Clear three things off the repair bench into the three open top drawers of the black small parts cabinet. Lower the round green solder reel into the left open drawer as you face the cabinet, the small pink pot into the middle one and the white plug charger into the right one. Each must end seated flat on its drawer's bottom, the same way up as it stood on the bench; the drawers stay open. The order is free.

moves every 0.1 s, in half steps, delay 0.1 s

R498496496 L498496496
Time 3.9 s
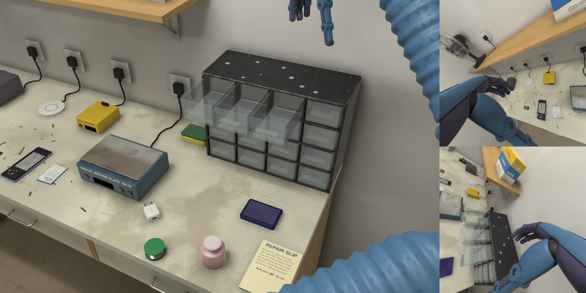C539 R543578440500600500470500595116t515473639i523611642m506611642r489611637e583600328 L365575452500600500530500405116t515527639i523389642m506389642r490388637e286572354

R493504493500498500500t500503501i500496500m500496500r500496500
R487516487502496500500t500506502i500493500m500493500r500493500
R480536478504492502500t500509502i500490500m500490500r500490500
R471554470504486502500t500509501i500490500m500490500r500490500
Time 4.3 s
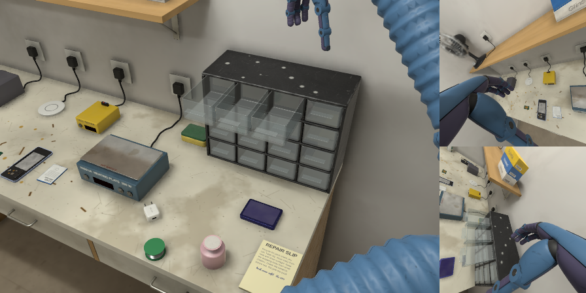C539 R541581438500600501468499595113t515478640i523605642m506606642r489606637e584603328 L365575452500600500530500405116t515527639i523389642m506389642r490388637e286572354

R467560469504484502500i500495500m500495500r500495500
R467552471502486502500t500505501i500495500m500495500r500495500
R468544475502488502500t500503502i500499500m500499500r500496500e478640598
R468546475502488500500t500511502i500494500m500497500e468630591
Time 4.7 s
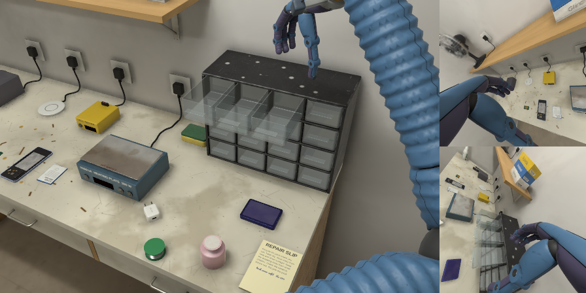C539 R535594433498600504459495591096t515486642i523596642m506597642r490597637e586630339 L365575452500600500530500405116t515527639i523389642m506389642r490388637e286572354

R465560467502486500500t500501500i500498500m500498500e464632573
R462574457502482502500t499499501m500497500e461640556
R458586456502480504500e452646548
R456588456502480502500t500499501m500499500e447638539
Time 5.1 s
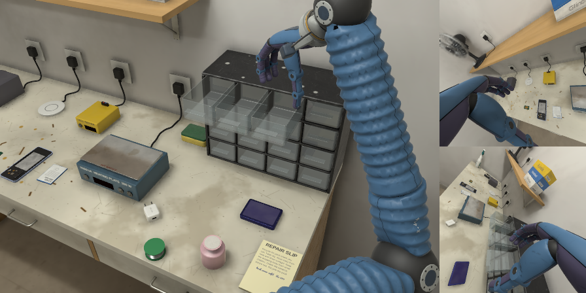C539 R527608426496600507449492585091t515488643i523594642m506594642r490595637e579659356 L365575452500600500530500405116t515527639i523389642m506389642r490388637e286572354

R454590454504478502500
R452588454504478504500
R452588454502478504500e451616496
R454588454502480504500e454610482
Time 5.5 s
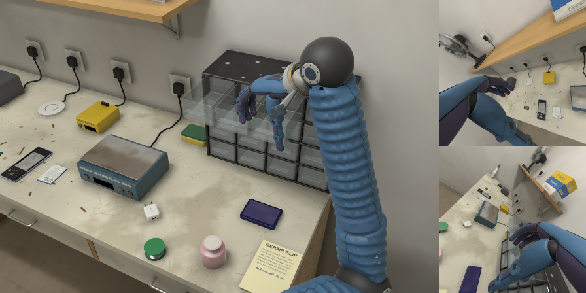C539 R517628417492599511436487576091t515488644i523594642m506594642r490595637e567687362 L365575452500600500530500405116t515527639i523389642m506389642r490388637e286572354

R454586456502480504500e454608474
R454584458502480504500e471594448 L500496496
R456584458502478504500e496576414
R456584458503478506500e492576412
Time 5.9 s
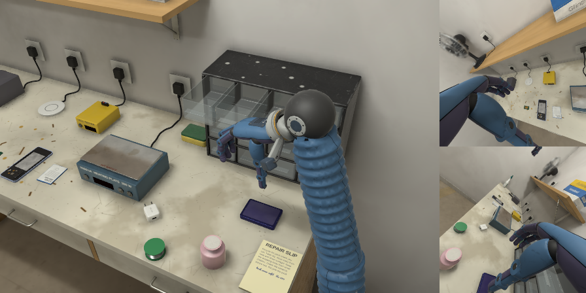C539 R506649408487598512425483564091t515488644i523594642m506594642r490595637e559712351 L365575452500600500530500405116t515527639i523389642m506389642r490388637e286572354

R456582458503480506500e485574415
R456584460503480506500e477574416
R458578461503482506500e479564416
R463570465503484506500e494544408
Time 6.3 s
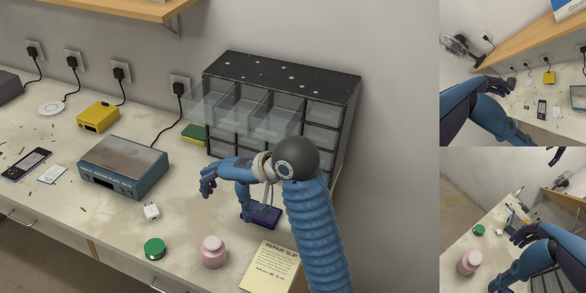C539 R497666400482598512418478553091t515488644i523594642m506594642r490595637e556724338 L365575452500600500530500405116t515527639i523389642m506389642r490388637e286572354

R471554470500486504500e512516411
R480536480500490502500e512506433
R487520487e501508464
R493506495500498502500
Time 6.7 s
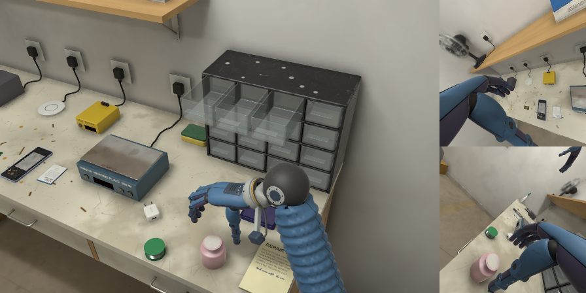C539 R492677395479597511414476545091t515488644i523594642m506594642r490595637e557729321 L365575452500600500530500405116t515527639i523389642m506389642r490388637e286572354

R498498498
hold
hold
hold
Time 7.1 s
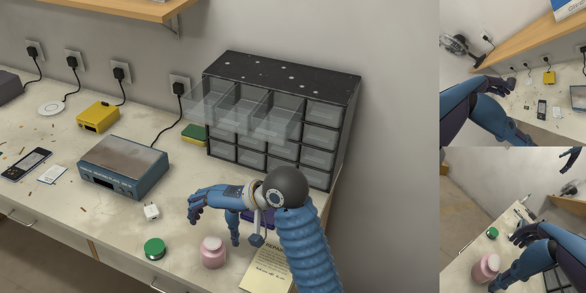C539 R492677395478597511414476545091t515488644i523594642m506594642r490595637e557730319 L365575452500600500530500405116t515527639i523389642m506389642r490388637e286572354

R498496496
R498494496
R498492496
hold
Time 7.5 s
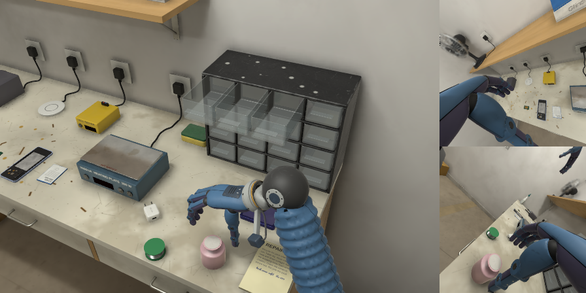C539 R491677395478597511414476545091t515488644i523594642m506594642r490595637e557730320 L365575452500600500530500405116t515527639i523389642m506389642r490388637e286572354

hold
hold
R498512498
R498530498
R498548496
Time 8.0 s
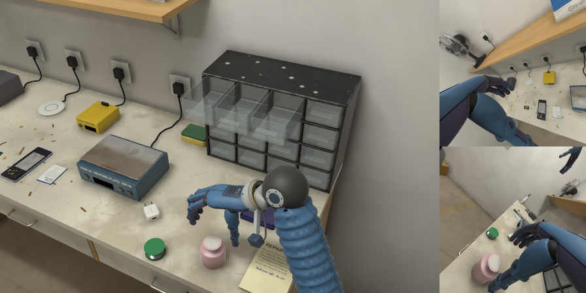C539 R491679395478597511414476545091t515488644i523594642m506594642r490595637e555732317 L365575452500600500530500405116t515527639i523389642m506389642r490388637e286572354

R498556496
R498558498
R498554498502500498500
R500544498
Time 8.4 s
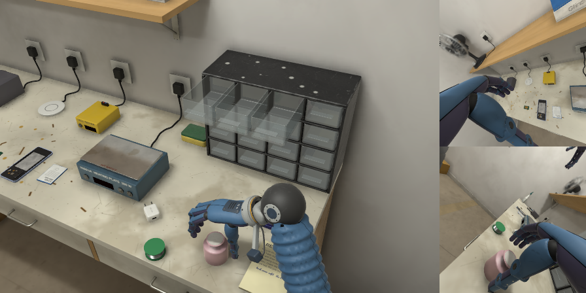C539 R491691395478597511414476545091t515488644i523594642m506594642r490595637e549740307 L365575452500600500530500405116t515527639i523389642m506389642r490388637e286572354

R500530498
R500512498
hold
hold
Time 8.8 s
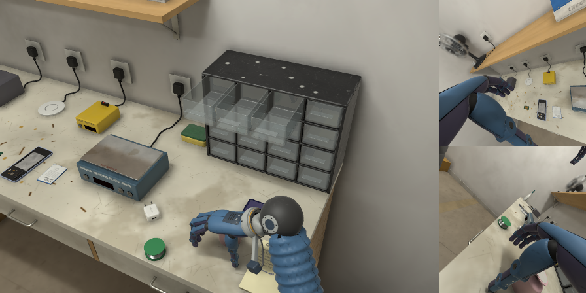C539 R491697395479597512414476545091t515488644i523594642m506594642r490595637e547742304 L365575452500600500530500405116t515527639i523389642m506389642r490388637e286572354

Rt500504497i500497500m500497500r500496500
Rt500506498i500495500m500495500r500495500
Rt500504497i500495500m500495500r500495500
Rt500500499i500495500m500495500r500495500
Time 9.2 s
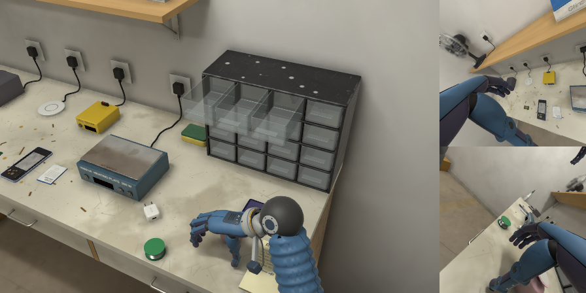C539 R491697395479597512414476545082t515493642i523590642m506590642r490591637e547742304 L365575452500600500530500405116t515527639i523389642m506389642r490388637e286572354

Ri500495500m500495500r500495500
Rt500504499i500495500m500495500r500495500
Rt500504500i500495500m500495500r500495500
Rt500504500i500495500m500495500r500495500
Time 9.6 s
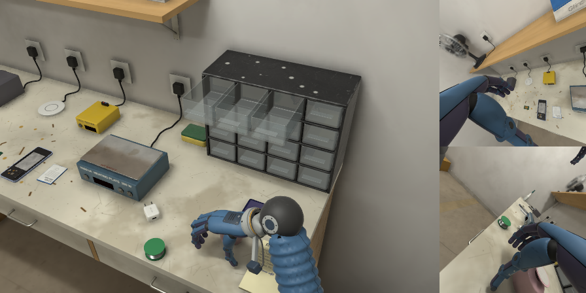C539 R491697395479597512414476545077t515493642i523585642m506585642r490586637e547742304 L365575452500600500530500405116t515527639i523389642m506389642r490388637e286572354

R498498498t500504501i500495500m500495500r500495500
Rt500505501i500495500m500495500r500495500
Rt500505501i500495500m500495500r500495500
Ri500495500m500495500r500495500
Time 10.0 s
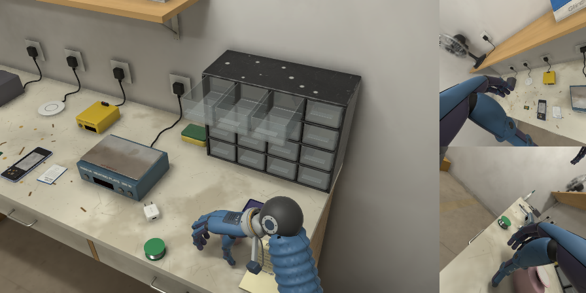C539 R491698395479597512414476545063t515499643i523578642m506578642r490578637e547742304 L365575452500600500530500405116t515527639i523389642m506389642r490388637e286572354

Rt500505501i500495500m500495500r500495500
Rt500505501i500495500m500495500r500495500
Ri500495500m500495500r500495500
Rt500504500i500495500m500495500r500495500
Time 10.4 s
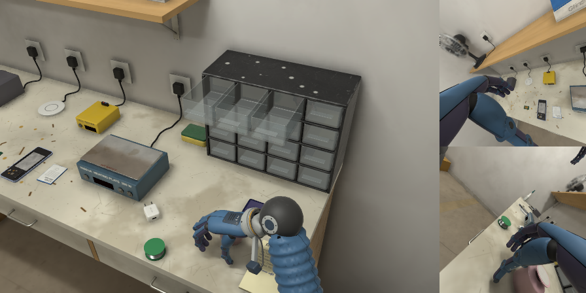C539 R491698395479597512414476545051t515505644i523571642m506571642r490572637e547742304 L365575452500600500530500405116t515527639i523389642m506389642r490388637e286572354

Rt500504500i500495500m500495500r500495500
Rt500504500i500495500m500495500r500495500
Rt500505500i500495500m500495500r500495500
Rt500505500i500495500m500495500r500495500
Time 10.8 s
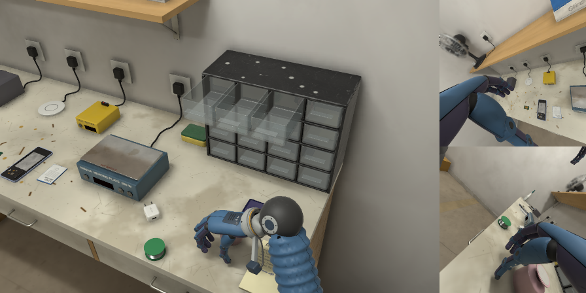C539 R491698395479597512414476545040t515510644i523565642m506565642r490566637e547742304 L365575452500600500530500405116t515527639i523389642m506389642r490388637e286572354

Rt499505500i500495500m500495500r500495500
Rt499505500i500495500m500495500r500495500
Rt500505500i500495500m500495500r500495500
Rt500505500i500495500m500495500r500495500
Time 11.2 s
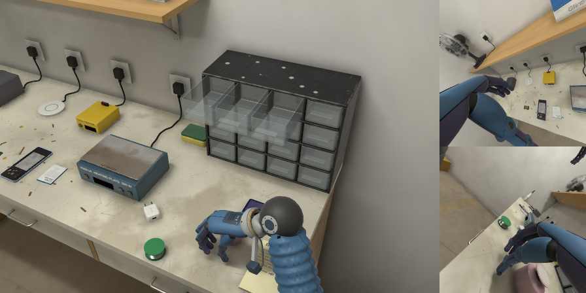C539 R491698395479597512414476545027t515517644i523559642m506559642r490560637e547742304 L365575452500600500530500405116t515527639i523389642m506389642r490388637e286572354

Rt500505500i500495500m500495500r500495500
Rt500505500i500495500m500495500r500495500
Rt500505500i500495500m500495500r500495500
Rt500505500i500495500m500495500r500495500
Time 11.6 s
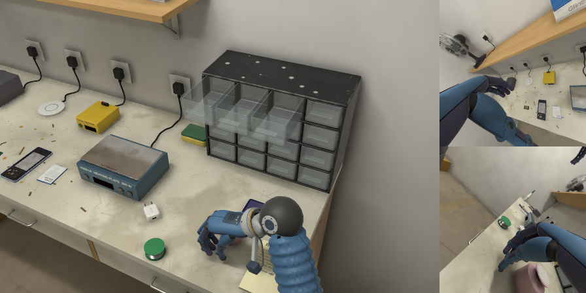C539 R491698395479597512414476545013t515524644i523552642m506552642r490553638e547742304 L365575452500600500530500405116t515527639i523389642m506389642r490388637e286572354

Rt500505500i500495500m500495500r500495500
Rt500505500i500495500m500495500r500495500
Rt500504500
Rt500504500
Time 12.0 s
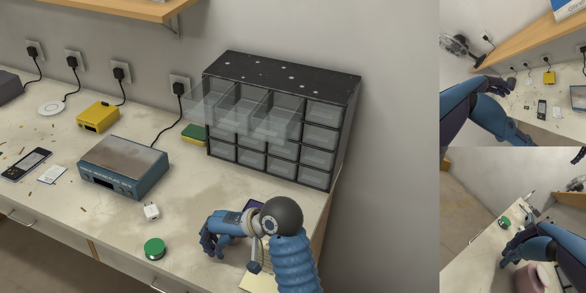C539 R491698395479597512414476545001t515530644i523546643m506546642r490546638e547742304 L365575452500600500530500405116t515527639i523389642m506389642r490388637e286572354

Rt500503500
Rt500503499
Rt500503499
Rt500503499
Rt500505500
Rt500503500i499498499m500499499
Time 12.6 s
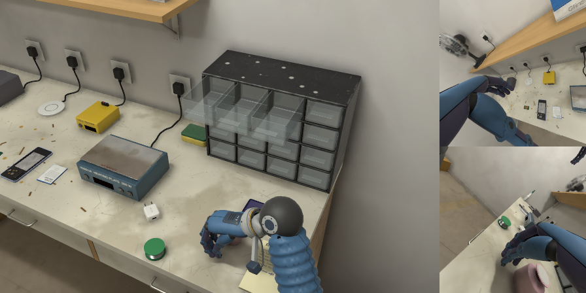C539 R491698395479597512414476545000t515535644i523545642m506545642r490545638e547742304 L365575452500600500530500405116t515527639i523389642m506389642r490388637e286572354

Rt500504500i499497498
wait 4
R500480496t500499501i500502501m500504501r499505501
R498464496t500482503i502520503m501517502r499520503e512488527
R498452496t500462502i502535502m501541503r500541501e517482539
R498444496t500459499i502542499m500541499r501542499e524476540
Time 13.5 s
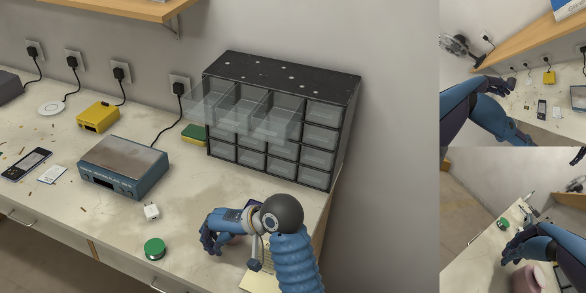C539 R491694395479597512414476545004t515531645i523550643m506551643r489553639e548740306 L365575452500600500530500405116t515527639i523389642m506389642r490388637e286572354

R498440496t500471497i498528498e526470540
R500442498500502500500t500486497i498515498m499512497r500511498 L498496496
R505448506500506500500
R509454511500512500500
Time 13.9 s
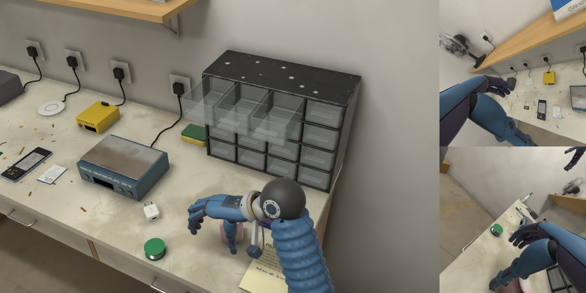C539 R491683394479597512414476545087t515490644i523592643m506592642r490594638e554734315 L365575452500600500530500405116t515527639i523389642m506389642r490388637e286572354

R512466517500516500500
R514480521500518500500
R516488523500518500500
R516494521500518500500
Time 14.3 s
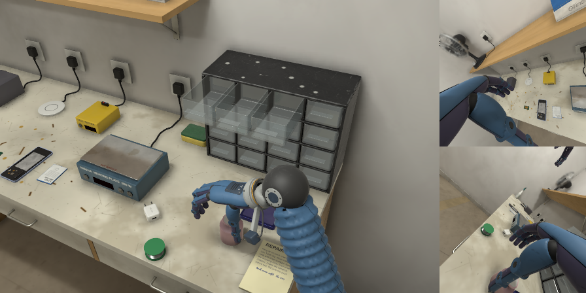C539 R494676399481597514420476556091t515488644i523594642m506594642r489595638e558728320 L365575452500600500530500405116t515527639i523389642m506389642r490388637e286572354

R516498521500518500500
R514500521500518500500
R514500523502518500500
R514498523502520500500
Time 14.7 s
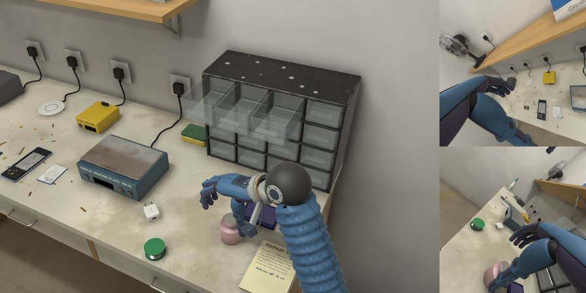C539 R498676404482597516428476566091t515488644i523594642m506594642r489595638e559728320 L365575452500600500530500405116t515527639i523389642m506389642r490388637e286572354

R516498521500520500500
R516500521500518500500
R512500517502514500500
R509498511502510500500
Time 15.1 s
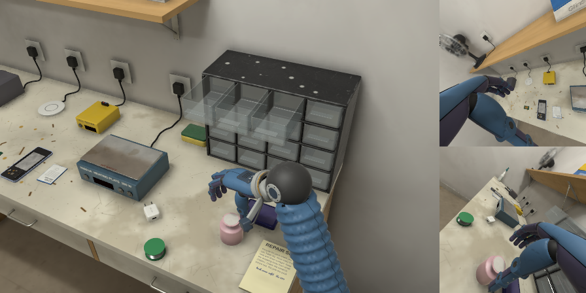C539 R501677410484597518438476575091t515488644i523594642m506594642r489595638e559728319 L365575452500600500530500405116t515527639i523389642m506389642r490388637e286572354

R505496506500506500500
hold
hold
hold
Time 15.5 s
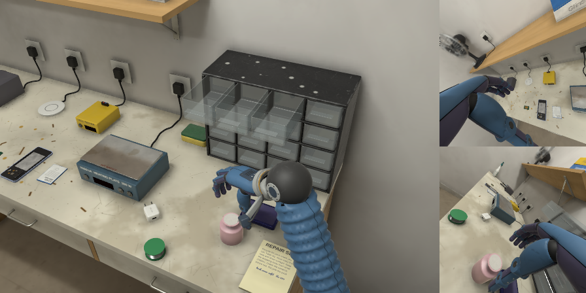C539 R502677411485597519441476577091t515488644i523594642m506594642r489595638e559728319 L365575452500600500530500405116t515527639i523389642m506389642r490388637e286572354

R498512498502500498500
R498530498
R498546498
R498556496e464544461
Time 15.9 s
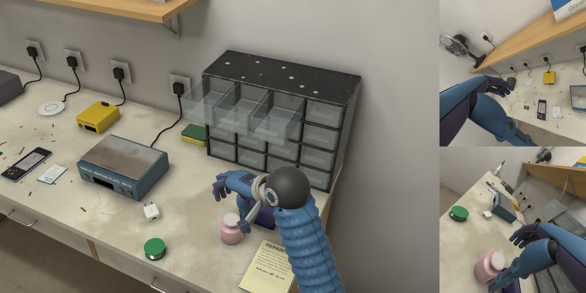C539 R502683411486597519441476577091t515488644i523594642m506594642r489595638e556732315 L365575452500600500530500405116t515527639i523389642m506389642r490388637e286572354

R498558496
R498554498
R500542498
R500528498
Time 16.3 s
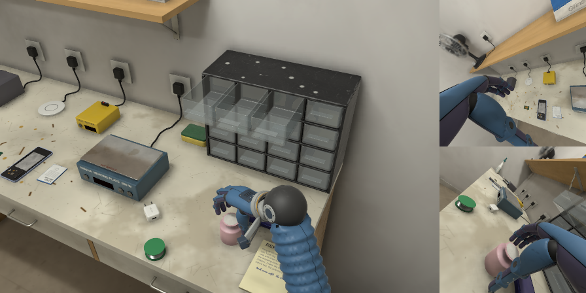C539 R502695411486597519441476577091t515488644i523594642m506594642r489595638e551738308 L365575452500600500530500405116t515527639i523389642m506389642r490388637e286572354

R500512498
hold
hold
Rt500501499i500499499m500498500r500498500
Rt500506498i500496500m500495500r500495500
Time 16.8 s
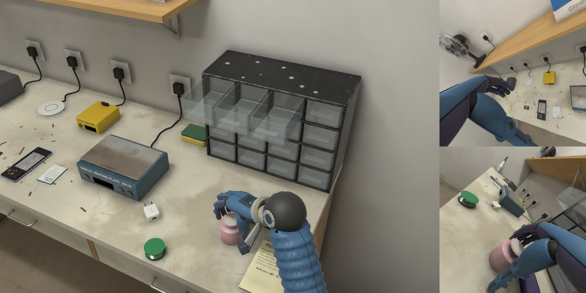C539 R502698411486597519441476577091t515488644i523594642m506594642r489595638e549740305 L365575452500600500530500405116t515527639i523389642m506389642r490388637e286572354

Ri500495500
Ri500494500m500495500r500495500
Rt500503500i500495500m500495500r500495500
Rt500504500i500495500m500495500r500495500
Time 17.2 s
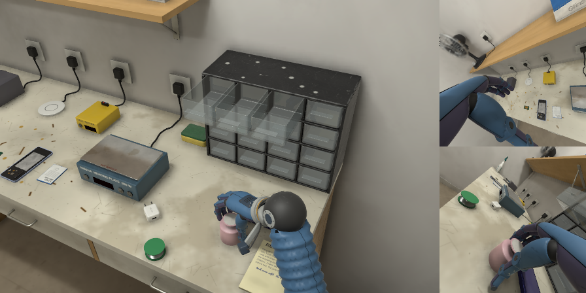C539 R502698411486597519441476577079t515494642i523588642m506588642r489589638e549740305 L365575452500600500530500405116t515527639i523389642m506389642r490388637e286572354

Ri500495500m500495500r500495500
Rt500505501i500495500m500495500r500495500
Rt500501500i500499500m500495500r500495500
Rt500504501i500498500m501500500r500496500
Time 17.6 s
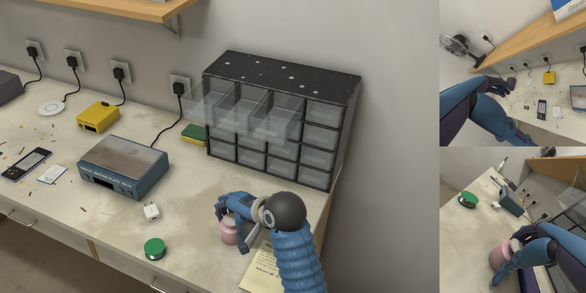C539 R502698411486597519441476577070t515498642i523583642m506582642r490582638e549740305 L365575452500600500530500405116t515527639i523389642m506389642r490388637e286572354

Rt500511502i499495499m500499499
Rt500518503i499491499m500497499
Ri499490499m500495499
R498496498t501516503i499487499m500492499r500498500
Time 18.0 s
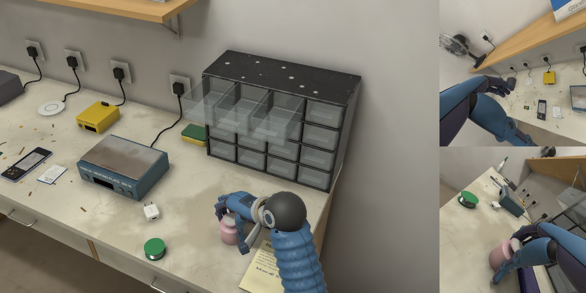C539 R502698411486597519441476577066t514503643i523584642m506584642r490579638e549740305 L365575452500600500530500405116t515527639i523389642m506389642r490388637e286572354

Rt501514502i499486498
Rm500491498
hold
R500494498
R498480498
R498462498500502500500
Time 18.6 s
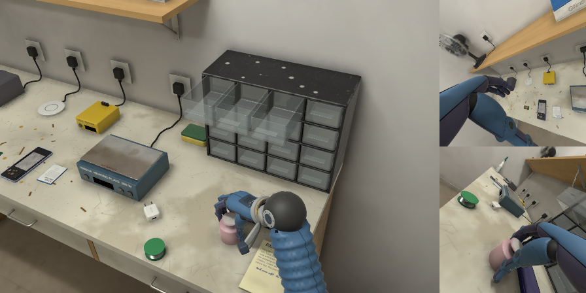C539 R502697411486597519441476577065t515503644i523584642m506583642r490577638e550739306 L365575452500600500530500405116t515527639i523389642m506389642r490388637e286572354

R496438500502504500500
R494416505502508500500
R491398513500512500500
R487390517500516500500e550424588
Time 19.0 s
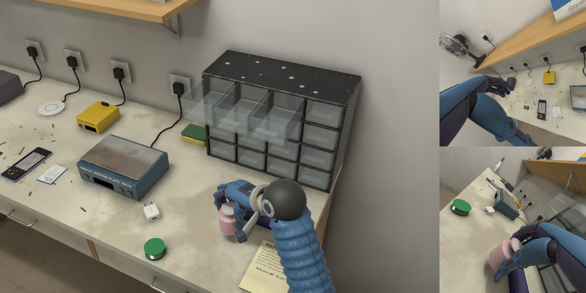C539 R502683413487597520444476579065t515503644i523584642m506583642r490577638e558730318 L365575452500600500530500405116t515527639i523389642m506389642r490388637e286572354

R486386519500518500500
R486386519500520500500
R486386521500520500500
R486388521502520500500
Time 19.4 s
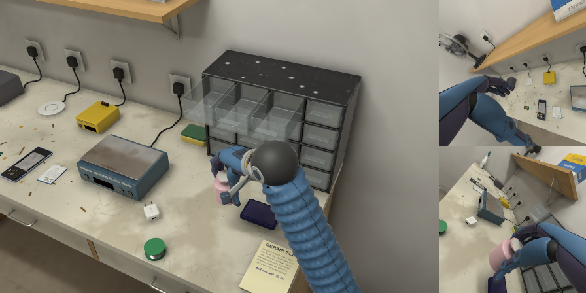C539 R499663417489597521454476586065t515503644i523584642m506583642r490577638e567714332 L365575452500600500530500405116t515527639i523389642m506389642r490388637e286572354

R486386521502520500500
R486386521502520502500
R488388525502522502500
R491394531502526500500
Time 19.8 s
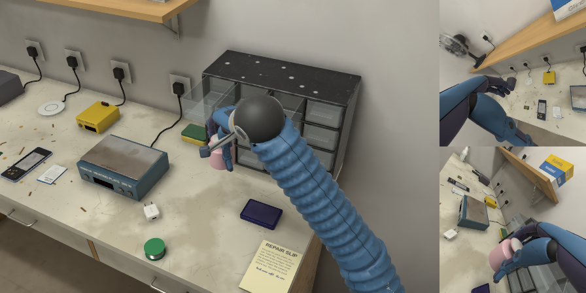C539 R497640422493597523468476592065t515503644i523584642m506583642r490577638e578684344 L365575452500600500530500405116t515527639i523389642m506389642r490388637e286572354

R498410544500532500500
R507430556502536500500
R514456563502538500500
R518476567502538500500
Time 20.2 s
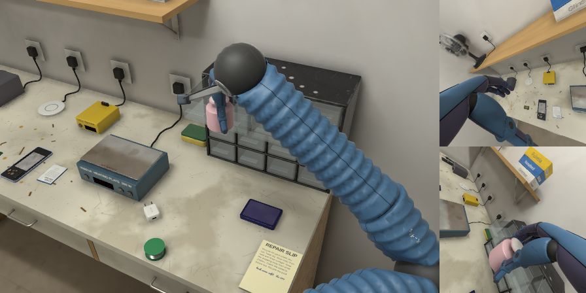C539 R497620434499597524493476597065t515503644i523584642m506583642r490577638e585642344 L365575452500600500530500405116t515527639i523389642m506389642r490388637e286572354

R522492568502538500500
R524498568502538500500
R526500568502538500500
R526500566502536500500t501513502m500492499
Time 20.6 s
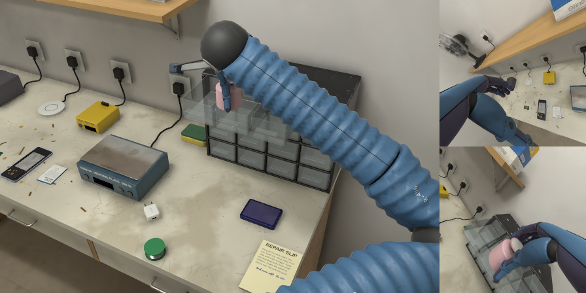C539 R502619447505597523517476596065t515503644i523584642m506583642r490577638e584625343 L365575452500600500530500405116t515527639i523389642m506389642r490388637e286572354

R521502560502532500500e477428516
R517502553502528500500e476438520
R513502537502522500500
R510498521502514500500
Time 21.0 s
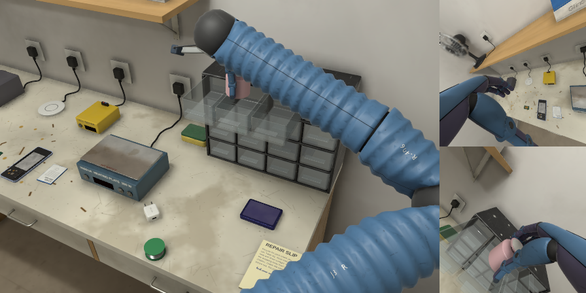C539 R507620461510597522540476589065t515503644i523583642m505583643r490577638e580607346 L365575452500600500530500405116t515527639i523389642m506389642r490388637e286572354

R505498508
hold
hold
R498494498
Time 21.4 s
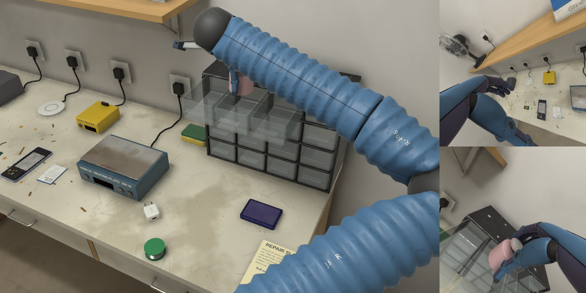C539 R509620464511597522545476586065t515503644i523583642m505583643r490577638e578603347 L365575452500600500530500405116t515527639i523389642m506389642r490388637e286572354

R498496498
R498508496
R500524496
R500538496
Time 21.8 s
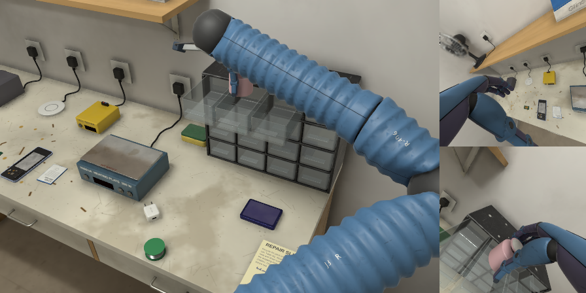C539 R508622464511597522545476586065t515503644i523583642m505583643r490577638e578604347 L365575452500600500530500405116t515527639i523389642m506389642r490388637e286572354

R499546494
R497550492
R495546492500502498500
R495536494
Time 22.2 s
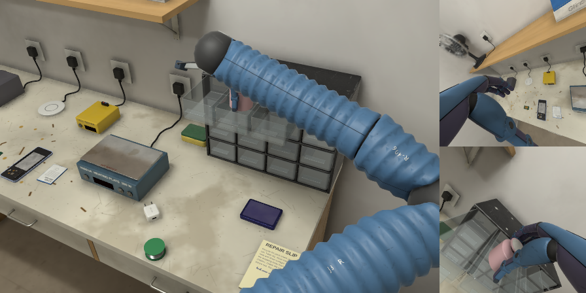C539 R508634463512597522545475586065t515503644i523583642m505583643r490577638e580611347 L365575452500600500530500405116t515527639i523389642m506389642r490388637e286572354

R497524494500500500500
R497518494t500512502
R500514496
R500506498
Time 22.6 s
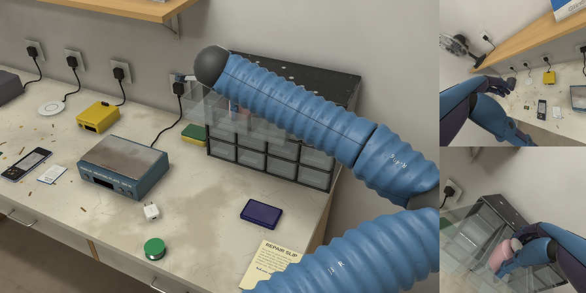C539 R508639463512597522545475586064t515503644i523583642m505582643r490577638e581615347 L365575452500600500530500405116t515527639i523389642m506389642r490388637e286572354

hold
hold
R498498496
R500500496
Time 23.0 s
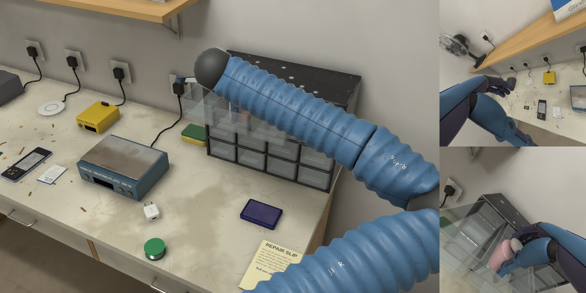C539 R508640463512597522545475586064t515503644i523583642m505582643r490577638e581615347 L365575452500600500530500405116t515527639i523389642m506389642r490388637e286572354

R500500498
Rt501512501i499488499m500494499
hold
hold
Rt500507501i500494499m500497499
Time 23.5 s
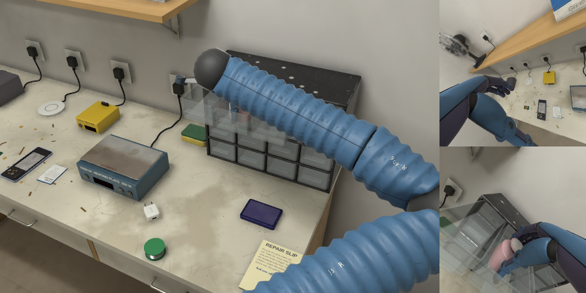C539 R508640463512597522545475586066t515502643i523583643m505582642r490577638e581615347 L365575452500600500530500405116t515527639i523389642m506389642r490388637e286572354

R500498498t500501501i500500499m500499500
Rt500500501m500501500r500501500
Ri500501500
R498496496t500499500m500501500r500502500
Ri500501500m500502500r500502500
Rt500496499i500504500m500505500r500504500
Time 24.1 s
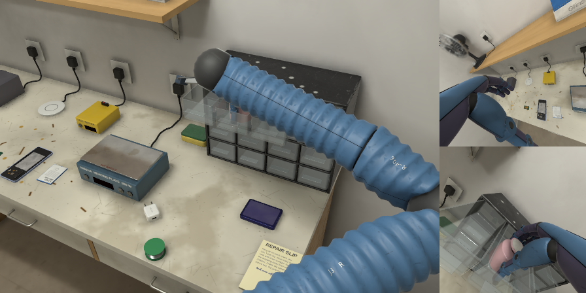C539 R508640463512597522545475586069t514500644i523585642m505584642r490579638e581615347 L365575452500600500530500405116t515527639i523389642m506389642r490388637e286572354

Rm500505500r500504500
R500494498t500498499i500502500m500506500
R500480500
R500462500m500506500
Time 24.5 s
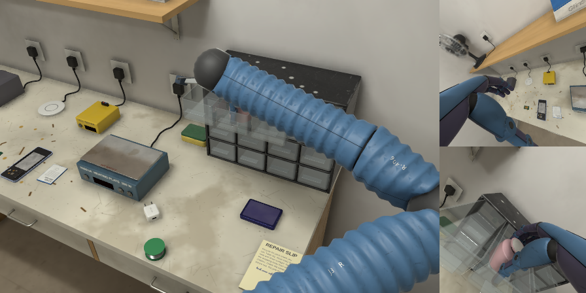C539 R508639463512597521545476586074t514497643i523588642m505585642r490583638e581615347 L365575452500600500530500405116t515527639i523389642m506389642r490388637e286572354

R500442500
R498428498t501498499i500498500m501501500r500502500
R486422483498504500500t501501500i500496500m501496500
R471426462498510500500t500502500
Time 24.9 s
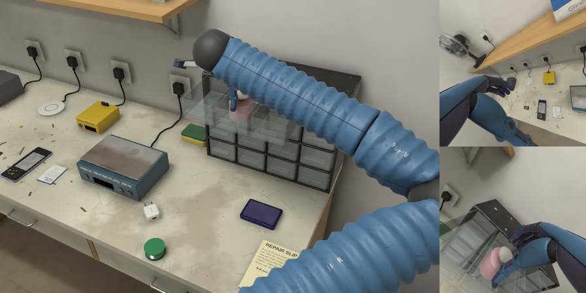C539 R508628463512597521546476586076t515496642i523587642m506588642r489584638e580609347 L365575452500600500530500405116t515527639i523389642m506389642r490388637e286572354

R450452436496516500500t500503501m500500499
R437486419494520501500t500509502i499495500m500498499e476448506
R432512416492522501500t500501500i500499500m500499500
R433530420492524501500t500498499
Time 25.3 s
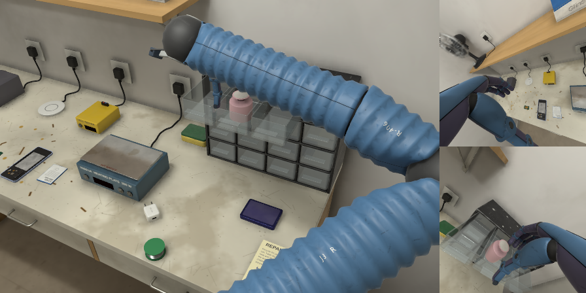C539 R497621449514598517556478580066t515502644i523582642m506585642r489585638e575595346 L365575452500600500530500405116t515527639i523389642m506389642r490388637e286572354

R435544425492524501500i500502500e461428509
R438558431492524503500e446402501
R442570439492524503500e438400505
R445576445492522503500e440430525
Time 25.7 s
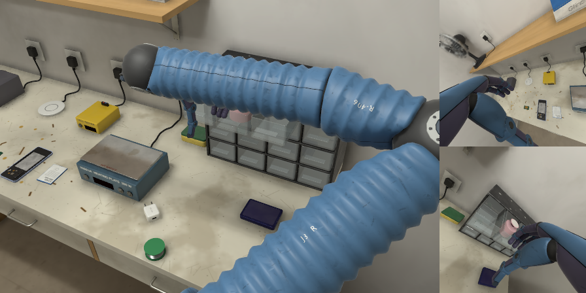C539 R483635432515599509571483568070t515499643i523583642m506584642r489585638e564574347 L365575452500600500530500405116t515527639i523389642m506389642r490388637e286572354

R447582448492522503500e442454543
R447580450492522503500e427440541
R447578450492522505500e421440543
R447578448494522505500e427462557
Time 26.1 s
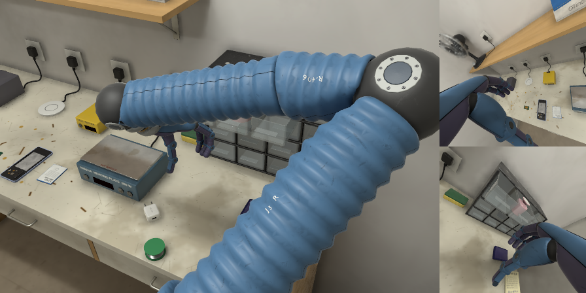C539 R473651423514599502580487558070t515499643i523584642m506584642r489585638e553565353 L365575452500600500530500405116t515527639i523389642m506389642r490388637e286572354

R447578448494522505500e438490572
R447580450492522505500e445512581
R449580450492522505500e443516581
R452578452494522505500
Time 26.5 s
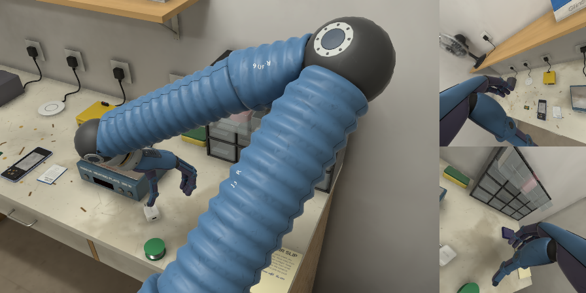C539 R461671411511599495590492542070t515499643i523584642m506584642r489585638e536561370 L365575452500600500530500405116t515527639i523389642m506389642r490388637e287572354

R454568456496520504500
R460558459496516504500e449518561
R471540470496512504500e480538552
R482526481496508504500e504548542
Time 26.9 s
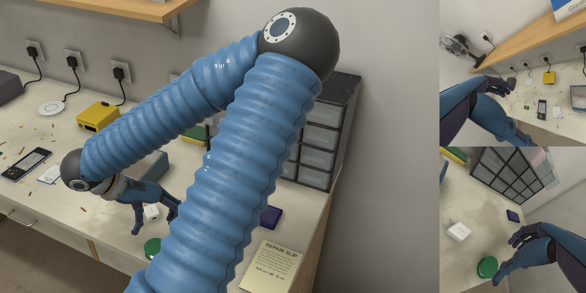C539 R452684403508599492595495531070t515499643i523584642m506584642r489585638e525564382 L365575452500600500530500405116t515527639i523389642m506389642r490388637e287572354

Re508534525 L502496498
R498502496
hold
hold
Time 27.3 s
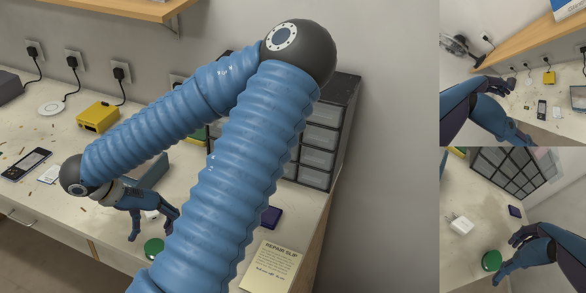C539 R451686402506599491596497529070t515499643i523584642m506584642r489585638e526568385 L365575452500600500530500405116t515527639i523389642m506389642r490388637e287572354

R498506496
R498520496
R497534494
R497544494e483530534
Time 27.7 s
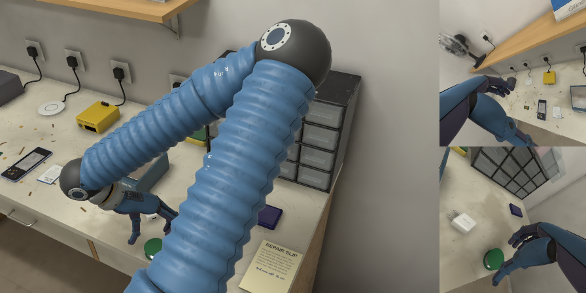C539 R451691401506599491595497530070t515499643i523584642m506584642r489585638e524569388 L365575452500600500530500405116t515527639i523389642m506389642r490388637e287572354

R497544494e487536535 L498496496
R500540496e499544532
R500530496e507548530
R500520496e510542523
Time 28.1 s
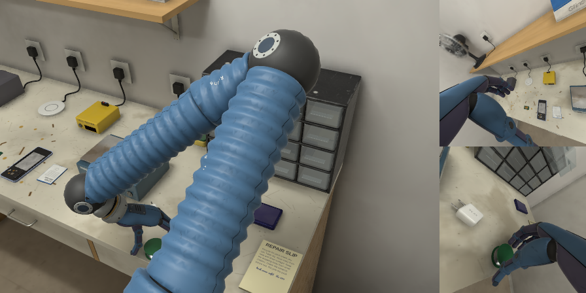C539 R451699401506599490595497530070t515499643i523584642m506584642r489585638e523575393 L365575452500600500530500405116t515527639i523389642m506389642r490388637e287572354

R500508498e505524514
hold
hold
Rt500502500i500498500m500498500r500498500
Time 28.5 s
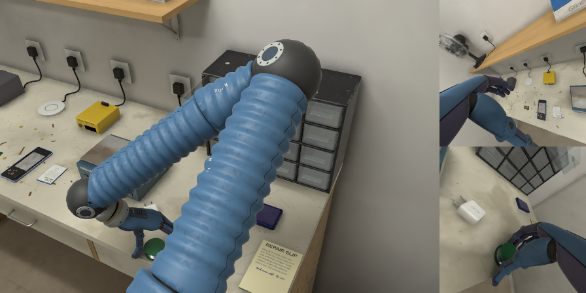C539 R451702401506599491595497530070t515499643i523584642m506584642r489585638e524580395 L365575452500600500530500405116t515527639i523389642m506389642r490388637e287572354

Rt500505501i500495500m500495500r500495500
Rt500505501m500495500r500495500
Rt500504501i500495500m500495500r500495500
Rt500508501i500496499m500498499
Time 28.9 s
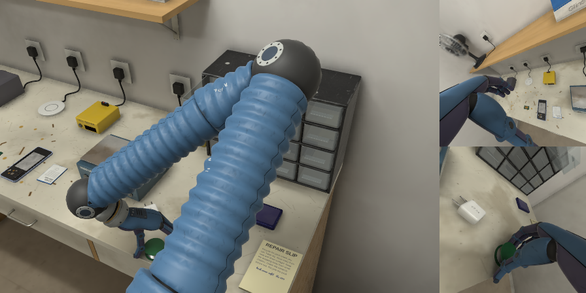C539 R451702401506599491595497530060t515504644i523578642m506579642r490579638e524580395 L365575452500600500530500405116t515527639i523389642m506389642r490388637e287572354

Rt499500500i500499500m500499500r500499500
Rt500502500i500498500m500499500r500498500
R498500498t500505501i500496500m500497500r500494500
R498504498t500508501i500495499m500496499
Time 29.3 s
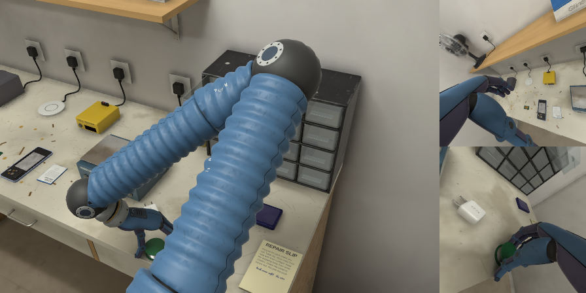C539 R451702401506599491595497530055t515507644i523576642m506578642r490577638e524580395 L365575452500600500530500405116t515527639i523389642m506389642r490388637e287572354

Rt500509501i500494499m500496499r500495500
Rt501509501i499493499r500497500
Rt501510501i499492499m500496500
Rt501511502i499491499m500495500r500498500
R500498496t501513501i499490498
Rt501514501i499489498m500495499
hold
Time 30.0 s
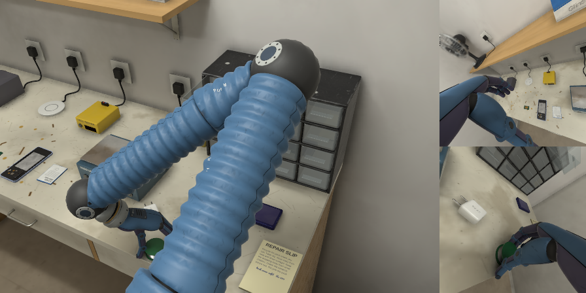C539 R451702401506599491595497530049t515511645i523575642m506575642r490569638e524580395 L365575452500600500530500405116t515527639i523389642m506389642r490388637e287572354

Rt502516502i499488498m500494499
hold
Rt502518501i499487497m500493498
Rt501518501i499486497
hold
R500498498t501520501i498485497m500492498
Rt502521501i498484496
Rt502522501i498483496m500492497
Rt502524501m500491497
hold
Rt502525500i498482495
R500494496t502526500i498481495m500490497
R500488496t502527500i498480495
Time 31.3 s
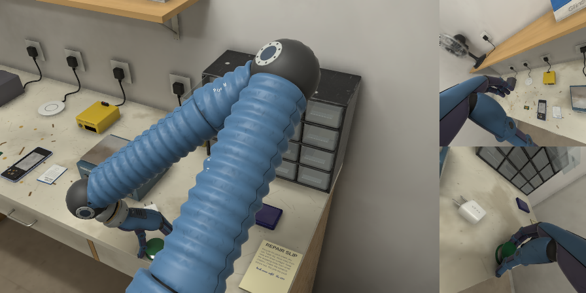C539 R451702401506599491595497530047t515512645i523575642m506575642r490569638e524580395 L365575452500600500530500405116t515527639i523389642m506389642r490388637e287572354

R498482498t502528500i498479495
R498478498t503529500m500489496
Rt503530500i498478494
R500492498t503531499i498477493m500488496
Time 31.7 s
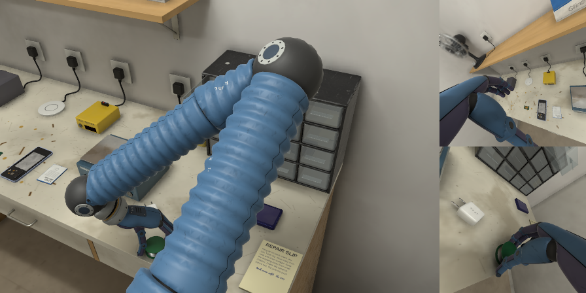C539 R451699401506599491595497530047t515514645i523576643m506575643r490569638e525578394 L365575452500600500530500405116t515527639i523389642m506389642r490388637e287572354

hold
hold
R498480496
R500460498
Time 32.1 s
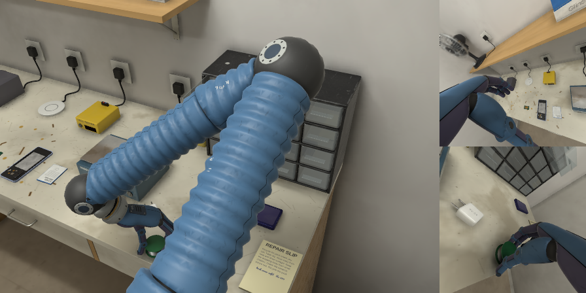C539 R451699401506599491595497530046t515514645i524576643m506575643r490569638e525578394 L365575452500600500530500405116t515527639i523389642m506389642r490388637e287572354

R503438508502496500500e526484472
R508422519500490500500e539484460
R515412533500484500500e546484452
R522406546502478498500e550486447
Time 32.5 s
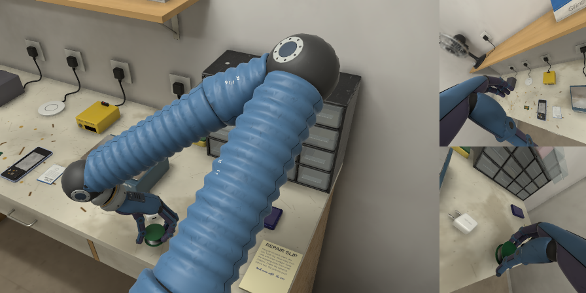C539 R452688403506599491594497533046t515514645i524576643m506575643r490569638e531574387 L365575452500600500530500405116t515527639i523389642m506389642r490388637e287572354

R525404552502476498500e545486446
R525406554502474498500e531466439
R525406556502474498500e525466442
R525404556502474498500e532486451
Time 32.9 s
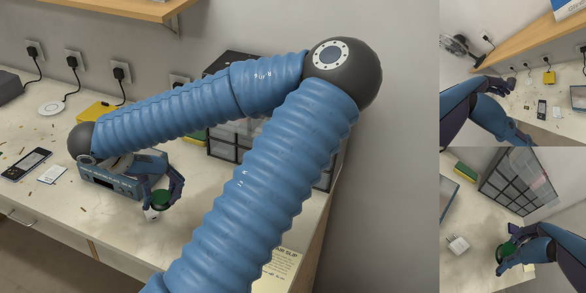C539 R457668414508599493587497549046t515514645i524576643m506575643r490569638e541569374 L365575452500600500530500405116t515527639i523389642m506389642r490388637e286572354

R525406556502474498500e537504461
R527408556502474498500e533510467
R527408556502474498500e530510471
R527406556504474498500e526508476
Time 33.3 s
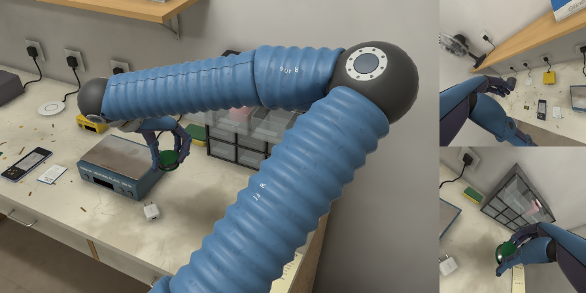C539 R464646429511599495575495566046t515514645i524576643m506575643r490569638e550569362 L365575452500600500530500405116t515527639i523389642m506389642r490388637e287572354

R527408558504476498500e523510482
R529414562504476498500
R535430573502476500500
R541448583502478500500
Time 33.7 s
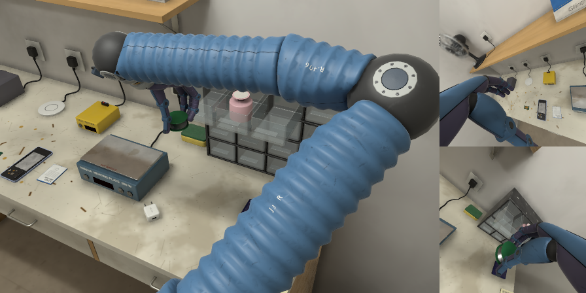C539 R471628442513599498561494579046t515514645i524576643m506575643r490569638e555571358 L365575452500600500530500405116t515527639i523389642m506389642r490388637e286572354

R546470590502482500500
R546486592502486500500
R541496583502488500500
R536500569504490500500
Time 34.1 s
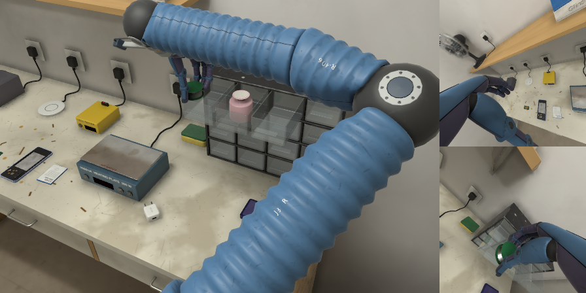C539 R480623462512599499551494586046t515514645i524576643m506575643r490569638e556574360 L365575452500600500530500405116t515527639i523389642m506389642r490388637e286572354

R524500550504494500500
R515500531502496500500
R507498513
hold
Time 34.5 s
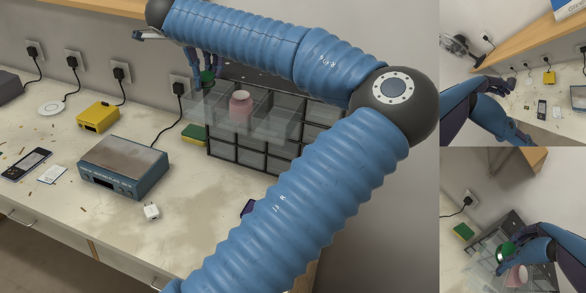C539 R486624473513599501546493588046t515514645i524576643m506575643r490569638e556576362 L365575452500600500530500405116t515527639i523389642m506389642r490388637e286572354

hold
hold
hold
R498510498
R498526498e503518514
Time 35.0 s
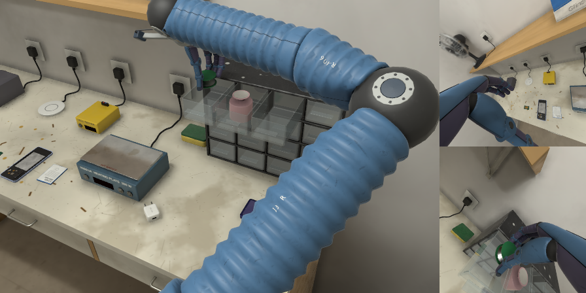C539 R486624473513599501546493588046t515514645i524576643m506575643r490569638e556576362 L365575452500600500530500405116t515527639i523389642m506389642r490388637e286572354

R498540496
R497548494
R497550492
R495546492
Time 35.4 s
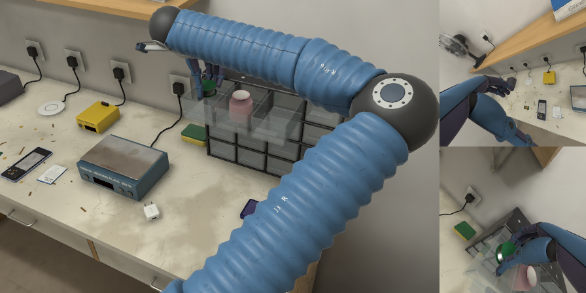C539 R486634473513599501547493588046t515514645i524576643m506575643r490569638e558581364 L365575452500600500530500405116t515527639i523389642m506389642r490388637e286572354

R495536494
R495526494
R498518496
R500512496
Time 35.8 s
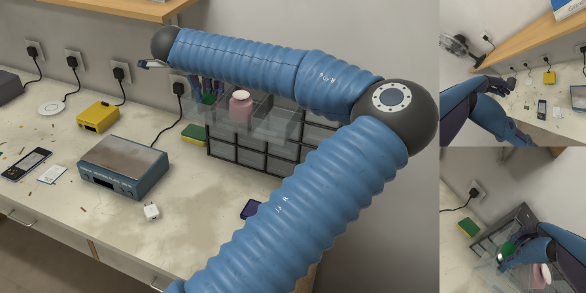C539 R485642472513599501546493588046t515514645i524576643m506575643r490569638e558582365 L365575452500600500530500405116t515527639i523389642m506389642r490388637e286572354

R500506496
hold
R498498498
hold
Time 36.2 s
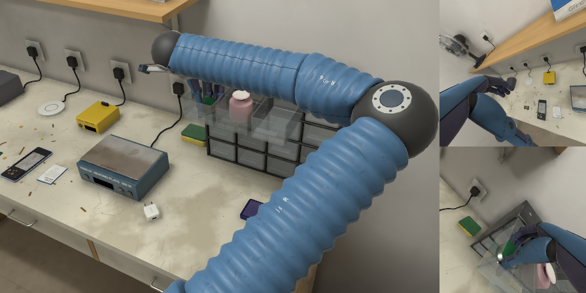C539 R485644472513599501547493588047t515514645i524576643m506575643r490569638e559583365 L365575452500600500530500405116t515527639i523389642m506389642r490388637e286572354

Rt503523501i497481496m500490497
Rt501508501i499494499m500497499
Rt500499500i500501500m500501500
R500496498r500501500
Rt500499500r500502500
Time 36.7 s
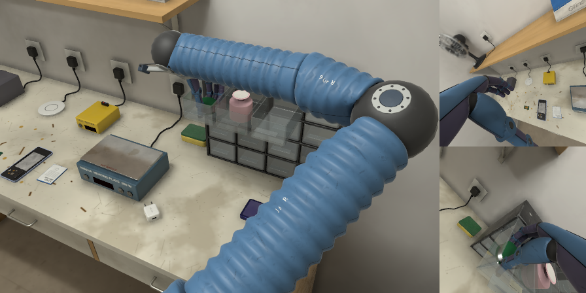C539 R485644472513599501546493588050t515513645i524578643m506577643r490569638e559583365 L365575452500600500530500405116t515527639i523389642m506389642r490388637e286572354

R498494496t500499500i500500499m500501500r500502500
Rt500497500i500502500m500503500r500503500
R498494496t500492499i500504500m500504500r500506500
Rt500491498i500503500m500503499r500508500
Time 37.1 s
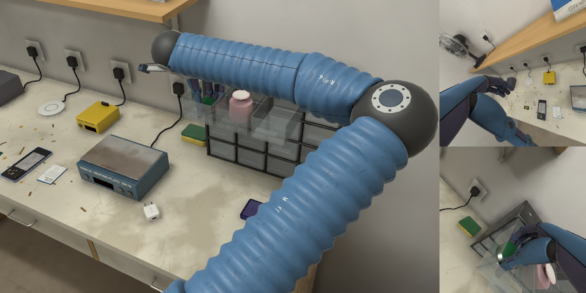C539 R485644472513599501547493588054t515510645i524580643m506579643r490573638e558583365 L365575452500600500530500405116t515527639i523389642m506389642r490388637e286572354

Rt500492498i500500499m500500499
Rt500498499i499498499m500498499
Ri499497500
R498494496502500500500m500498500
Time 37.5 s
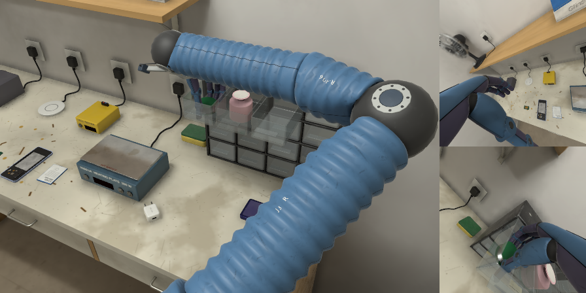C539 R485644472513599501547493588060t515505644i523580642m506580642r489580638e558583365 L365575452500600500530500405116t515527639i523389642m506389642r490388637e286572354

R498492496506500497500
R500492498506500497500
R500492498506500497500
R500492498506500497500
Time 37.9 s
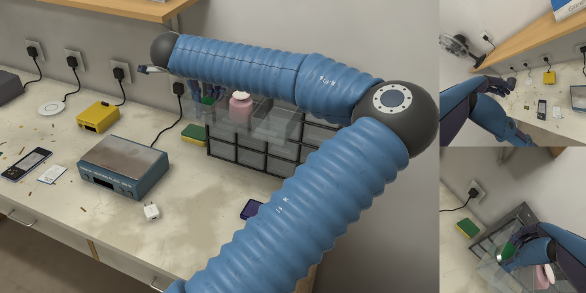C539 R485643472514599504546490588060t515504643i523579642m506579642r489580638e559583364 L365575452500600500530500405116t515527639i523389642m506389642r490388637e286572354

R498494498506500495500t500499500i500501500m500502500r500501500
R498492498508500495500
R500490498508500495500m500501500
R500486498508500495500
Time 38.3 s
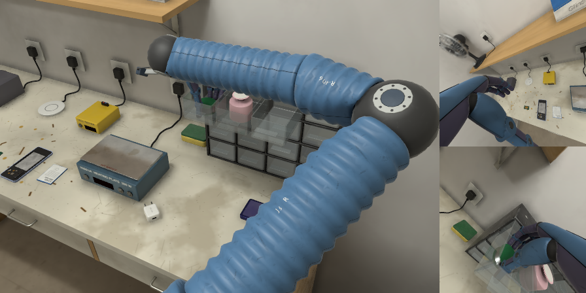C539 R485642473517598509546484587062t515503643i523579642m506580642r489580638e559582364 L365575452500600500530500405116t515527639i523389642m506389642r490388637e286572354

R500478498508500495500
R500458498506500497500
R498436496t500501500i500498500m500498500r500498500
R491418487500502500500t500503501m500499500e489478493
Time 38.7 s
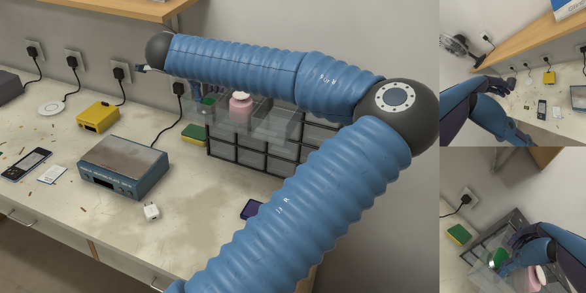C539 R486636473519597514546479586062t515503643i523579642m506580642r489580638e559581363 L365575452500600500530500405116t515527639i523389642m506389642r490388637e286572354

R481414472500504500500t501509502i500495499m500497500
R463438445500508502500t500501500i500499500m500499500
R447470422498514504500i500501500
R440500413498518504500
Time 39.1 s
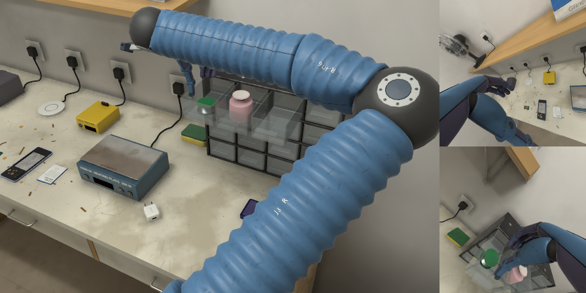C539 R480623465518597513550480584055t515507644i523576642m506577642r489579638e556575360 L365575452500600500530500405116t515527639i523389642m506389642r490388637e286572354

R438520415496518504500
R439542423496520504500
R442562435497524506500e461482534
R450580452497524506500e460492546
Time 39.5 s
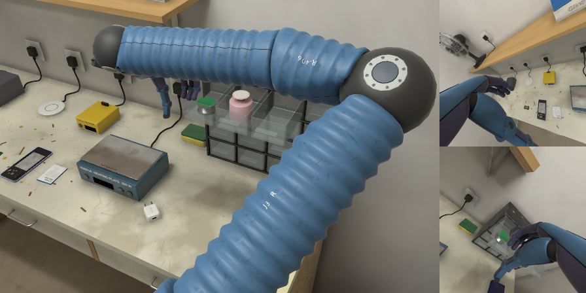C539 R468629448516598509562482576058t515505643i523578642m506578642r489579638e551568360 L365575452500600500530500405116t515527639i523389642m506389642r490388637e286572354

R457590468497524506500e456498552
R462596473499524506500e455502556
R464598475499522506500
R466596477499522506500
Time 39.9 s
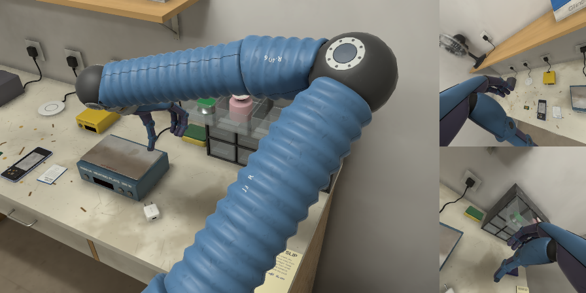C539 R458652441513599505577487563058t515505643i523578642m506578642r489579638e540567372 L365575452500600500530500405116t515527639i523389642m506389642r490388637e287572354

R464596477499522506500
R464596477501522506500e447522565
R466594479501522506500e449528565
R470584481501520506500e453528558
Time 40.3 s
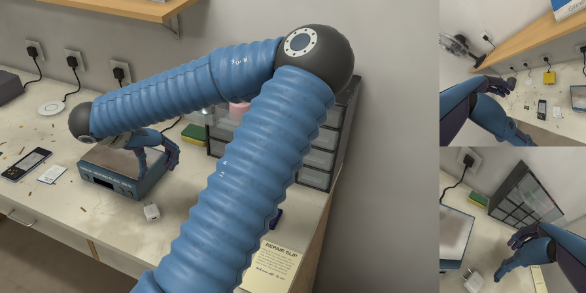C539 R450673436509600504586490549058t515505643i523578642m506578642r489579638e529570384 L365575452500600500530500405116t515527639i523389642m506389642r490388637e287572354

R474568482501516506500e458522548
R481548486500512504500e467520537
R487530489500508502500e476516528
R493514495e487512517
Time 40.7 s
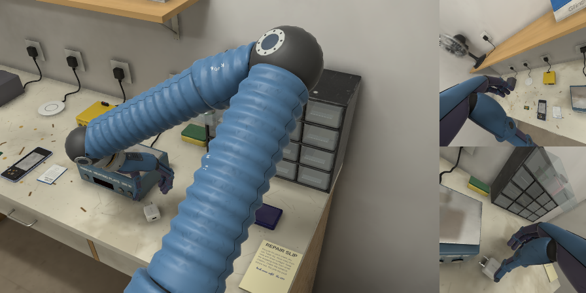C539 R446686434507600503591492541058t515505643i523578642m506578642r489579638e522573392 L365575452500600500530500405116t515527639i523389642m506389642r490388637e287572354

R496500496
hold
hold
R500506498
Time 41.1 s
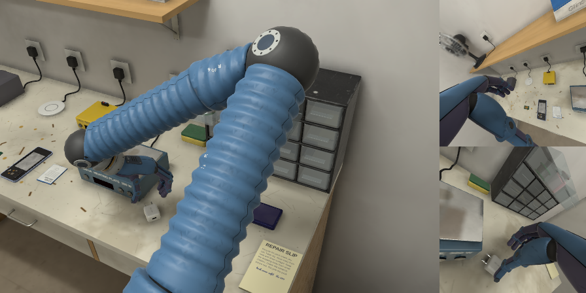C539 R446686434507600503591493540058t515505643i523578642m506578642r489579638e522573392 L365575452500600500530500405116t515527639i523389642m506389642r490388637e286572354

R500520496
R499534494500498500500e494526521
R499542494e504546528
R499544494e511562533
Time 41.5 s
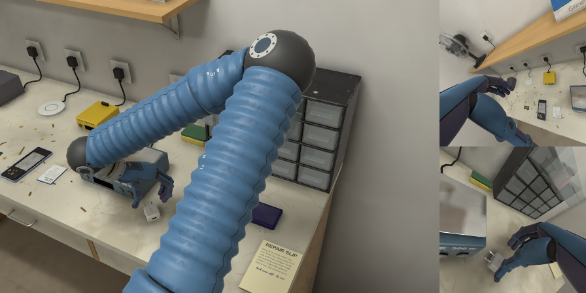C539 R446693433507600503591493541058t515505643i523578642m506578642r489579638e522578396 L365575452500600500530500405116t515527639i523389642m506389642r490388637e287572354

R500538496e504548528
R500528496
R498518496
R498506498
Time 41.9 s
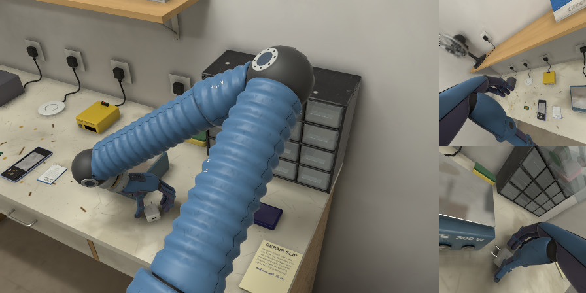C539 R446700433506600503591493541058t515505643i523578642m506578642r489579638e522584399 L365575452500600500530500405116t515527639i523389642m506389642r490388637e287572354

hold
hold
Rt500502500i500498500m500498500r500498500
Rt500505500i500495500m500495500r500495500
Rm500495500r500495500
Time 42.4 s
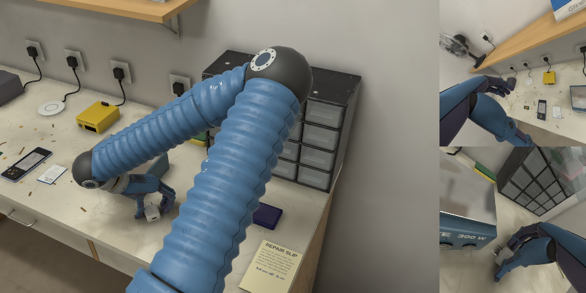C539 R446701433506600503591493541053t515507644i523576642m506575642r490576638e522585399 L365575452500600500530500405116t515527639i523389642m506389642r490388637e287572354

Rt500505500i500495500m500495500r500494500
Rt500505500i500495500m500495500r500494500
Rt500505500i500495500m500495500r500494500
Rt500505500i500495500m500495500r500494500
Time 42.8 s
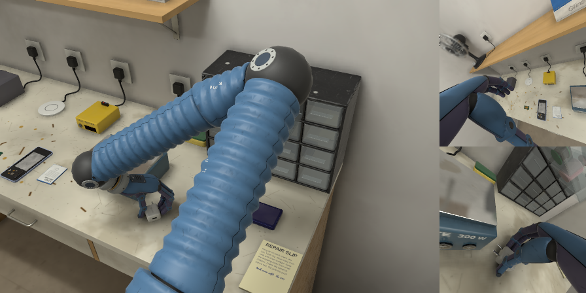C539 R446701433506600503591493541039t515515644i523570642m506569642r490569638e522585399 L365575452500600500530500405116t515527639i523389642m506389642r490388637e287572354

Rt500501500i500499500m500499500
Rt500510501i500495499m500498499
Rt500520501i499490497m500495498r500497499
Rt501527500i499487496m500493497r500496498
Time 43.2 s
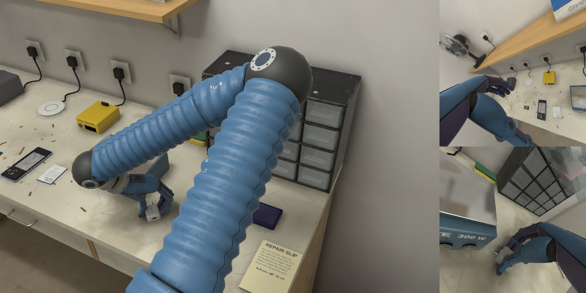C539 R446701433506600503591493541036t515517645i523568642m506568642r489566638e522585399 L365575452500600500530500405116t515527639i523389642m506389642r490388637e287572354

Rt501524500r500495498
Rt501524499i499486495m500492497
Rr500496499
hold
R498494498i498486496
R498482498
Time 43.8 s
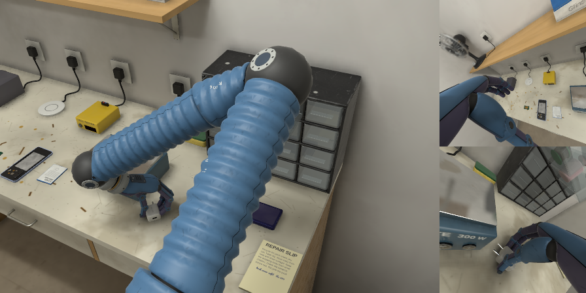C539 R446701433506600503591493541035t515519645i523568642m506568642r489566638e522585399 L365575452500600500530500405116t515527639i523389642m506389642r490388637e287572354

R502464498
R512442495500496500500
R524424494500490500500
R540412495500484500500e573488441
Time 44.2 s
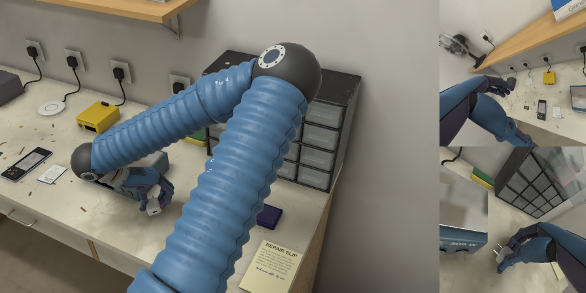C539 R447692433506600503590493543034t515519645i523568642m506568642r489566638e525582396 L365575452500600500530500405116t515527639i523389642m506389642r490388637e287572354

R554408493500480500500
R564410492500478500500
R566410494500476500500
R566410494500474500500
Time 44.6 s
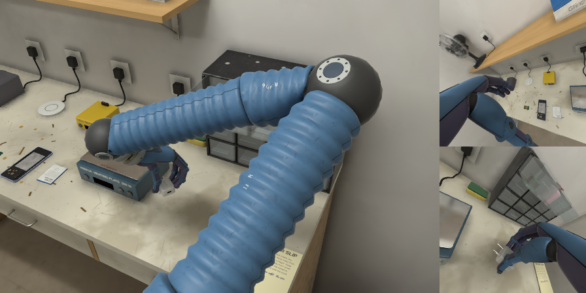C539 R461671432505600504581494558034t515519645i523568642m506568642r489566638e549581375 L365575452500600500530500405116t515527639i523389642m506389642r490388637e287572354

R566410492502474498500e595550419
R568412492502476498500
R568412492500476500500
R566410492500476500500
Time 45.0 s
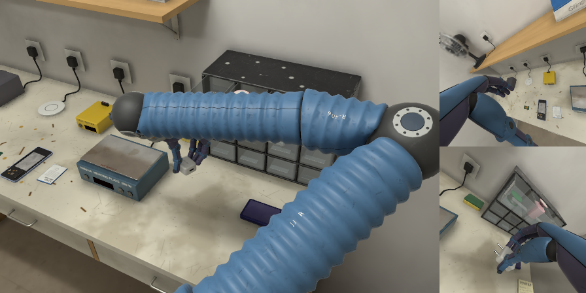C539 R476653431504600505569494572034t515519645i523568642m506568642r489566638e569594357 L365575452500600500530500405116t515527639i523389642m506389642r490388637e286572354

R566412492500474498500
R566412494500474498500
R568412496500476498500
R572418502500476498500
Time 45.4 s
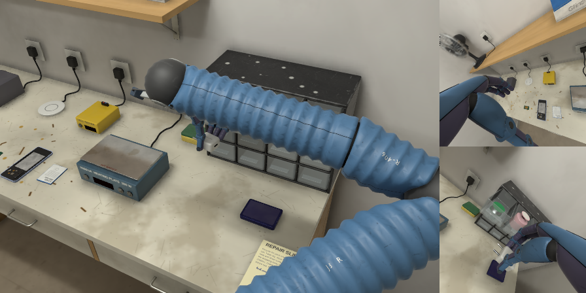C539 R489637430503600506556494583034t515519645i523568642m506568642r489566638e579608348 L365575452500600500530500405116t515527639i523389642m506389642r490388637e286572354

R579428509500476500500
R586446525502478500500
R592462536502482498500
R591482548500486498500
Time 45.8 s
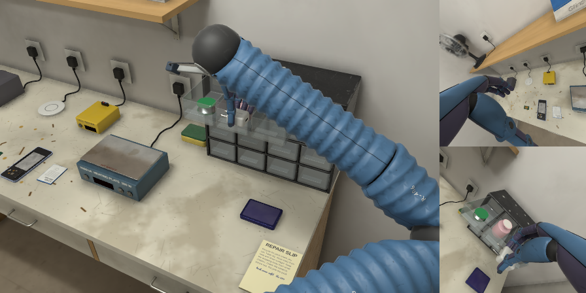C539 R509623435502600507539493592034t515519645i523568642m506568642r489566638e585631344 L365575452500600500530500405116t515527639i523389642m506389642r490388637e286572354

R587494553500488498500
R577500550502490498500
R564502543502492500500
R547500530502494500500
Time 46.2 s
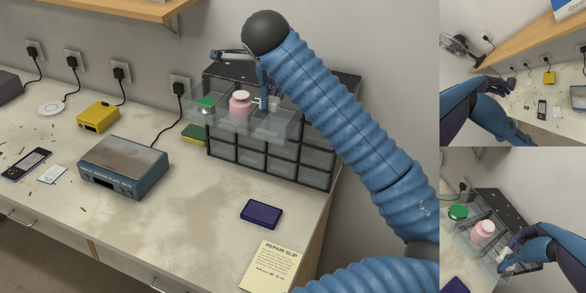C539 R526623447501600506532493595034t515519645i523568642m506568642r489566638e585642344 L365575452500600500530500405116t515527639i523389642m506389642r490388637e286573354

R530498517
R513496507
hold
hold
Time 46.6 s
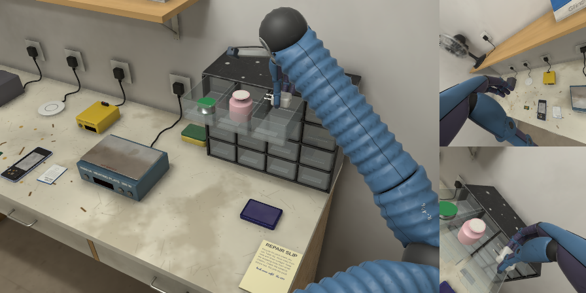C539 R530624449502600507531493595034t515519645i523568642m506568642r489566638e585644344 L365575452500600500530500405116t515527639i523389642m506389642r490388637e286572354

R498508498
R498524498500498498500e500522498
R496540496e500534496
R495548494
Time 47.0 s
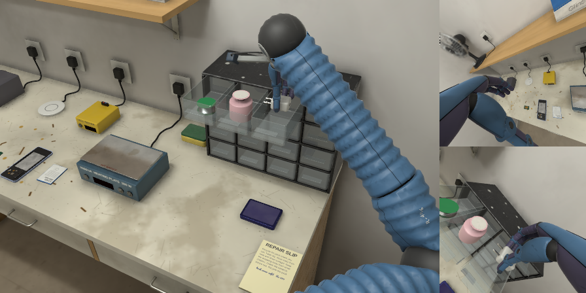C539 R530629449502600507530493595034t515519645i523569642m506568642r489566638e585648344 L365575452500600500530500405116t515527639i523389642m506389642r490388637e286572354

R495550494
R495546494
R497536494
R497526494
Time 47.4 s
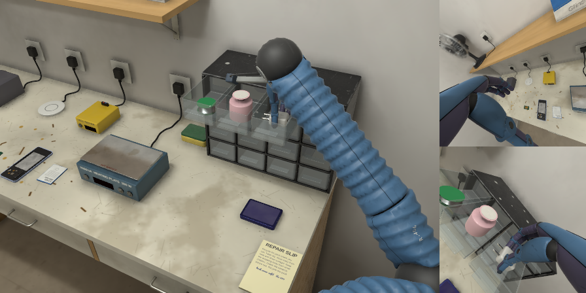C539 R530640449502600507530493595034t515519645i523569642m506568642r489566638e585658343 L365575452500600500530500405116t515527639i523389642m506389642r490388637e286572354

R497518494
R498514496
Rt500523500m499492498r501496499
hold
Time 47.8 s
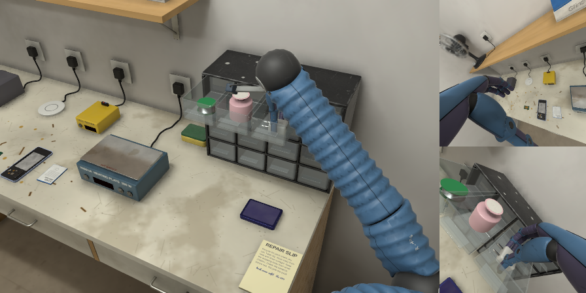C539 R530643448502600507530493595034t515519645i523568642m506568642r489566638e584662343 L365575452500600500530500405116t515527639i523389642m506389642r490388637e286572354

hold
Rt500517500i499489497m500494498r500497499
Rt500506500i500496499m500498499r500499500
Rt500499500i500501500m500501500r500501500
hold
Ri500501500m500501500r500501500
Rt500501500i500501500m500501500r500501500
Rt500498500i500503500m500503500r500503500
Rt500496500i500504500m500504500r500504500
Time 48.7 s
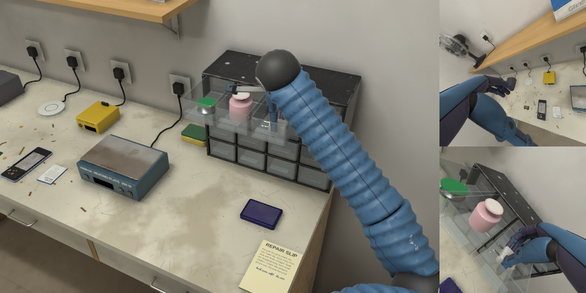C539 R530643449502600507530493595039t515516645i523571642m506570642r489568638e584662343 L365575452500600500530500405116t515527639i523389642m506389642r490388637e286572354

Rm500503500
R498492498t500497500i500501500m500501500r500503500
R498478498t500498499i500498500m500499500
R500464498t500498499
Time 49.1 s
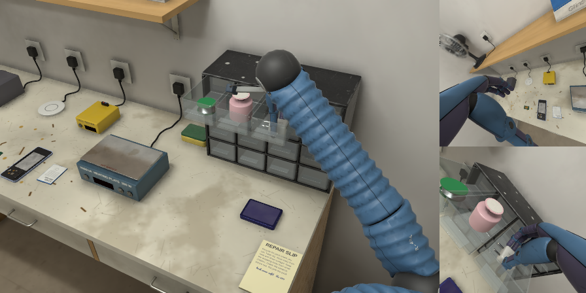C539 R530643449502600507530493595047t515512645i523574642m506574642r489573638e584661343 L365575452500600500530500405116t515527639i523389642m506389642r490388637e286572354

R500448498
R498432498
R495414494
R493404485500504500500t500498500i500502500m500502500r500501499
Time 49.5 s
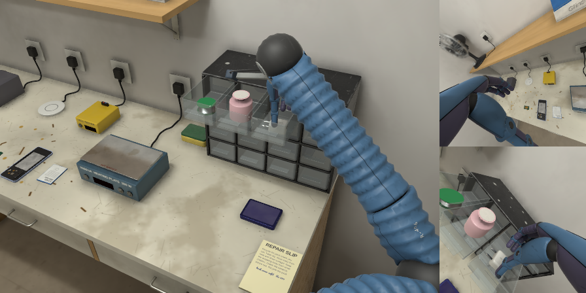C539 R530632449502600507530493595047t515510644i523572642m506573642r489573638e585648344 L365575452500600500530500405116t515527639i523389642m506389642r490388637e286572354

R478410460502508500500t500495499i500505500m500505500r500505499
R464424435502512500500t500491499i500509500m500508500r500508500
R455440420502514500500t500490499i500510500m500510500r500510500
R452450416502514500500t500489498i500511500m500511500r500511500
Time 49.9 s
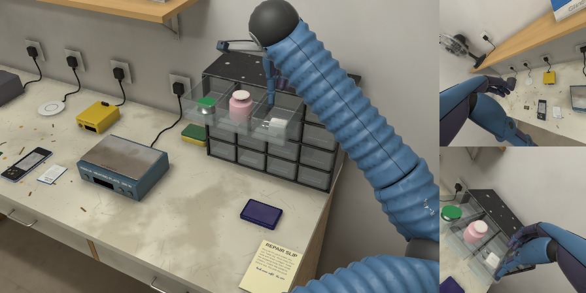C539 R525615439503600507536492593060t515504643i523579642m506579642r489580637e585636344 L365575452500600500530500405116t515527639i523389642m506389642r490388637e286572354

R457458423500512500500t500491498i500508500m500508500r500509500
R462466435500512498500m500505500
R472474452500508498500
R481482468498506500500
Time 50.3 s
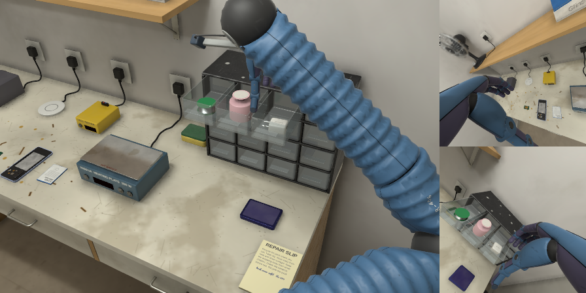C539 R516607425505600509545490589080t515494641i523589642m506589642r489590637e585628342 L365575452500600500530500405116t515527639i523389642m506389642r490388637e286572354

R490490483
R497494492
hold
hold
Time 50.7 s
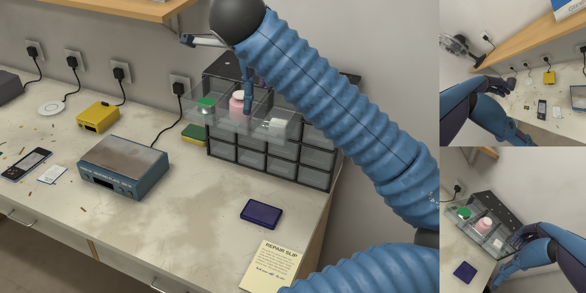C539 R515606422504600508546491588080t514494641i523589642m506589642r489590637e585627342 L365575452500600500530500405116t515527639i523389642m506389642r490388637e286572354

hold
hold
hold
hold
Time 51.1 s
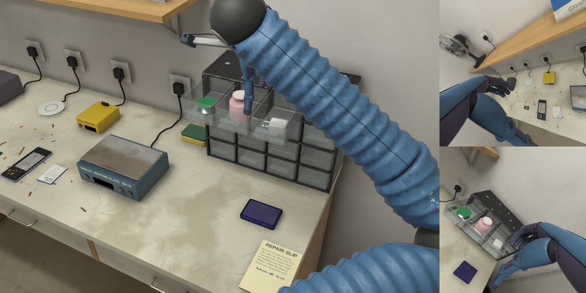C539 R515606422504600507546491588080t514494641i523589642m506589642r489590637e585627342 L365575452500600500530500405116t515527639i523389642m506389642r490388637e286572354

hold
hold
hold
hold
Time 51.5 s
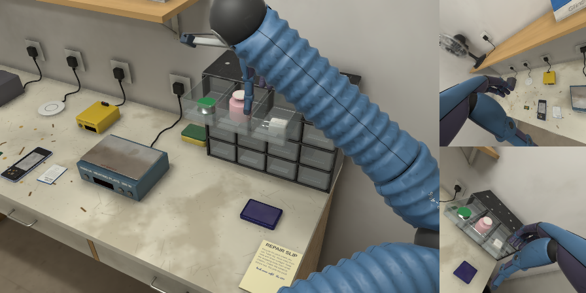C539 R515606422504600507546492588080t514494641i523589642m506589642r489590637e585627342 L365575452500600500530500405116t515527639i523389642m506389642r490388637e286572354

done
